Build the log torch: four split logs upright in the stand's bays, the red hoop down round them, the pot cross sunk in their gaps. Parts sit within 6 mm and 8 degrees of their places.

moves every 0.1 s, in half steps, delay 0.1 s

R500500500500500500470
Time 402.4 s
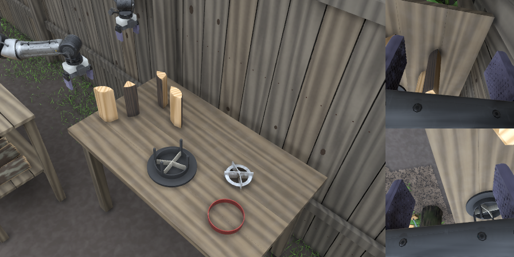C545 R382749561500600500569500573094e302709571 L422750661500600500569500573094e405733735

R509504509500496500500
R523512524500490500500
R545528547500474500500
R562542566500454500500
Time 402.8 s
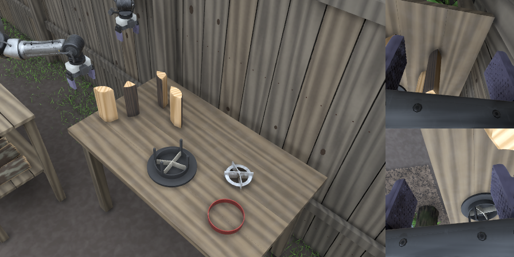C545 R387751566500600500562500579080e306710574 L422750661500600500569500573094e405733735

R568558571500442500500
R566570568500440500500
R547570551500454500500
R528562529500476500500
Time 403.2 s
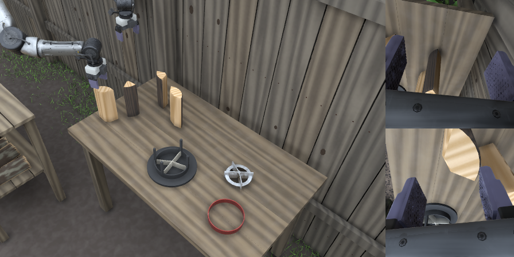C545 R399764579499600500529500596064e317711582 L422750661500600500569500573094e405733735

R510544510
R503520504499498497500
hold
R498500499500500500500
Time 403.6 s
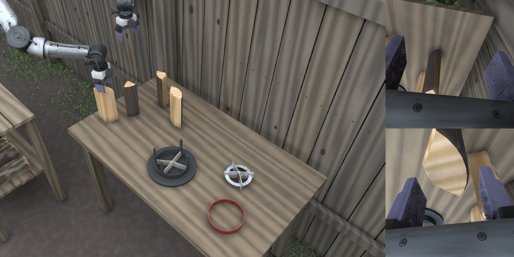C545 R402771581500600500522500597064e321713587 L422750661500600500569500573094e405733735

hold
hold
R496500500500492500500
R488504500500480500500
R487522500500480500500
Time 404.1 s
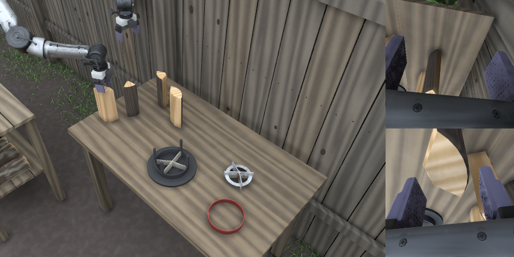C545 R401771581500600500518500598064e320713586 L422750661500600500569500573094e405733735

R494540499
R500548500
R502544501
R499530502
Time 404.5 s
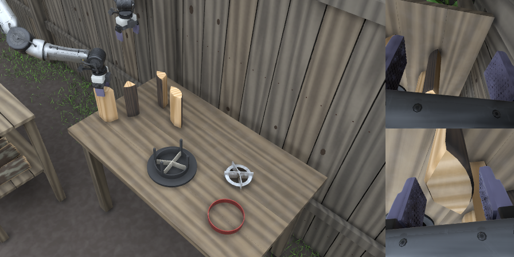C545 R400779581500600500511500599064e321715589 L422750661500600500569500573094e405733735

hold
R500502500
R501500498
R500500500500500500476
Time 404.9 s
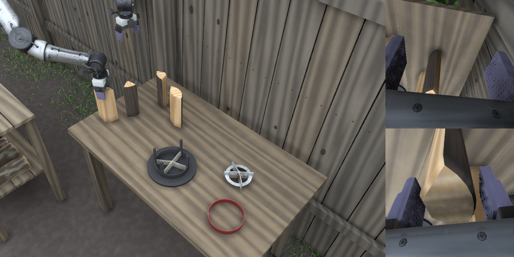C545 R400782581500600500511500599064e321716590 L422750661500600500569500573094e405733735

hold
hold
hold
hold
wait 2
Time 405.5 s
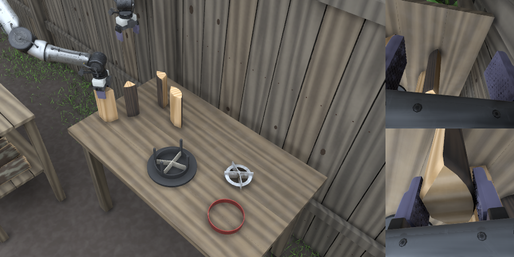C545 R400782581500600500512500599050e321716590 L422750661500600500569500573094e405733735

R501490498 L501500485e508494489
R501474498 L501500462e521486470
R497448489500504500500 L504498427e538470443
R487424474500510500500 L507498392e554452418
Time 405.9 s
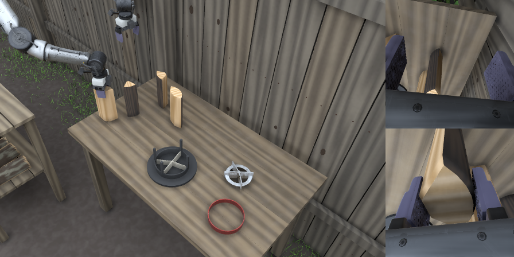C545 R399779581500600500512500599050e319715588 L422750655500600500569500573094e410730729

R477420462500528500500e464482453 L506498371e558438397
R470436454500554500500e465488460 L507500367e539440387
R469454456500572500500e467496473 L507500367e510454378
R470468459500576500500e471502482 L506500364
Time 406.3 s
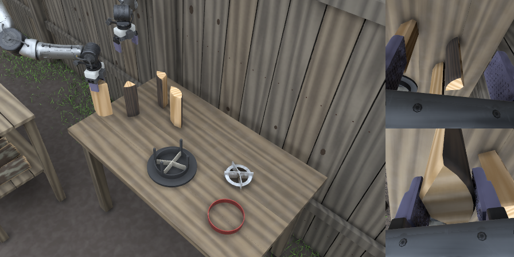C545 R394764573500600500540500592050e312712580 L424750629500600501569499573094e418718705

R471474457500576500500 L504498363
R472476455500576500500 L505498366
R471478457500576500500 L504498388
R470480459500576500500 L501500419
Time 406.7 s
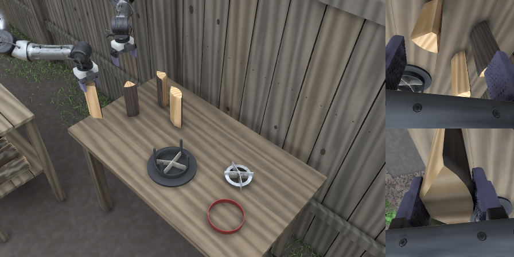C545 R388759564500600500583500556050e307713577 L426750600500600501569500573094e411709678

R471482457500576500500 L503502454
R469484456498576499500 L502502480
R469484456500576500500 L500500496
R469486456500576500500
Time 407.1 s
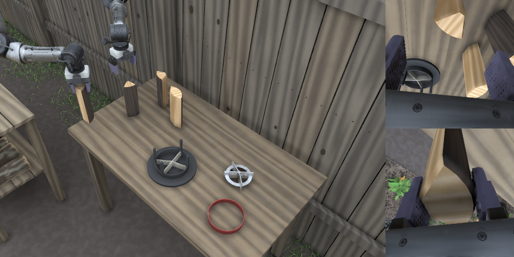C545 R382755555500600500600500503050e302715576 L426750592500600500569500573094e408705671

R470486454500576500500e483500493
R470486454500576500500e483498493
R470486454500576500500e487500495
R469486456500576500500e489502496
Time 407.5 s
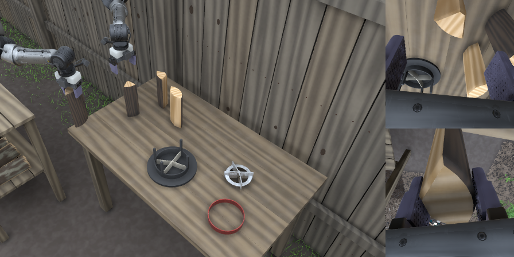C545 R375753545500600500586500448050e299715575 L426750592500600500569500573094e408705672

R469486456500576500500e489502496
R469486453498576499500e490500497
R469486453500576500500e493498496
R470486454500576500500e496496495
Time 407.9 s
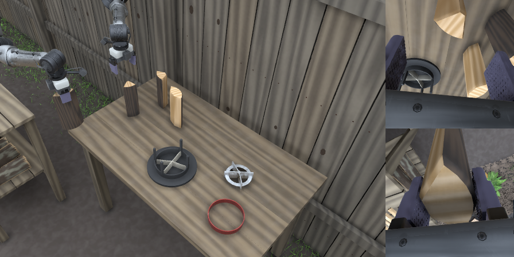C545 R368750535501600500544500410050e297715574 L426750592500600500569500573094e408705672

R468486450499570502500
R463482443499562502500
R462482445500544500500
R469484453500522500500
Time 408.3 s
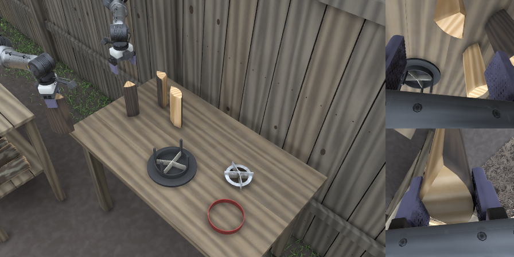C545 R362748526500600500500500400050e297714573 L426750592500600500569500573094e408705672

R481490472
R493494487498500499500
hold
hold
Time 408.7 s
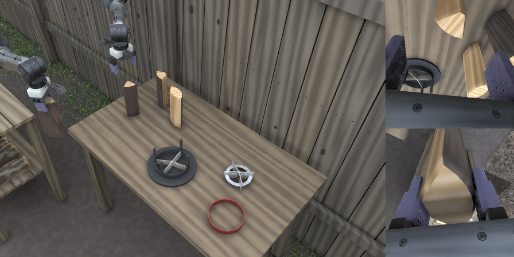C545 R358746519500600500491500400050e295712571 L426750592500600500569500573094e408705672

hold
B503500502
B510500507
B521500514
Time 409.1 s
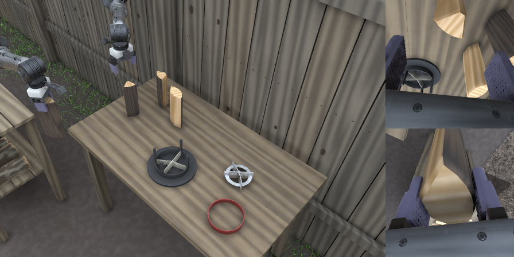C545 R358746519500600500491500400050e297712569 L426750592500600500568500573094e409705671

B532500521
B542500527
B550499533
B557497538
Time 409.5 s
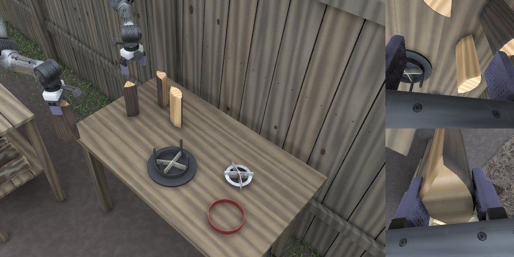C545 R377746514500600500497500400050e312712562 L441750591500600500564500577094e419705669

B562495541
R501496498 B565493543
B567491545
B567489545
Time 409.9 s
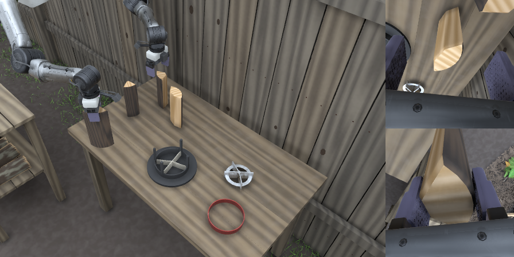C545 R421746504500600500511500401050e355712541 L474750589500600500553500585094e444705663

B565487544
B561485542
B556484538
B548485533
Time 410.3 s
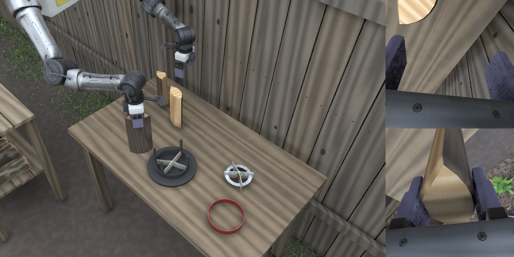C545 R462746498500600500523500403050e390712525 L503750589500600500542500591094e463705658

B540487529
B531489523
B522491516
B512495509
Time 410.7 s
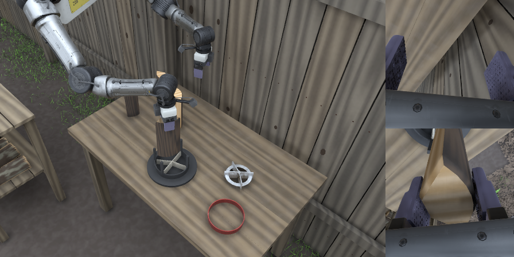C545 R486746496500600500531500405050e409712518 L520750590500600500534500594094e473705655

hold
hold
hold
hold
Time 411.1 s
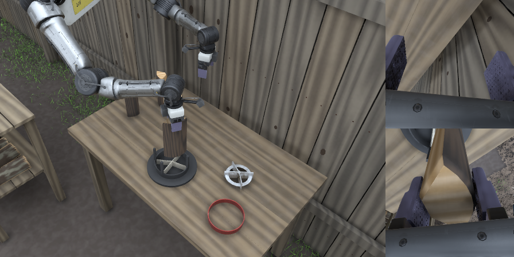C545 R489746496500600500532500405050e411712517 L522750590500600500533500594094e473705655

hold
hold
hold
R500514496
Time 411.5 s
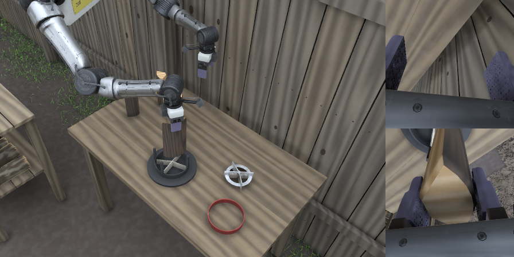C545 R488746495500600500532500405050e411712517 L521750590500600500533500594094e473705655

R500530491
R498546495499502502500
R501552498
R502570501
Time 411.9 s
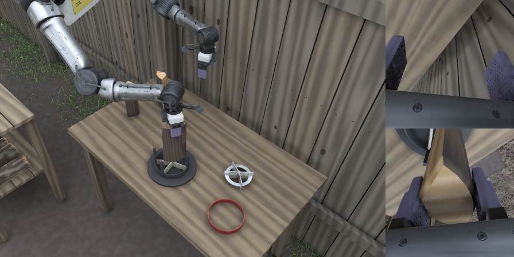C545 R488755494500600499531500405050e411714519 L521750590500600500533500594094e473705655

R500582500
R500576500
R500560500
R503544499
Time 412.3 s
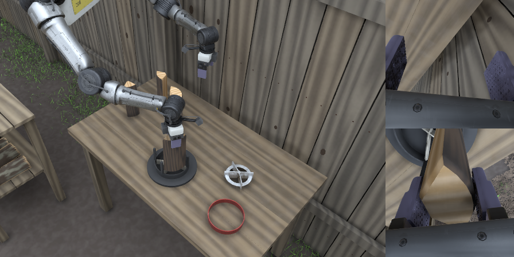C545 R488770494500600500531500405050e412715522 L521750590500600500533500594094e473705655

R500534500
R500528500
R501526498500500500500
R501514498
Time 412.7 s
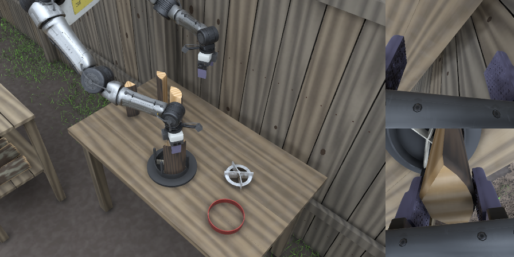C545 R488779494499600500531500405050e415715525 L521750590500600500533500594094e473705655

R501502498
hold
hold
R500502500500500500514
hold
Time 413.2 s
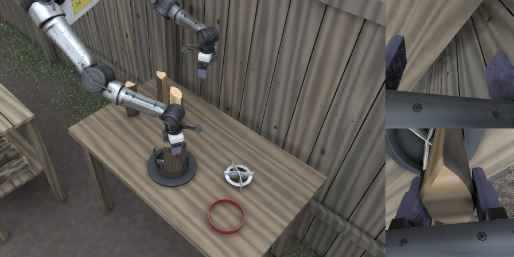C545 R489779494500600500531500405050e415715525 L522750590500600500533500594094e473705655

hold
hold
hold
hold
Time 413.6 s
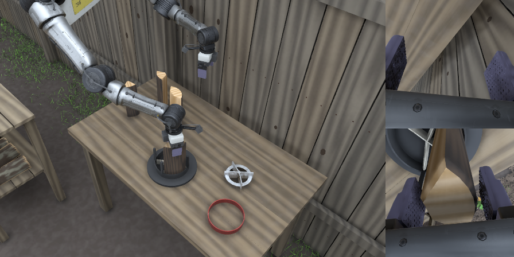C545 R489779494500600500531500405064e415715525 L522750590500600500533500594094e473705655

hold
hold
hold
hold
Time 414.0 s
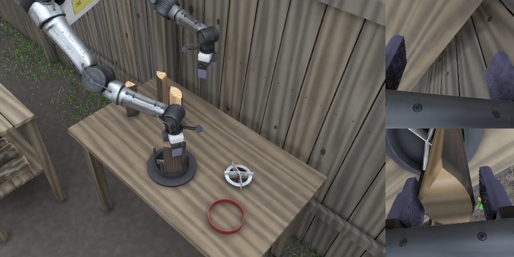C545 R489779494500600500531500405064e415715525 L522750590500600500533500594094e473705655

R500482500
R499460502500498500500
R494430511500494500500e469512478
R484414525500484500500e455516473
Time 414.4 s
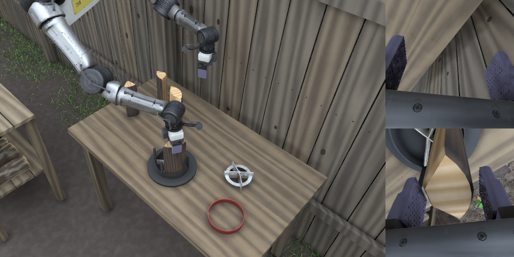C545 R488771495500600500533500406064e412716523 L522750590500600500533500594094e473705655

R467430552499462502500e442528477
R453460577499438502500
R449486586502424501500
R451496581502420501500
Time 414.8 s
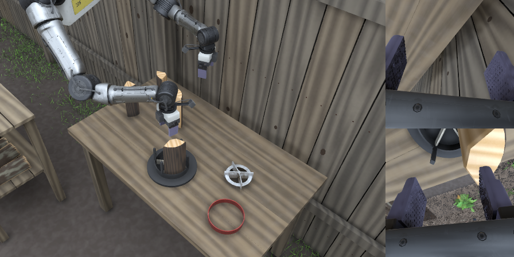C545 R481761507500600499561499421064e402721519 L522750590500600500533500594094e473705655

R454502575502420501500
R453504577502418501500
R453506577502418501500
R453506577502420501500e466502484
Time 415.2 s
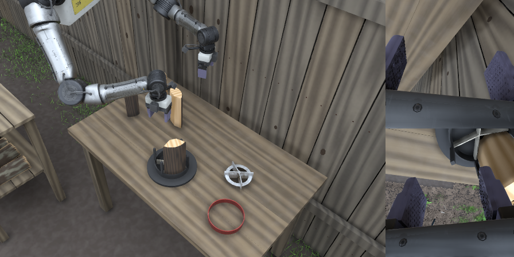C545 R471761523500600499595499469064e391726517 L522750590500600500533500594094e473705655

R456506576502420501500
R454504575500420500500
R456504576500420500500
R454506575501420503500
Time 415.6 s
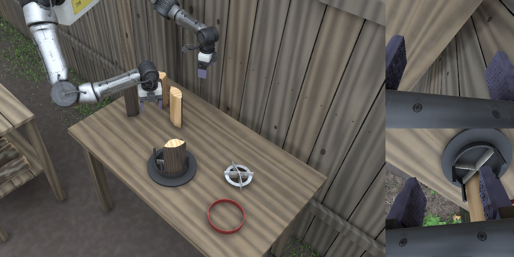C545 R460762541501600499594499534064e383727514 L522750590500600500533500594094e473705655

R454506575501420503500
R454506575502420501500
R456506576502420501500
R457506575500422500500
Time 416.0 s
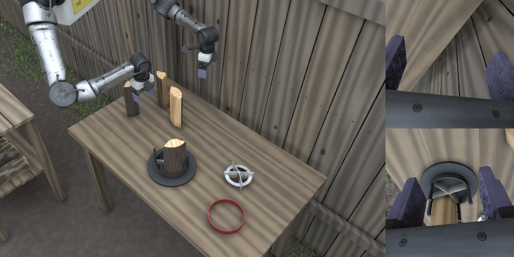C545 R451763555501600500564500577064e382726513 L522750590500600500533500594094e473705655

R457506575500422500500e510496499
R454508575502422501500
R454508575501420503500
R454510580499424502500
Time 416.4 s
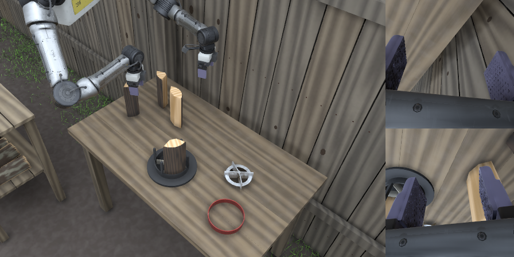C545 R440764573500600500503500600064e384726514 L522750590500600500533500594094e473705655

R451516585500436500500
R450522584502454501500
R461524563502476501500
R477524538500492500500
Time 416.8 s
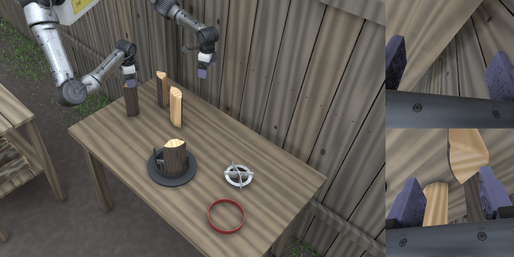C545 R430769590500600500468500595064e387731521 L521750590500600500533500594094e473705655

R490516515
hold
R500500500
hold
R500504500500498500500
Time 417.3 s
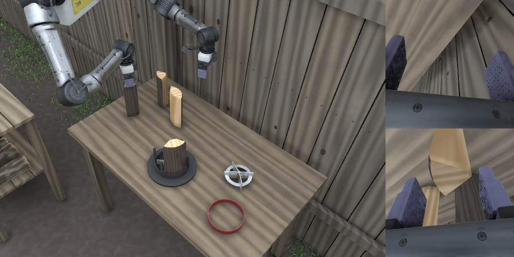C545 R429771592500600500467500595064e386732522 L522750590500600500533500594094e473705655

R500526500502494501500
R498548499502490501500
R496554500
R497544501500496500500
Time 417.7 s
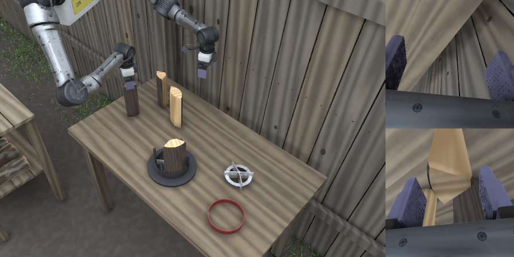C545 R429776592500600500464500593064e385732522 L522750590500600500533500594094e473705655

R499526502
R500508500500500500500
R501500498
hold
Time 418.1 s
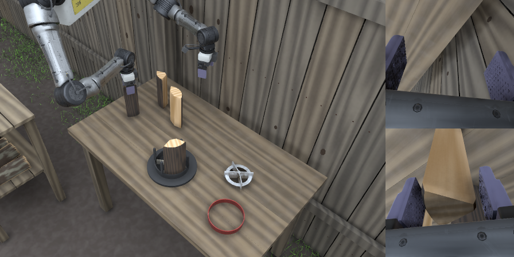C545 R428782592500600500462500593064e384733523 L522750590500600500533500594094e473705655

R500500500500500500476
hold
hold
hold
hold
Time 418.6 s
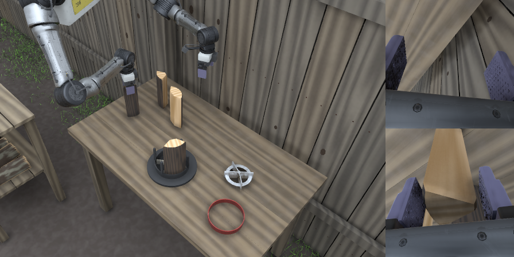C545 R428782592500600500462499593055e384733523 L522750590500600500533500594094e473705655

hold
R500498500
R500484500
R503462499
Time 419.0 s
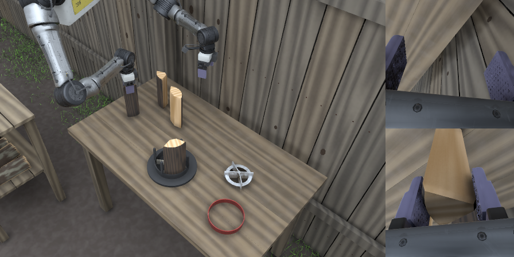C545 R428782592500600500462499593050e384733523 L522750590500600500533500594094e473705655

R505426496500502500500e523482487
R507396495500506500500
R514376487500518500500e548462478
R519372481500530500500e572434464
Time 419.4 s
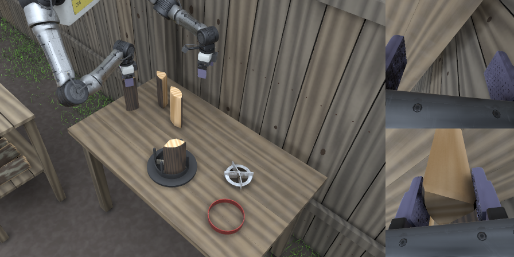C545 R429765591499600500465499594050e391728520 L522750590500600500533500594094e473705655

R531374469500540500500e585406448
R540378460500546500500e582386442
R547384451498548499500e568370439
R556392444498548499500e550362441
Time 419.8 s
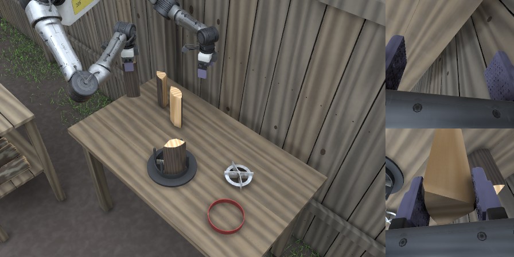C545 R435741585499600501490499600050e404713512 L522750590500600500533500594094e473705655

R565402435500550500500e528368445
R571410429500550500500e509394455
R576420423501548498500e495426468
R578428420499546497500
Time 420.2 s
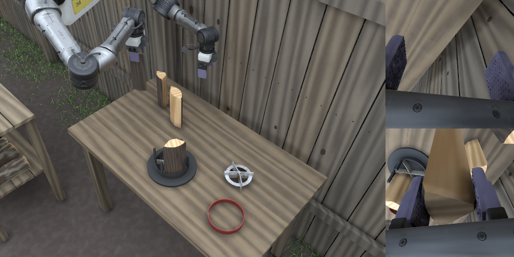C545 R450718570499600500530500595050e410683499 L522750590500600500533500594094e473705655

R582434417498548499500
R583440415500548500500e504440489
R583442415500546500500e504436489
R584440414498544499500e513450500
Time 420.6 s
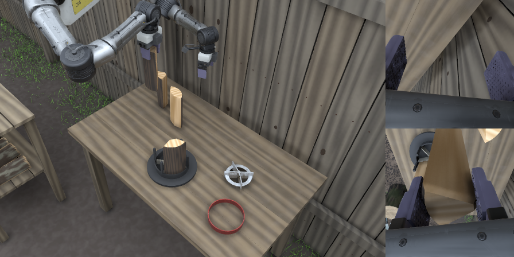C545 R467704553499600501562500579050e410671496 L522750590500600500533500594094e473705655

R582442417498536499500e519462508
R575448425498524499500e521468512
R557460442498512499500e518476512
R536474463e513482509 Le500500500
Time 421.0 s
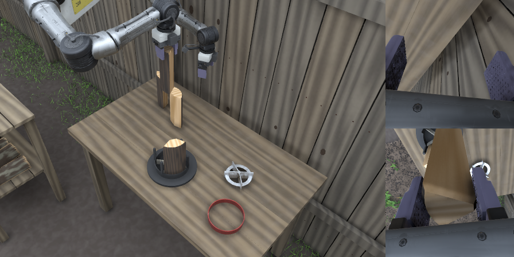C545 R484693536500600500578500562050e414664498 L522750590500600500533500594094e473704655

R518490485
R505498496
hold
hold
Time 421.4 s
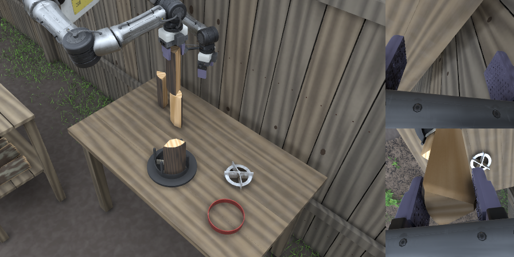C545 R487690532500600500579500562050e415663499 L521750590500600500533500594094e473705655

B500500499
B504498489
B511495472
B519492455
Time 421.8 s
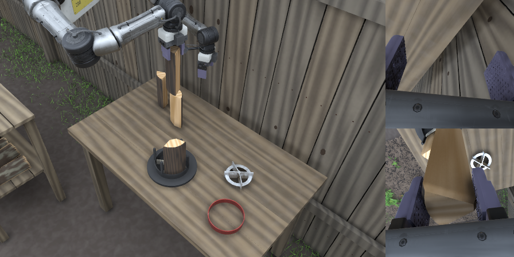C545 R486691530500600500580500560050e412663496 L521750586500600500535500594094e475705650

B524491446
B524492446
B519495456
B511497473
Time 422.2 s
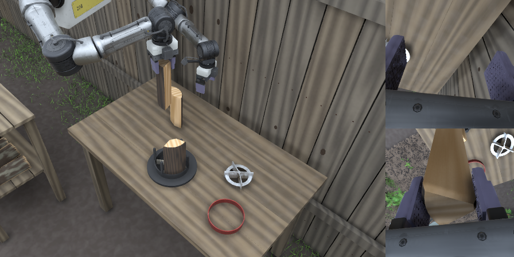C545 R477690505500600500588500547050e399663484 L520750555500600500549500587094e485705627

hold
hold
R501500503
hold
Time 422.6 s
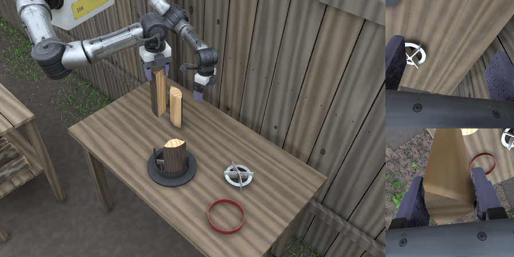C545 R474690501500600500590500545050e397663483 L519750550500600500552500585094e485705624

hold
hold
hold
R500502500 L500502500
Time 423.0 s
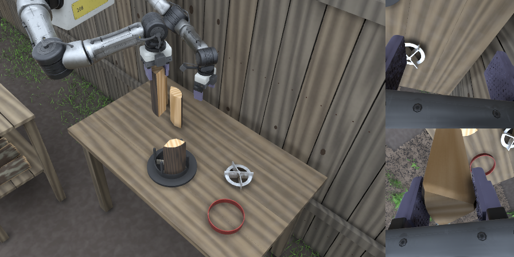C545 R474691501500600500589500545050e397663483 L519750550500600500552500586094e485705625

R500510500e500510500 L500512500e500512500
R500524500e500524500 L500526500e500526500
R500536500e500538500 L500538500e500538500
R500546500e500546500 L500546500e498544499
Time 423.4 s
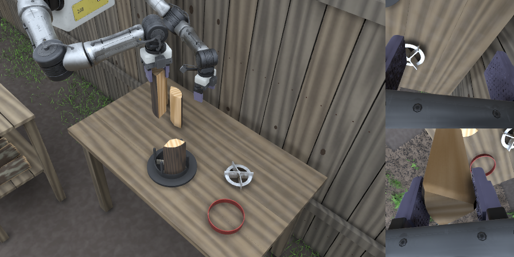C545 R474694501500600500589500545050e397668483 L519754550500600500552500586094e485710624

R500550500e500546500 L500550500e498544499
R500544500e500542500 L500546500e498542499
R500538500e500540500 L500542500e500540500
R500538500e500540500 L501540498e500540500
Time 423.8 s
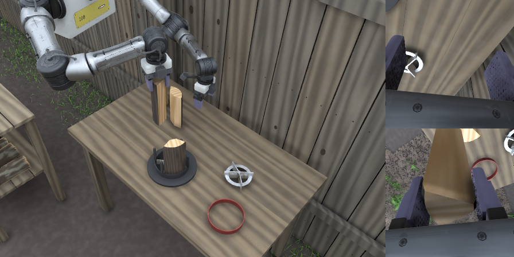C545 R474705501500600500589500545050e397677483 L519764550500600500552500586094e485719624

R500540500e500540500 L500540500e500542500
R500538500e500540500 L500540500e500542500
R501536498e500538500 L500538500e502540501
R501538498e500540500 L501540498e502540501
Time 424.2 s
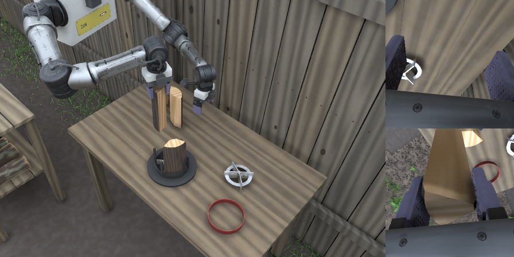C545 R474713501500600500589500545050e397686483 L519773550500600500552500586094e485728624

R500542500e500542500 L501542498e500542500
R500542500e500544500 L500544500e498544499
R500536500e500540500 L500538500e500542500
R500524500e502532501 L500526500e504536502
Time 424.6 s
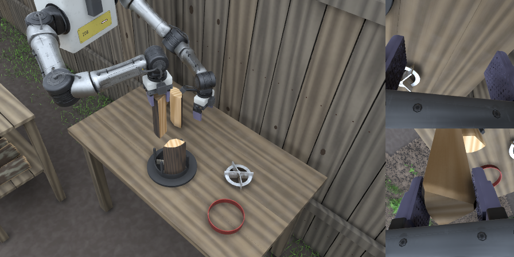C545 R474722501500600500589500545050e397693483 L519781550500600500552500586094e485735624

R500510500 Le504520502
hold
L501500498
hold
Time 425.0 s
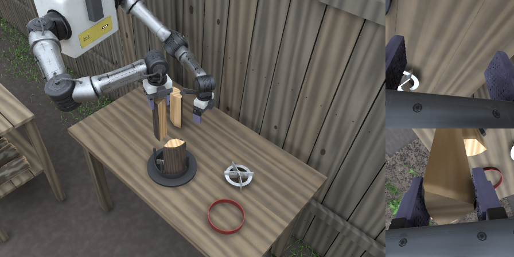C545 R474725501500600500589500545050e397697483 L519784550500600500552500586094e485739625

hold
R500518500
R500540500
R500566500
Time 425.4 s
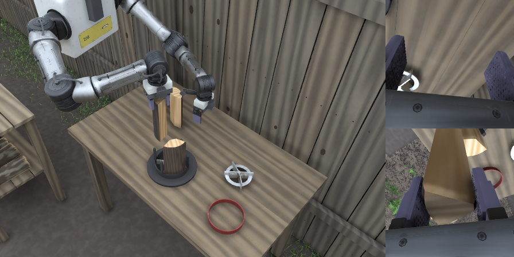C545 R474728501500600500589500545050e397700483 L519785550500600500552500586094e485739624

R500582500498500499500
R500598500
R500606500e491546504
R500612500e496544507
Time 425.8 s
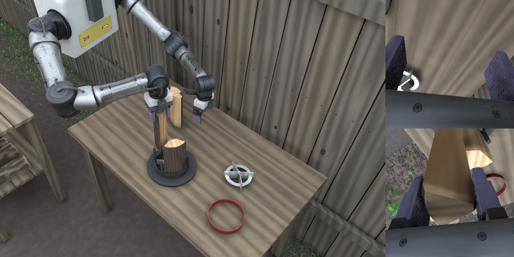C545 R474746501500600499589500545050e395709483 L519785550500600500552500586094e485739624

R500608500
R498594499
R498580499
R500558500
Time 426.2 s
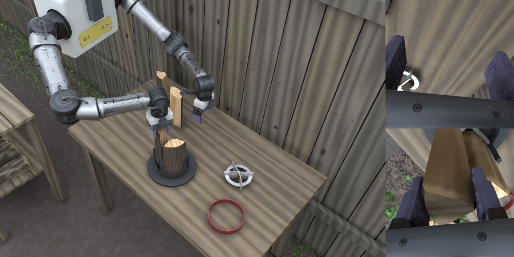C545 R474768501500600499589500545050e394718486 L519785550500600500552500586094e485739624

R500542500
R501532498
R501530498
R500518500
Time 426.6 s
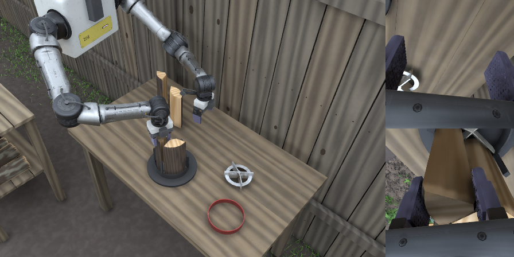C545 R474778501500600499589500545050e394722487 L519785550500600500552500586094e485739624

hold
hold
hold
R500504500500500500514
hold
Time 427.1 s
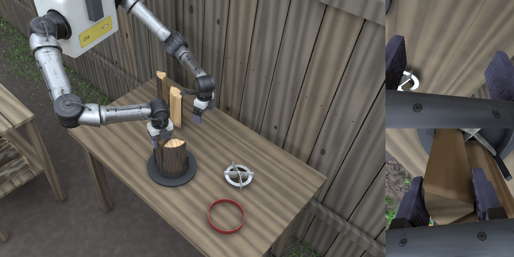C545 R474779501500600499589500545050e394723487 L519785550500600500552500586094e485739624

hold
hold
hold
hold
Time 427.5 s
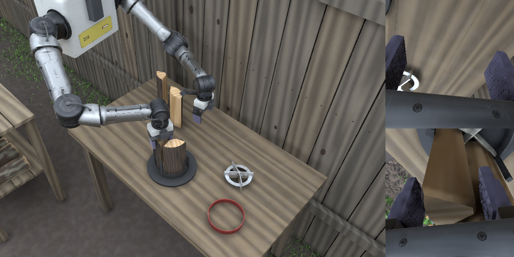C545 R474780501500600499589500545064e395723487 L519785550500600500552500586094e485739624

hold
hold
hold
hold
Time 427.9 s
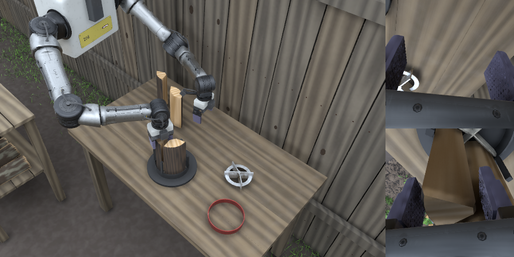C545 R474780501500600499589500545064e395723487 L519785550500600500552500586094e485739624

R498478499 L502474501
R500454504 L510448508
R506426519e508462490 L539428528
R511412542 L569428554
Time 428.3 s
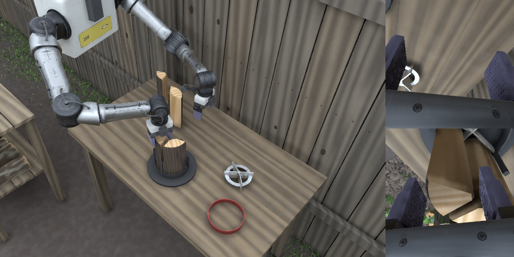C545 R474771503500600499589500545064e395719486 L522775553500600500552500585094e489736627

R518430580 L590438572
R520466614502498501500 L593454576
R522492631502496501500 L576468565
R524504632 L553480545
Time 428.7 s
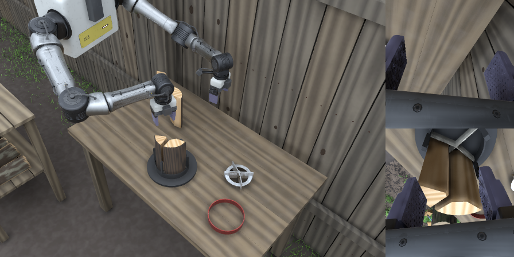C545 R478761524500600500589500546064e404717490 L541765568500600500552500586094e496730635

R522508631500498500500e566510550 L527490522
R522508631500498500500e567510557 L509498505
R523510629500496500500e567516566
R521516628e564520571 L500500500
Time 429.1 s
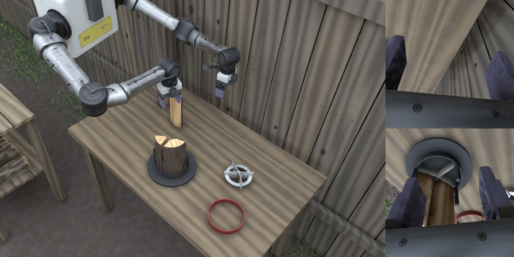C545 R483763552500600499588500548064e418720503 L544763570500600500552500586094e497728636

R521520625502498501500e561520576
R521526616e554520577
R516530584
R507530549
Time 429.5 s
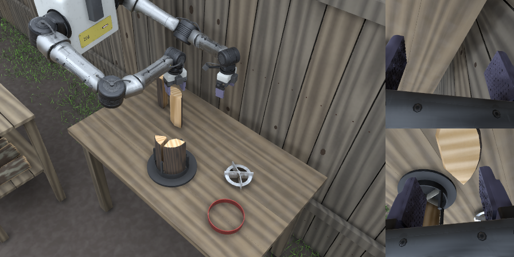C545 R487767574499600500587501548064e427723516 L544763570500600500552500586094e497728636

R503518520
hold
hold
hold
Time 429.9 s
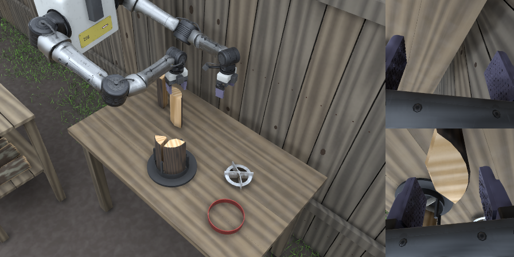C545 R487770579500600500588500548064e430726521 L544763570500600500552500586094e497728636

R501526498500498500500
R502550496501498498500
R499556497
R499546497
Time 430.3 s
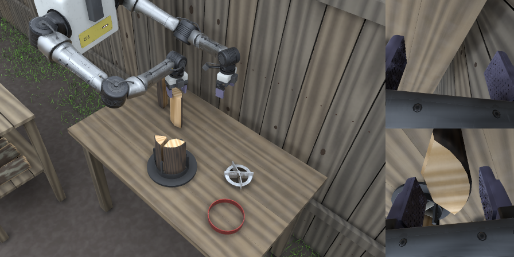C545 R488779578500600500587500549064e428730521 L544763570500600500552500586094e497728636

R501528498
hold
hold
hold
R500500500500500500476
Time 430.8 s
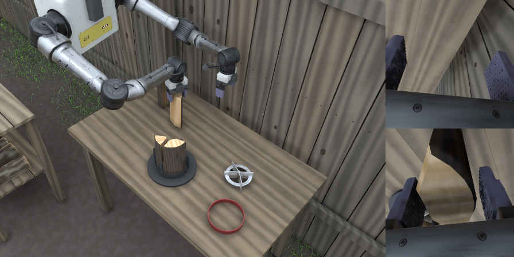C545 R488782578500600500587500549064e428731522 L544763570500600500552500586094e497728636

hold
hold
hold
hold
hold
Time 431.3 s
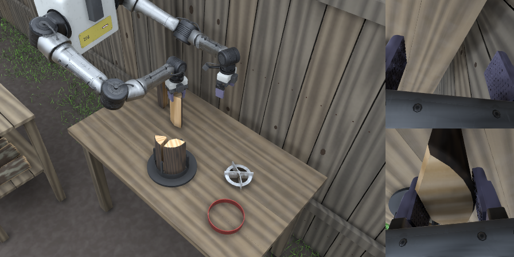C545 R488782578500600500587500549050e428731522 L544763570500600500552500586094e497728636

R499490502
R499476502
R501448498500498500500
R502416492500496500500e511454481
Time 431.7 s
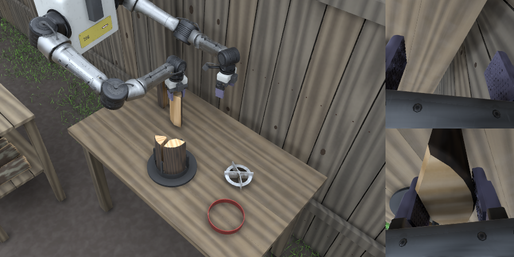C545 R487779578500600500587500549050e428729521 L544763570500600500552500586094e497728636

R502394480500482500500e509438471
R498386467500458500500e505432466
R496388450500440500500e493430455
R494396435500430500500
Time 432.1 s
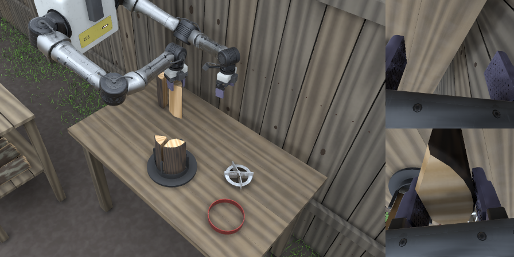C545 R487757573500600500574500567050e429716514 L544763570500600500552500586094e497728636

R491408420500426500500
R490416410500424500500
R487428402500426500500
R489438396500426500500
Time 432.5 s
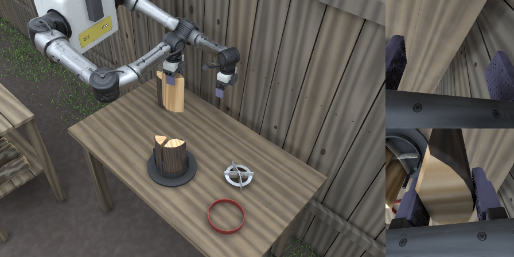C545 R485738556500600500529500596050e422704502 L544763570500600500552500586094e497728636

R489446391498424499500
R488450389498424499500
R486456392500434500500
R488464398500450500500e456470464
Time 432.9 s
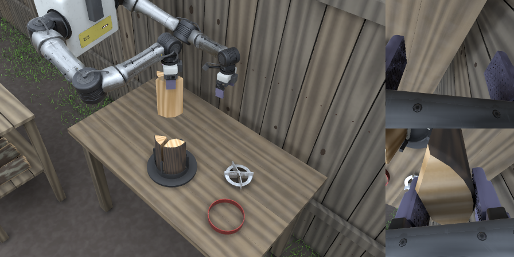C545 R482727532500600500475500597050e412698492 L544763570500600500552500586094e497728636

R490480415500466500500 Le504496502
R493498442
R498506470
R500510488
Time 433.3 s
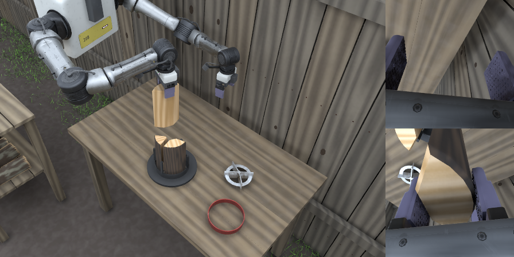C545 R481724517500600500456500590050e406694488 L544763570500600500552500585094e498727637

hold
hold
hold
hold
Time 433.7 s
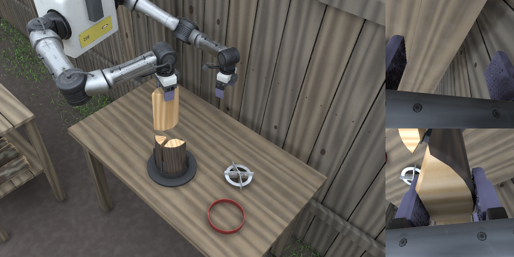C545 R480726516500600500456500590050e405695488 L544763570500600500552500586094e498728637

R500516500500498500500
R500538500
R500564500
R500580500
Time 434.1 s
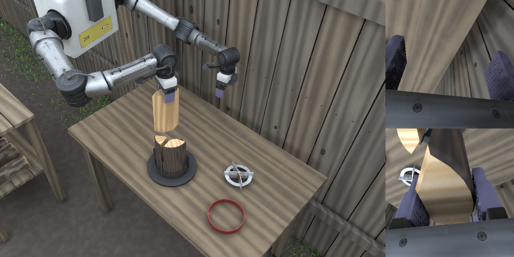C545 R481731516500600500455500589050e405699487 L544763570500600500552500586094e498727637

R500596500
R500604500498498499500
R500608500
R500606500
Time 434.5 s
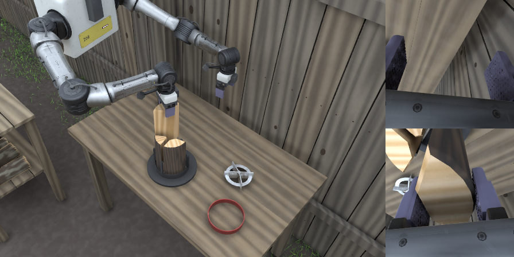C545 R481753516501600499454501589050e403711488 L544763570500600500552500586094e498727637

R500592500
R500574500
R500554500
R500540500
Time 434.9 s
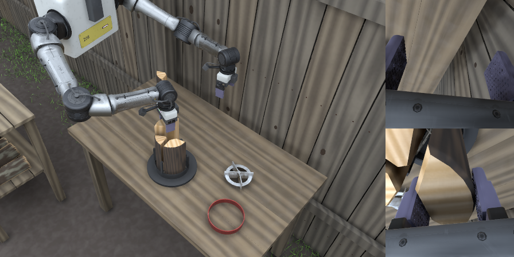C545 R480772516500600499454501589050e403719491 L544763570500600500552500586094e498727637

R501530498
R501528498
R501516498
hold
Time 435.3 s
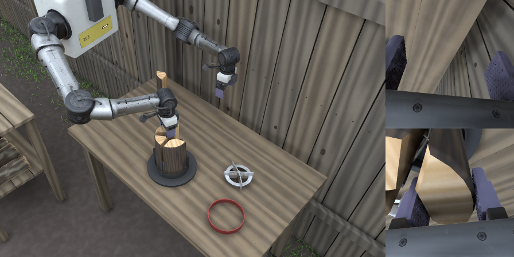C545 R481779516501600500454501589050e403722492 L544763570500600500552500586094e498727637

hold
R498502499500500500514
hold
hold
hold
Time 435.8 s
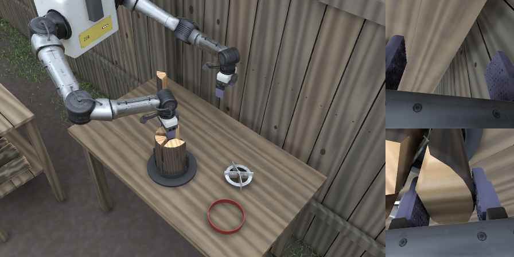C545 R481779516500600500454500589056e403722492 L544763570500600500552500586094e498728637

hold
hold
hold
hold
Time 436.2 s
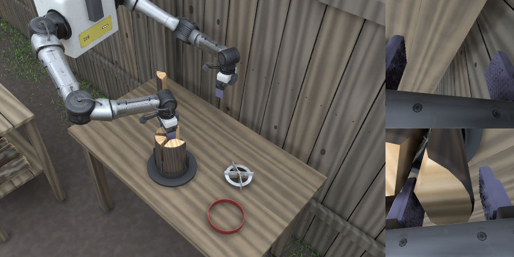C545 R481779516500600500454500589064e403722492 L544763570500600500552500586094e498728637

hold
hold
R500482500
R501460503
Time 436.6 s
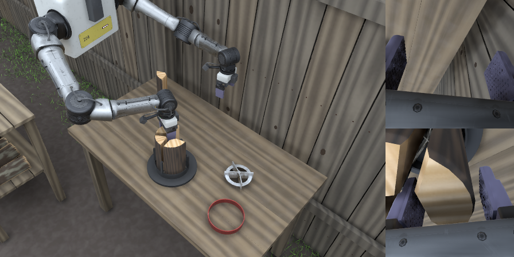C545 R480779516500600500454500589064e403722492 L544763570500600500552500586094e498728637

R500430512500498500500e506460489 L501500498
R497412530500492500500
R491428566500474500500
R486460602500456500500
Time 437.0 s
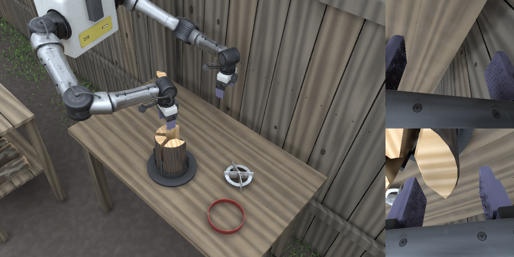C545 R480763523501600500447501585064e404714490 L544763570500600500552500586094e498727636

R484484621501444503500
R485496624501440503500
R486504622500438500500
R485506624500438500500
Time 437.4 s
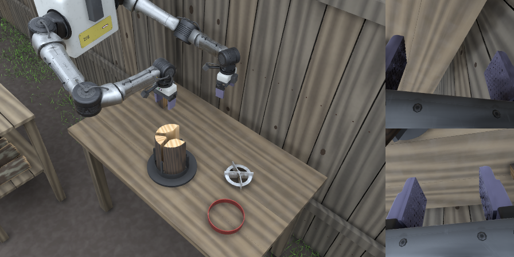C545 R476761546500600500419500559064e411715495 L544763570500600500552500586094e498727636

R485506624502438501500
R485506624502438501500e556502556
R484508621500438500500e559500564
R486508622500438500500
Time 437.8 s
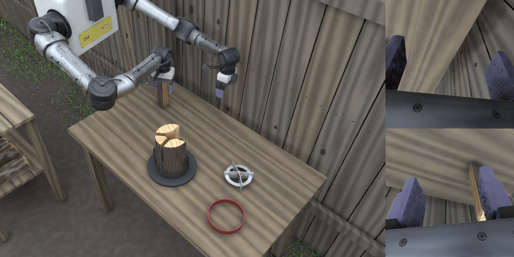C545 R472762575500600500401500511064e425716509 L544763570500600500552500586094e498727636

R485510624500438500500
R484514621502442501500
R484520617502454501500
R486524604500468500500
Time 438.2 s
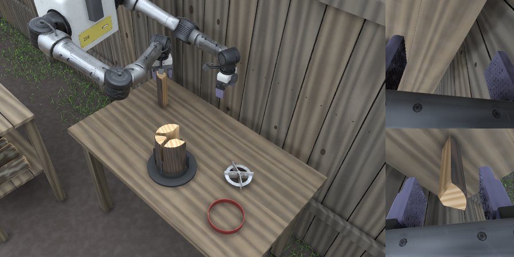C545 R469765601500600500405500470064e436718526 L544763570500600500552500586094e498727636

R491526575500482500500
R495524543
R498516517
hold
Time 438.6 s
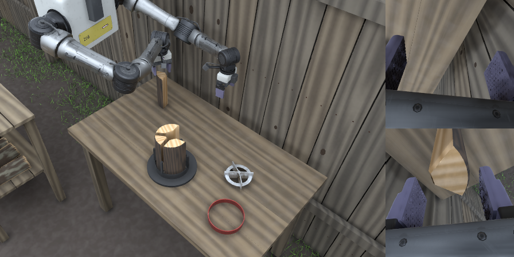C545 R467770612500600499408499462064e439721536 L544763570500600500552500586094e498727636

R500500500
hold
R501504498
R500526500501498498500
R500548500
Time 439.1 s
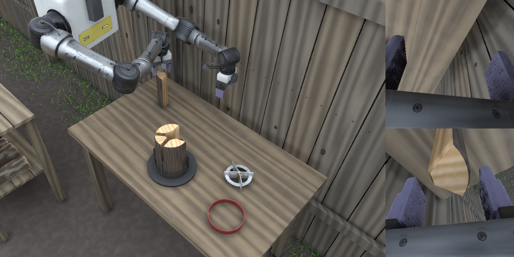C545 R467771612500600500407500462064e438723536 L544763570500600500552500586094e498727636

R498554499500498500500
R498546499
R500526500
R500508500
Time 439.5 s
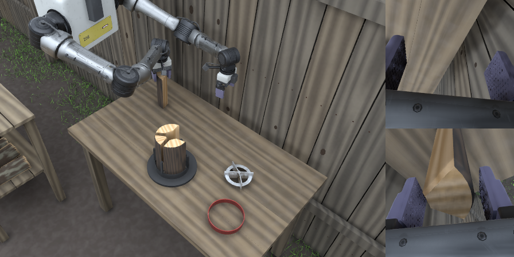C545 R467782612500600500408500461064e437727537 L544763570500600500552500586094e498727636

hold
hold
R500500500500500500476
hold
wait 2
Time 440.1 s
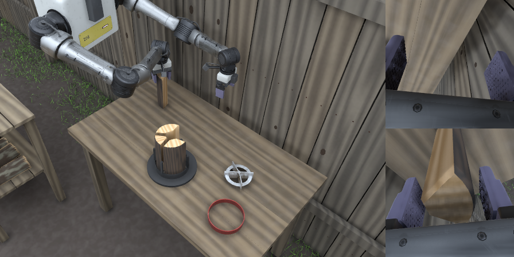C545 R467782612500600500408500461059e437727537 L544763570500600500552500586094e498727636

hold
hold
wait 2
R500492500
R500476500
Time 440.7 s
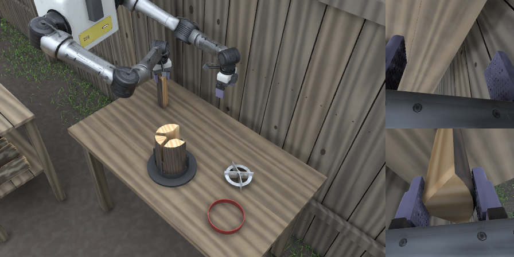C545 R467782612500600500408500461050e437727537 L544763570500600500552500586094e498727636

R500448500500504500500
R500420500500512500500
R501410498500532500500e513458493
R498422499500556500500e508468493
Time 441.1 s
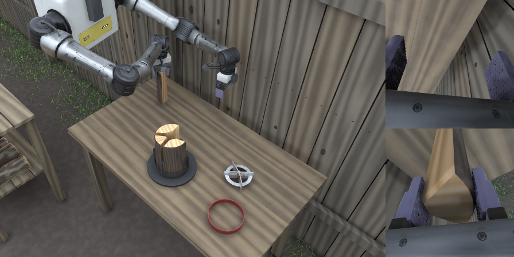C545 R467769612500600500406500467050e439721535 L544763570500600500552500586094e498727636

R496438500500570500500
R496446500500576500500
R496448500500578500500
R496446498500578500500e507468495
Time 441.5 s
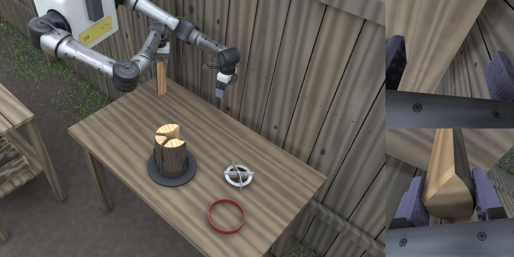C545 R466757612500600500401500511050e440718535 L544763570500600500552500586094e498727636

R495446497500576500500e510454494
R495448497500576500500e511440492
R491450500500578500500e508446493
R489448499500578500500e506456494
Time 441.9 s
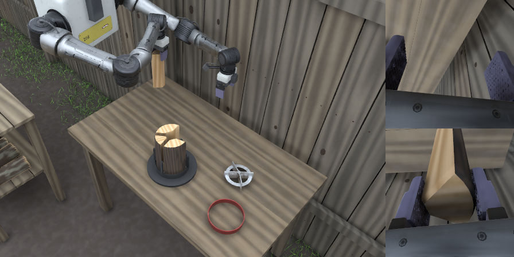C545 R465745612500600500427500569050e442707534 L544763570500600500552500586094e498727636

R489448496500576500500e504448493
R489448496500576500500e502448492
R487448495500578500500e500456491
R484452496500578500500
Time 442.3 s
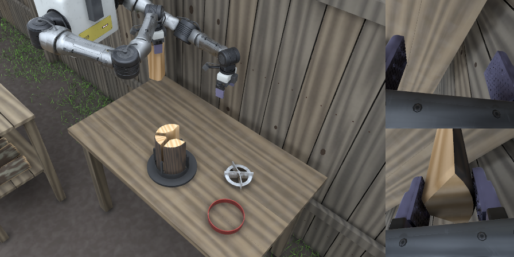C545 R462734611500600500476500597050e442697532 L544763570500600500552500586094e498727636

R480452496500576500500e497450489 Le500504500
R480450496500576500500e495438488
R479448493500576500500e493446487
R474446493500570500500e492456489
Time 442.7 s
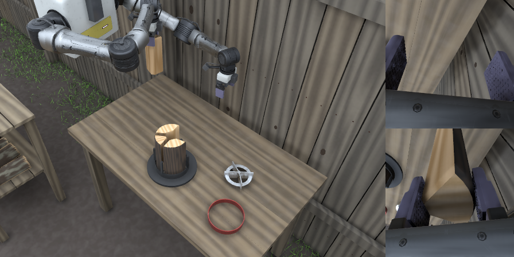C545 R459725610500600500526500597050e442689531 L544763570500600500552500586094e498727636

R474446493500552500500e491458491
R478450495500526500500
R484464496500510500500
R492482498
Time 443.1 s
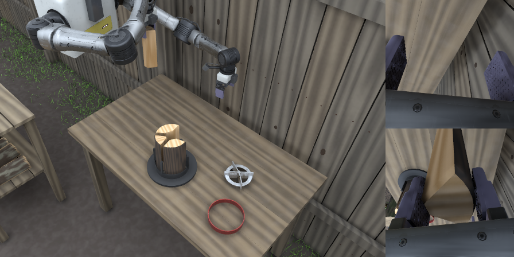C545 R453713609500600500560500580050e440679529 L544763570500600500552500586094e498727636

hold
hold
R502500501
hold
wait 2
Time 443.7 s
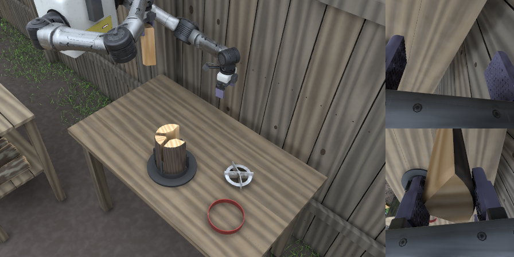C545 R452712608500600500561500580050e440679529 L544763570500600500552500586094e498727636

R502500501
hold
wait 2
B502500498
B509499491
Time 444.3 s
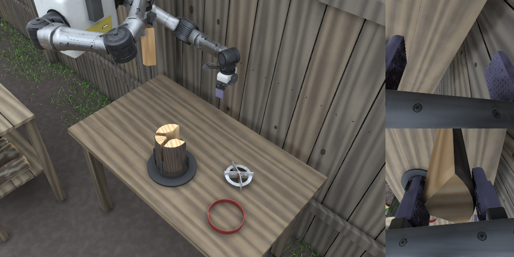C545 R452712609500600500561500580050e440679529 L544763570500600500552500586094e498727636

B519496480
B530494469
B540493460
B549493452
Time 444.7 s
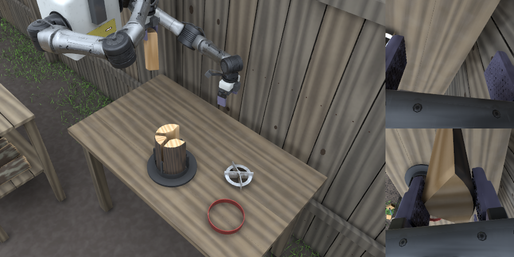C545 R460712594500600500567500574050e441679516 L548763548500600500559500581094e507728618

B556494445
B562495440
B566497436
B568501434
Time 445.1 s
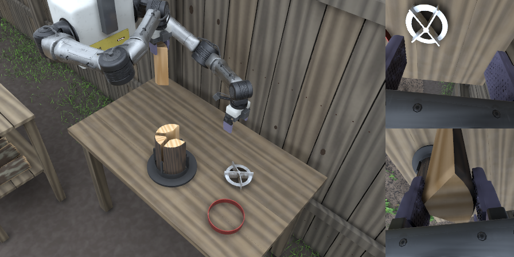C545 R474712564500600500579500561050e442679490 L553763503500600500572500569094e525727579

B568504434
B565507436
R497498501 B561510439
B555512444
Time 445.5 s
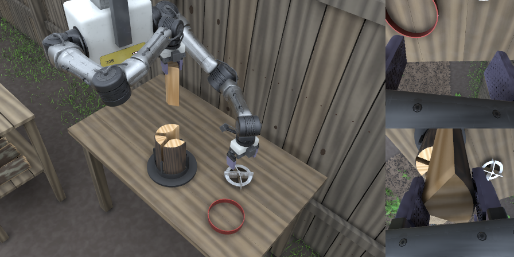C545 R488712532500600500589500545050e441679466 L553763457500600500584500554094e540727537

B548512451
B539511459
B529510469
B520508479
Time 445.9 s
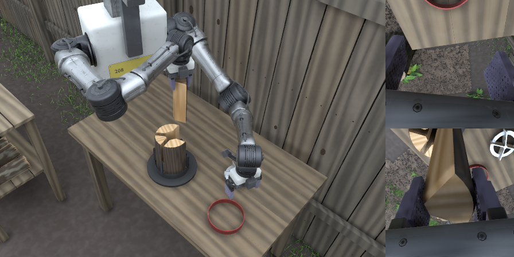C545 R494712513500600500594500534050e441679454 L551763431500600500590500544094e547727515

B510504489
hold
hold
hold
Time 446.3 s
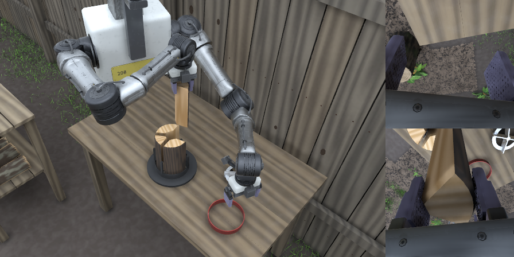C545 R496712509500600500595500531050e440679450 L550763425500600500591500541094e549727506

hold
hold
hold
hold
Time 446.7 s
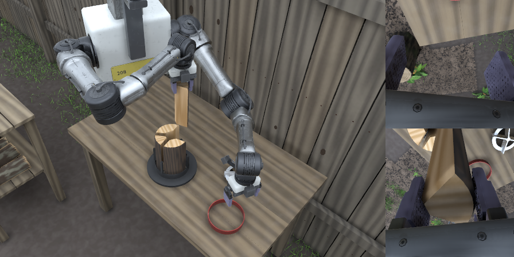C545 R496712509500600500595500532050e440679450 L550763426500600500591500541094e549727507

R500500500 L500502500
R500510500e500510500 L500512500e500512500
R500526500e500528500 L500528500e500528500
R500540500e500540500 L500542500e500542500
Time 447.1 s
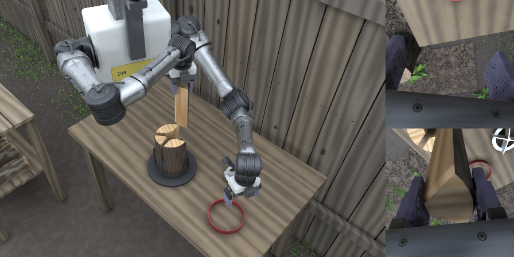C545 R496715509500600500595500531050e440682450 L550766425500600500591500541094e549730507

R500544500e500544500 L500546500e500546500
R500542500e500544500 L500542500e500544500
R500532500e500534500 L500532500e500536500
R500514500e500518500 L500516500e500520500
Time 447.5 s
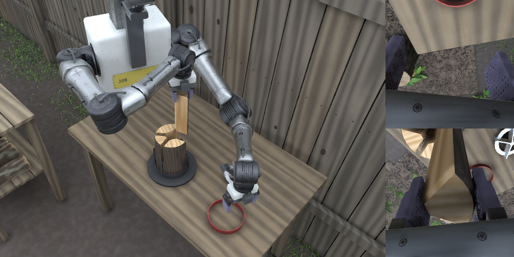C545 R496724509500600500595500531050e440689450 L550775426500600500591500541094e549738506

Re500504500 Le500506500
hold
hold
hold
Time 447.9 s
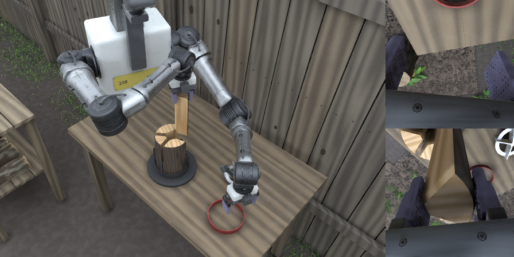C545 R496725509500600500595500531050e440691450 L550776425500600500591500541094e549740506

R500518500
R500540500
R500564500498500499500
R500582500498498499500
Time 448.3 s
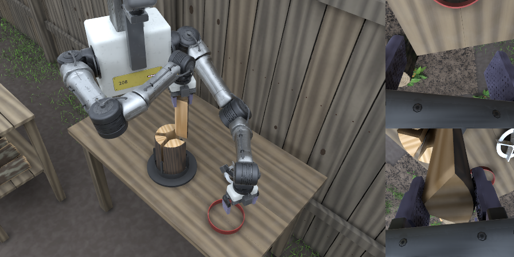C545 R496730509500600500595500531050e440694450 L550776426500600500591500541094e549740506

R500598500
R500606500
R500608500
R498606499
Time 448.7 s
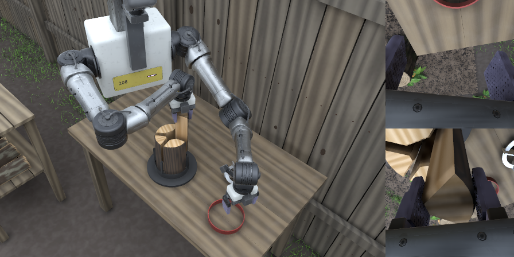C545 R496752509500600499595500532050e440706449 L550776426500600500591500541094e549740506

R498596499
R500578500
R500556500
R500542500
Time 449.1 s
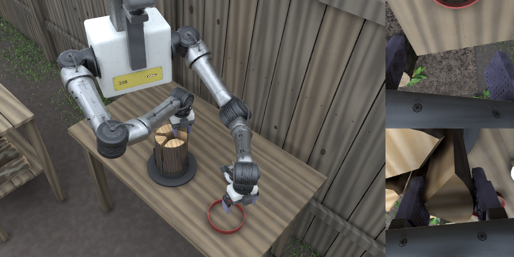C545 R496772509500600499595500532050e440719450 L550776426500600500591500541094e549740506

R500534500
R500528500
R500516500
hold
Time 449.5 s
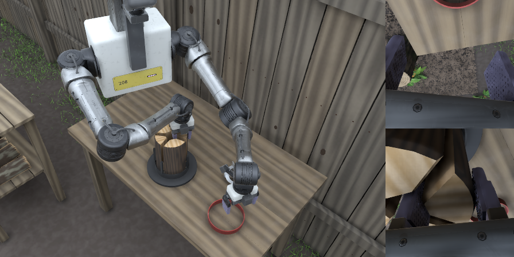C545 R496779509500600499595500532050e439724451 L550776426500600500591500541094e549740506

hold
hold
R499504502500500500510
R499504502500500500508
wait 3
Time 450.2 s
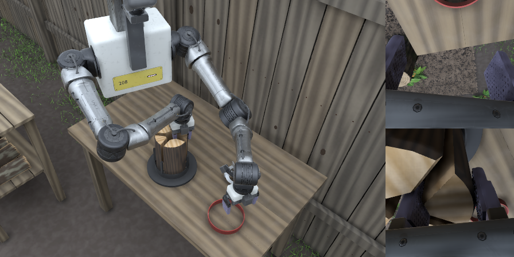C545 R496779509500600499595500532053e439724451 L550776425500600500591500541094e549740506

hold
hold
hold
hold
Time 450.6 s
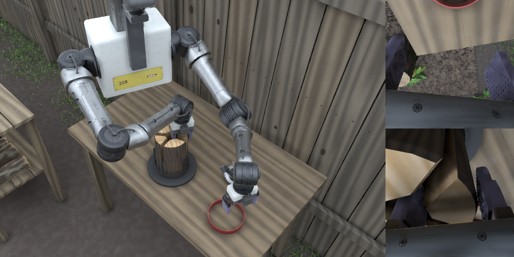C545 R496779509500600499595500532058e439724451 L550776425500600500591500541094e549740506

hold
R498498499
hold
hold
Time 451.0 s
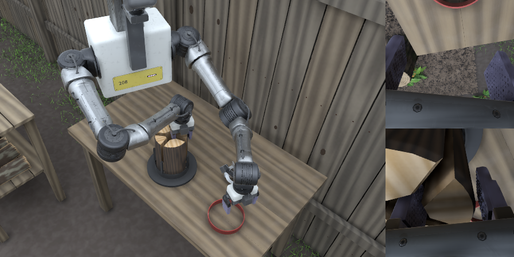C545 R495779509500600499595500532058e439724451 L550776426500600500591500541094e549740506

hold
R500482500 L512510511498508499500
R501460498e503470495 L524520522495520497500
R505434487498498499500 L534528530490540497500
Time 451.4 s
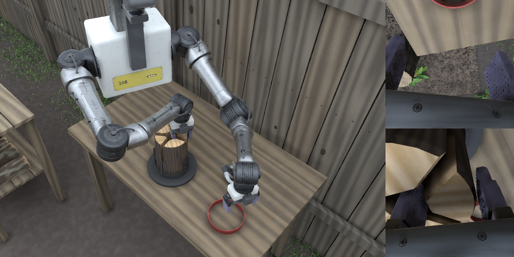C545 R495775509500600499595500532058e439721450 L552778428501600498594500535094e551742510

R509420466496492498500 L536532531483560498500
R517446427493474496500 L536536531479572500500
R526488394487456495500 L533538532479576500500
R531520380484446491500 L529538530480578503500
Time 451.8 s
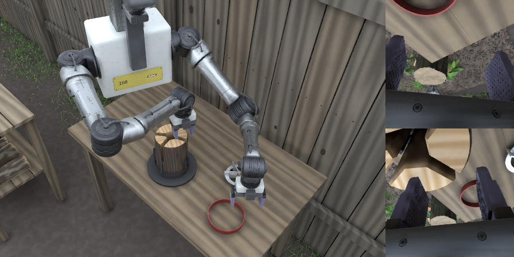C545 R499765495504600494587500549058e434712446 L560785434498599485599500486094e561749523

R531532380483440489500e456496480 L528540529480578507500
R531536380484438487500e455502482 L528542529481576510500
R533540381485438485500e459506484 L526546528482576513500
R533546386489440483500e458520486 L521550525483578514500
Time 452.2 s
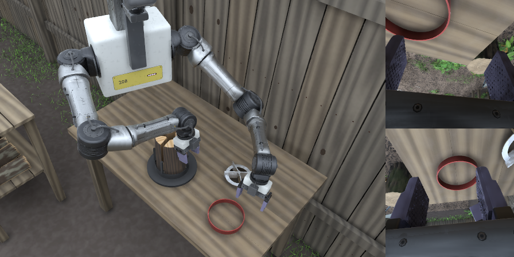C545 R505771472515598488562500579058e427712443 L565793440483596477580500440094e565750531

R531550389490440481500e460532490 L516552525486578517500
R530560395493438480500e471540495 L512554520489574517500
R528572403494438481500e477548501 L511558517491566516500
R524582418497442480500e486560508 L508554514496544511500
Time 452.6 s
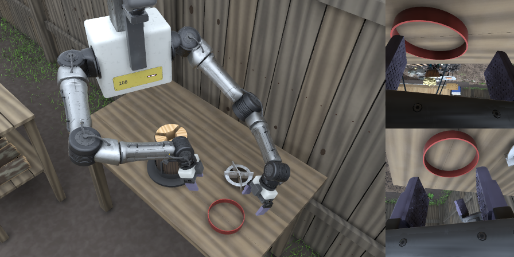C545 R513784447534594495516499599058e418720441 L568806445457589486531500405094e563752529

R520590434498444478500 L504548509497522505500
R516600454501454482500 L502532505
R510606469500466487500
R507588483499480493500 L502502501501500498500
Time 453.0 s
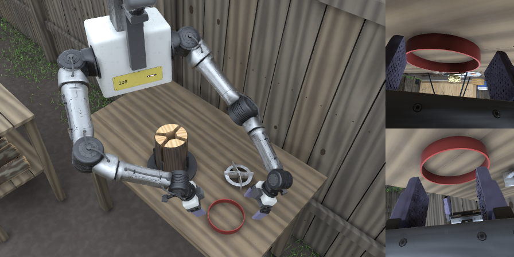C545 R516801436544589508484499599058e419732444 L569813447454588489522500402094e560752525

R504562493499492497500
R503534499
hold
hold
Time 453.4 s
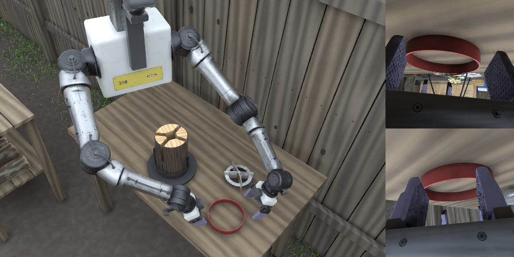C545 R517813435546588510478500597058e422742449 L569813447454588490522500402094e560752525

hold
R504510500500500500536 L495508497
R510520503 L490518497
R516530504 L484528496
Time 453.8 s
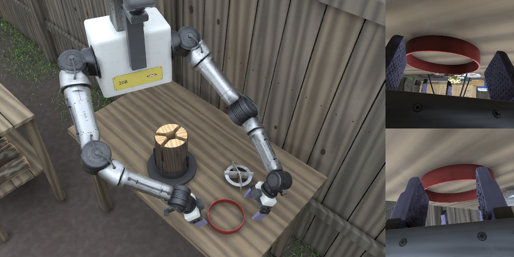C545 R518815435546588510478500597058e423744450 L568815446454588489522500402094e559753524

R520532504 L481532497
R522530505 L478530495
R523524504 L478524495
R520516504 L480514496
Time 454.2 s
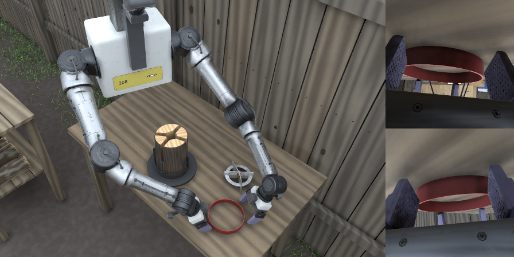C545 R522821436546588510478500597092e430748456 L564821445454588490522500402094e555755522

R518506505 L484504496
R516500504 L486500497
R513500500 L486500497
R516500504501500498500 L484500496
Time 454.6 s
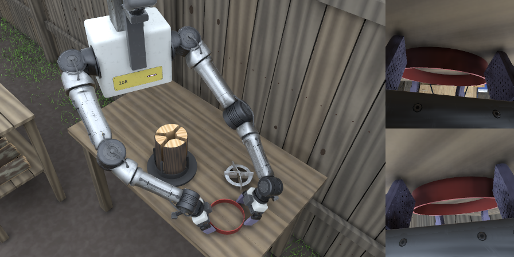C545 R525822436545589510478500597094e434748458 L561822445455589490522500403094e555756522

R519500506 L479500493499500502500
R521498507
hold
hold
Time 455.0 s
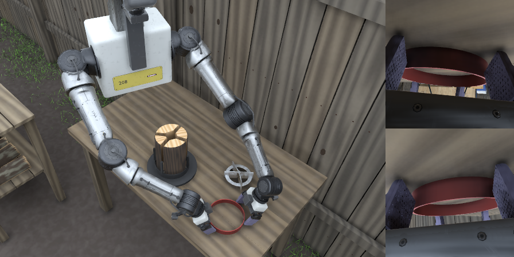C545 R525822436544589511477499597094e435748458 L562822445456589490523500403094e555756523

R520484509e507486495 L476484494
R520464509 L476464494
R519428511 L477434496
R515400515 L472410501e537486532
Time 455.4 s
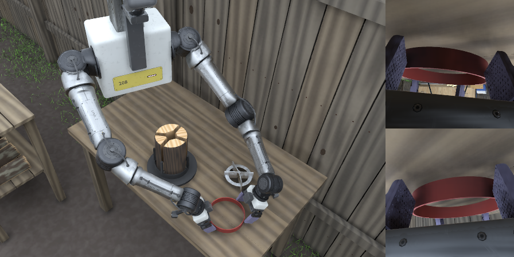C545 R525815437544589511477500597094e432744454 L561814445456589490523500403094e559756527

R507386524 L463396509
R499382536 L455392523
R487386552e454428459 L443394537
R476394564 L434404550
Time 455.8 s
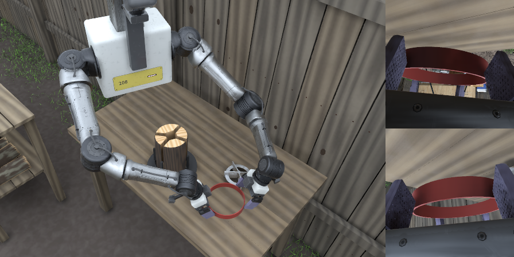C545 R520793442544589510477501597094e422729444 L557791451457590489523500403094e569752537

R468406576 L424416563
R463416585 L418426571
R457426591 L414436578
R454432593e459460487 L411442579
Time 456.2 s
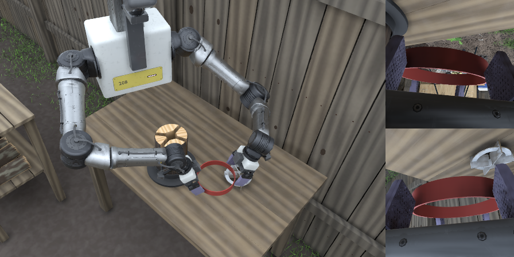C545 R510778455544589509478501598094e412720439 L547776464457590489523500403094e574751547

R455438591e466464491 L411446579
R460442585e476470494 L416450575
R473454570 L430462557
R489468549 L446476537
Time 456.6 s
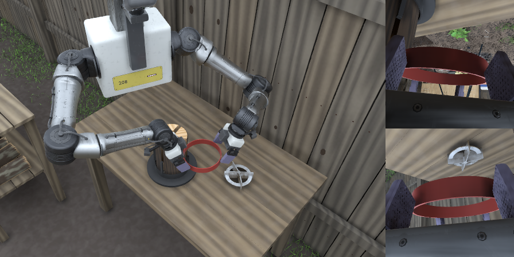C545 R496765473544589509478501598094e402711436 L533764482457590490523500403094e579749559

R503480527 L462488516
R516490513 L471498503
hold
hold
B496498500
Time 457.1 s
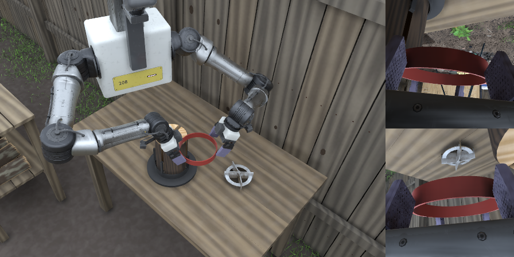C545 R494763476544590509478500598094e401710436 L531762484456589490523500403094e580749560

B486494500
B472488500
B459483500
B450479500
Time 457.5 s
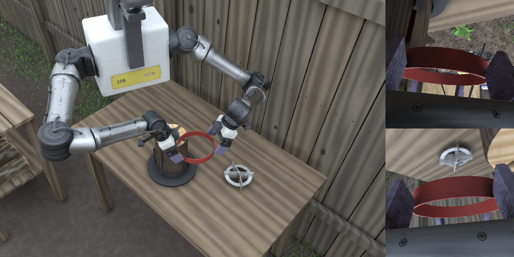C545 R489763481544590509478501598094e393710444 L525762489457590490523500403094e571749567

B448478500
B451480500
L479502493497502505500 B460483500
B472488500
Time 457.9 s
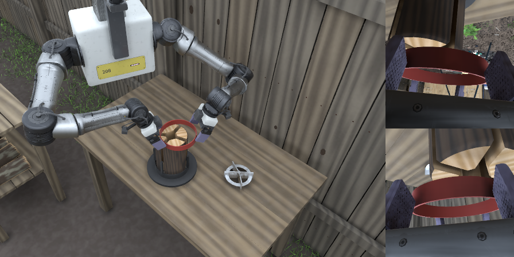C545 R472764496543590509478500598094e380710456 L509762504456589490523501403094e558749580

B487495499
hold
hold
hold
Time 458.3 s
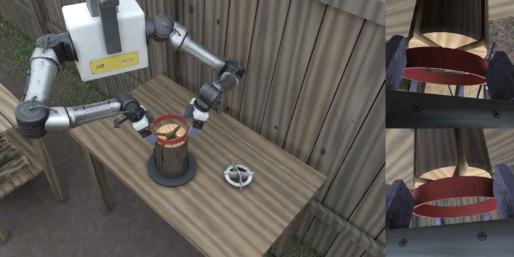C545 R467763501543590509479500598094e374710462 L503762509456589490523501403094e552749585

L473504499
hold
hold
hold
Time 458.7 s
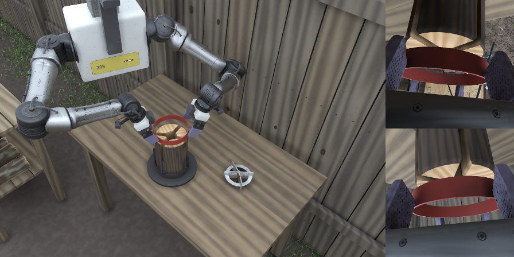C545 R467763501543590509479500598094e374710462 L503762509456589490523501403094e552749585

hold
hold
hold
hold
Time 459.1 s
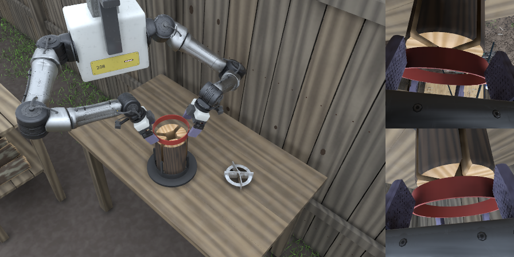C545 R467763501543590509479500598094e374710462 L503762509456589490523501403094e552749585

R519508506 L477516496
R519520508 L477528496
R519526508 L476536498496502507500
R519526508501500494500 L476534498
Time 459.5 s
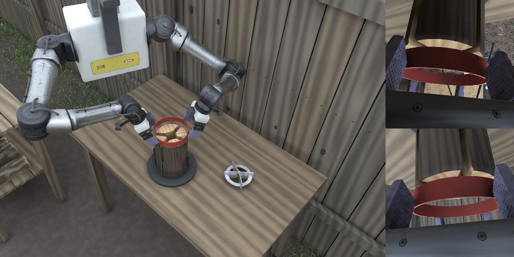C545 R467767501544590509479500598094e374711462 L503766509456589490523501403094e552750586

R520528509 L477534496496502507500
R521532507503500490500 L477538496495502509500
R520542509504498484500 L474550497495502513500
R519552508504498480500 L472560496495502518500
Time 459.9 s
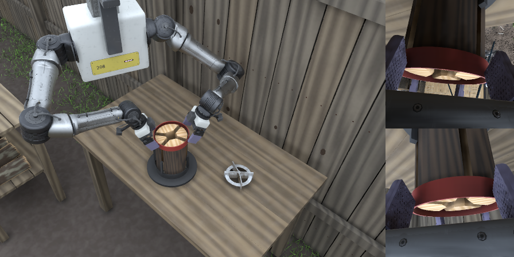C545 R467775501546588509479501598094e373719463 L503775509453587489523500403094e550754590

R520558509505498478500 L471566498493502521500
R520560509505498478500 L474566497493502521500
R520554509505500482500 L474560497496502516500
R519544508504500489500e505538512 L474552497496502511500
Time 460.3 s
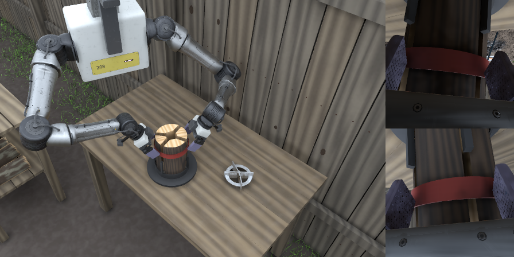C545 R467789501555582512479500598094e368732465 L503788510444582487523500403094e547759594

R519530508 L475540496
R521520507 L477528496
R520510509501498494500 L477516496
R519502508
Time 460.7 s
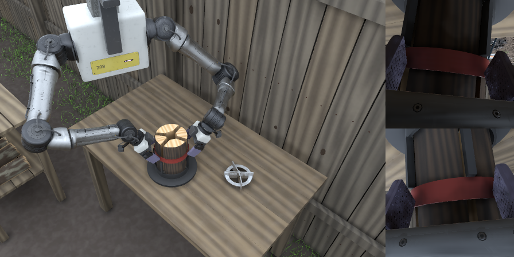C545 R467794501557582512479501598094e368734466 L503793510442581487523500403094e546761596

hold
hold
R500500504 L491502500
R484498500 L509500505
R468496496 L527498508
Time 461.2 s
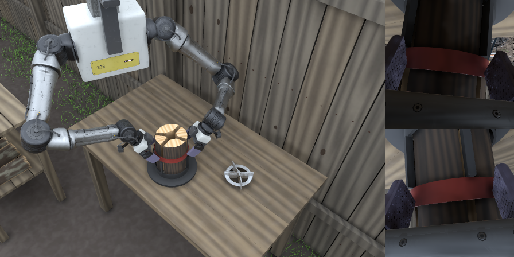C545 R467793502558580512478501598094e367735466 L503794510441580486522500402094e546761596

R463496493 L538494509
R475496496 L527496505
hold
R498500499
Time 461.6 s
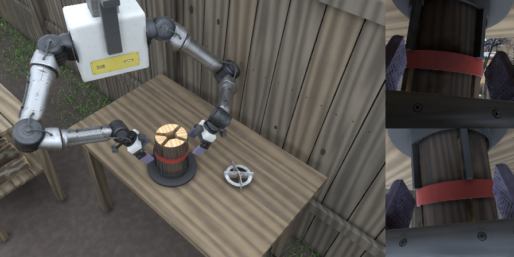C545 R461793501558580513478501598094e360734466 L509793511441579486522499402094e548759598

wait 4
R501500498
hold
hold
hold
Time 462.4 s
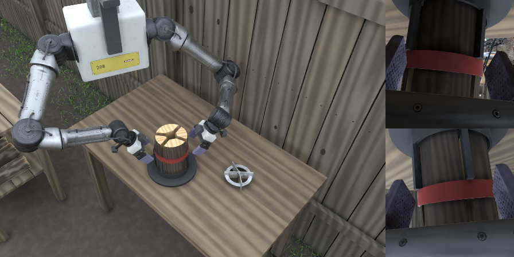C545 R461793500558580513478501598094e360734466 L509793511441579486522499402094e548759598

R477492496 L520502493501500498460
R450484491 L543506485501502494460
R427476483 L572510473503506481460
R418472483e416462504 L595514468507512467500
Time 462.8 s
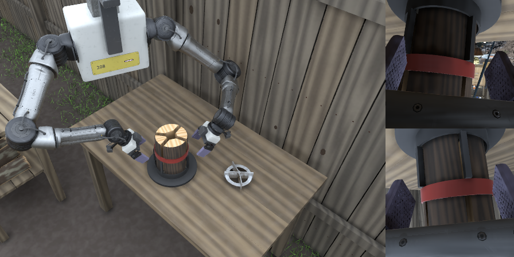C545 R452790498558580513478501598094e351730466 L517794508446583488520499402094e549758595

R425474484e421460507 L612516461507516458500
R440480488e436468508 L621518457505516453460
R467488493 L626520457504516452460
R489496499 L625520459504516452464
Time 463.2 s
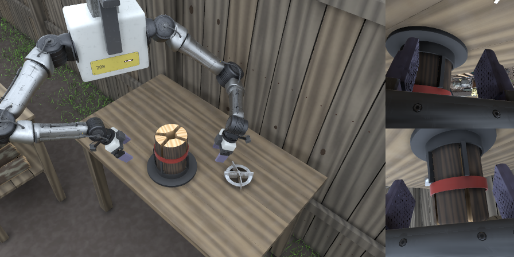C545 R439785496558580512478501598094e337724467 L542798500473596497508499400057e550752583

R500500500 L620524460503516456500
L610526462501514462500
L580530471500508475500
L548528483
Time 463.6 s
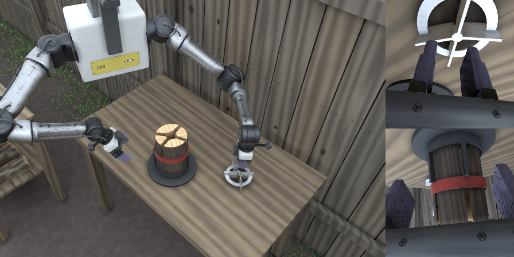C545 R439785496558580513478501598094e337724467 L564803492498600500499500400030e549748572

L523520492
hold
hold
hold
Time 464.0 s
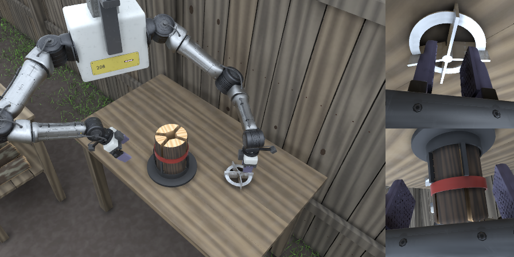C545 R439785496558580513478501598094e337724467 L567806491499600500499500400030e548748570

L500526500499502497500
L499552497
L496558498
L497546496
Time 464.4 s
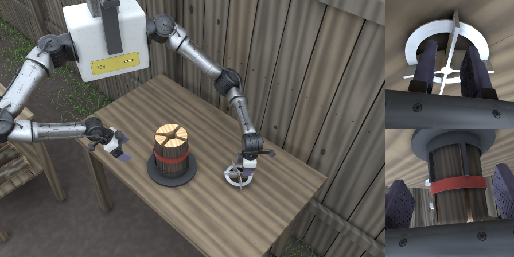C545 R439785496558580513478501598094e337724467 L567814491500600500498500400030e545751568

L501526498
hold
hold
hold
L500500500500500500470
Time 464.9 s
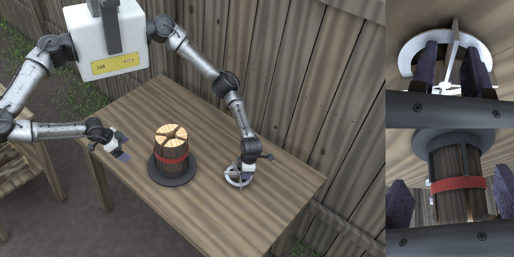C545 R439785496558580513478501598094e337724467 L567818491501600500498500400030e544753567

hold
hold
L500500500
hold
hold
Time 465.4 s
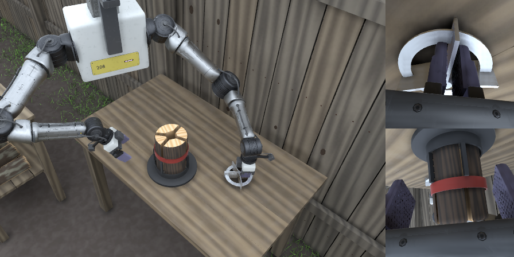C545 R439785496558580513478501598094e337724467 L567818491501600500498500400004e544753567

hold
hold
L500492500
L500478500
L500446500
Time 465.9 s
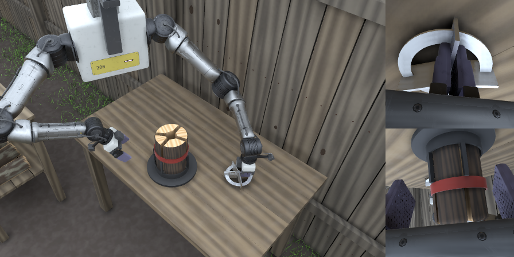C545 R439785496558580513478501598094e337724467 L567817491501600500498500400004e544752568

L500412500499498502500
L496384500499492502500
L488374500499480502500
L477372504499470502500
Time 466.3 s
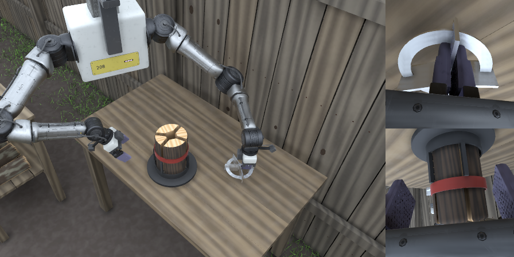C545 R439785496558580513478501598094e337724467 L566801491501600500500500400004e549748571

L468374508500464500500
L457380513502462501500
L444386515501460503500e515468506
L426400519499460502500e520456509
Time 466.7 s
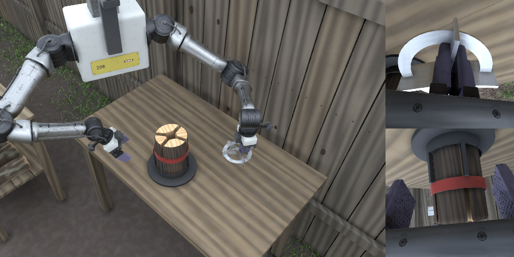C545 R439785496558580513478501598094e337724467 L558773494501600500528500404004e554739574

L410416524499460502500e526442512
L396438528501460503500e525436509
L385458531501460503500e515454501
L380476532501460503500e507468495
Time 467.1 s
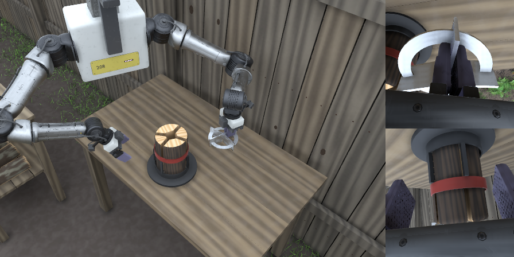C545 R439785496558580513478501598094e337724467 L539757499502600500555499416004e558728576

L375490532501460503500e498488483
L375496532499460502500e494488474
L375502532499462502500e489500466
L380506532498466504500e484498459
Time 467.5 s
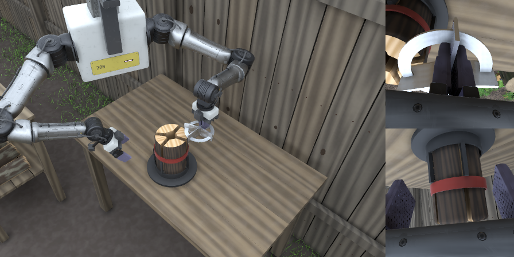C545 R439785496558580513478501598094e337724467 L513756506502600500577499436004e557726570

L385514531500474504500e478500452
L407518524501484503500e478506456
L439522515
L468516508
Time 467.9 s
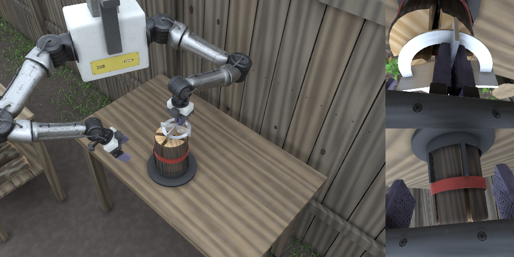C545 R439785496558580513478501598094e337724467 L491760512501600500586500449004e553727562

L489508503
hold
L501496498497500501500
hold
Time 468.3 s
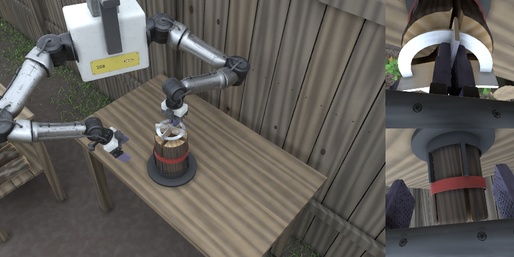C545 R439785496558580513478501598094e337724467 L489762512500600501586500449004e552729562

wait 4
L501496498
hold
hold
L499498497
L499500497
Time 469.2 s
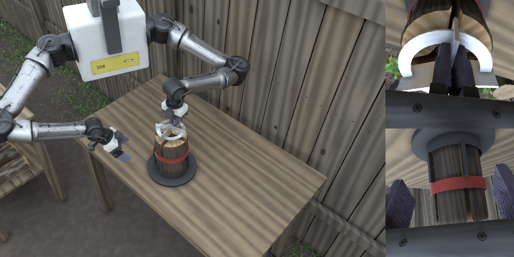C545 R439785496558580513478501598094e337724467 L489762512500600500586500449004e552728562

L500508500
L500516500
L500522500500500500500
L501524498
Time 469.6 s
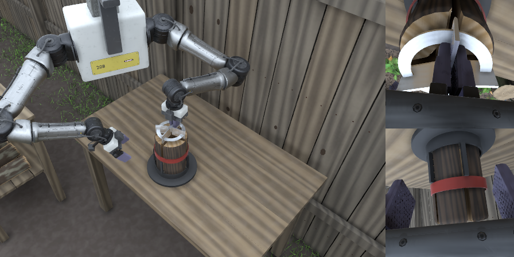C545 R439785496558580513478501598094e337724467 L489765512500600500586500449004e552730562

L501522498
L501520498
L501512498
hold
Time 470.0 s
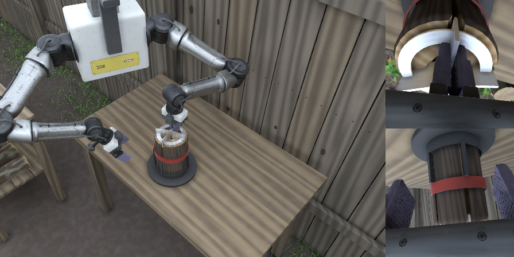C545 R439785496558580513478501598094e337724467 L489770512500600500586500449004e552732563

hold
L500502500500500500530
hold
hold
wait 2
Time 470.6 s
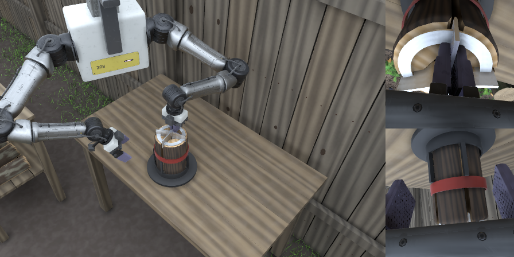C545 R439785496558580513478501598094e337724467 L489770511500600500586500449005e552732563

hold
hold
hold
hold
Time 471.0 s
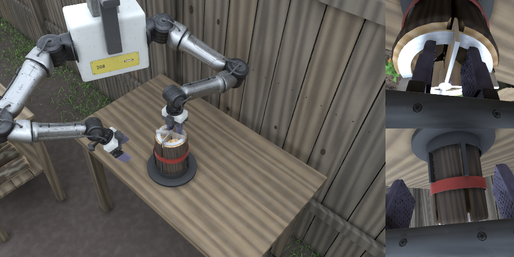C545 R439785496558580513478501598094e337724467 L489770512500600500586500449034e552733563

hold
L500490500
L500474500
L500452500
L498430499e506458485
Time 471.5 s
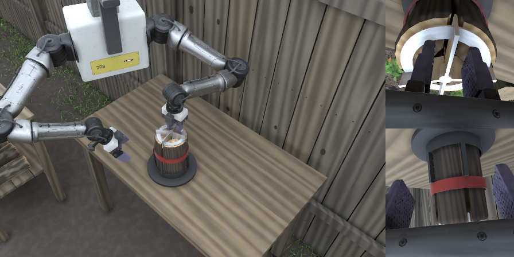C545 R439785496558580513478501598094e337724467 L489764512500600500586500449034e552730562

L498418499e508432481
L500416500e509424484
L502426501e506426489
L500442500e504444493
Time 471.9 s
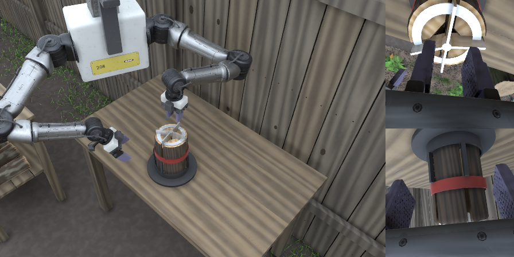C545 R439786496558580513478501598094e337724467 L489749512500600500586500449034e553719559

L500462500e500466496
L500484500
hold
hold
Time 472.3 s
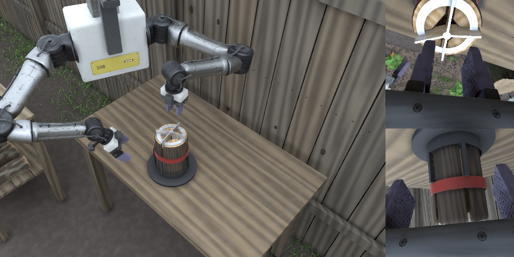C545 R439785496558580513478501598094e337724467 L489742512500600500586500449034e554711558

hold
hold
hold
hold
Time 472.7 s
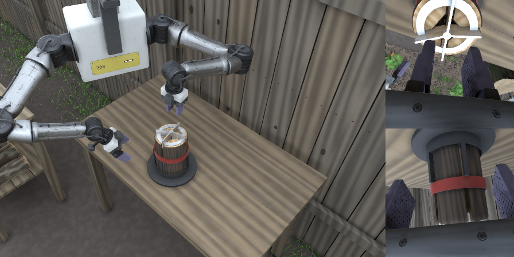C545 R439785496558580513478501598094e337724467 L489742512500600500586500449034e554711558

hold
hold
hold
hold
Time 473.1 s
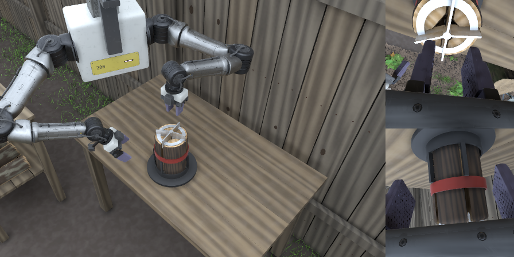C545 R439785496558580513478501598094e337724467 L489742512500600500586500449034e554711558

done
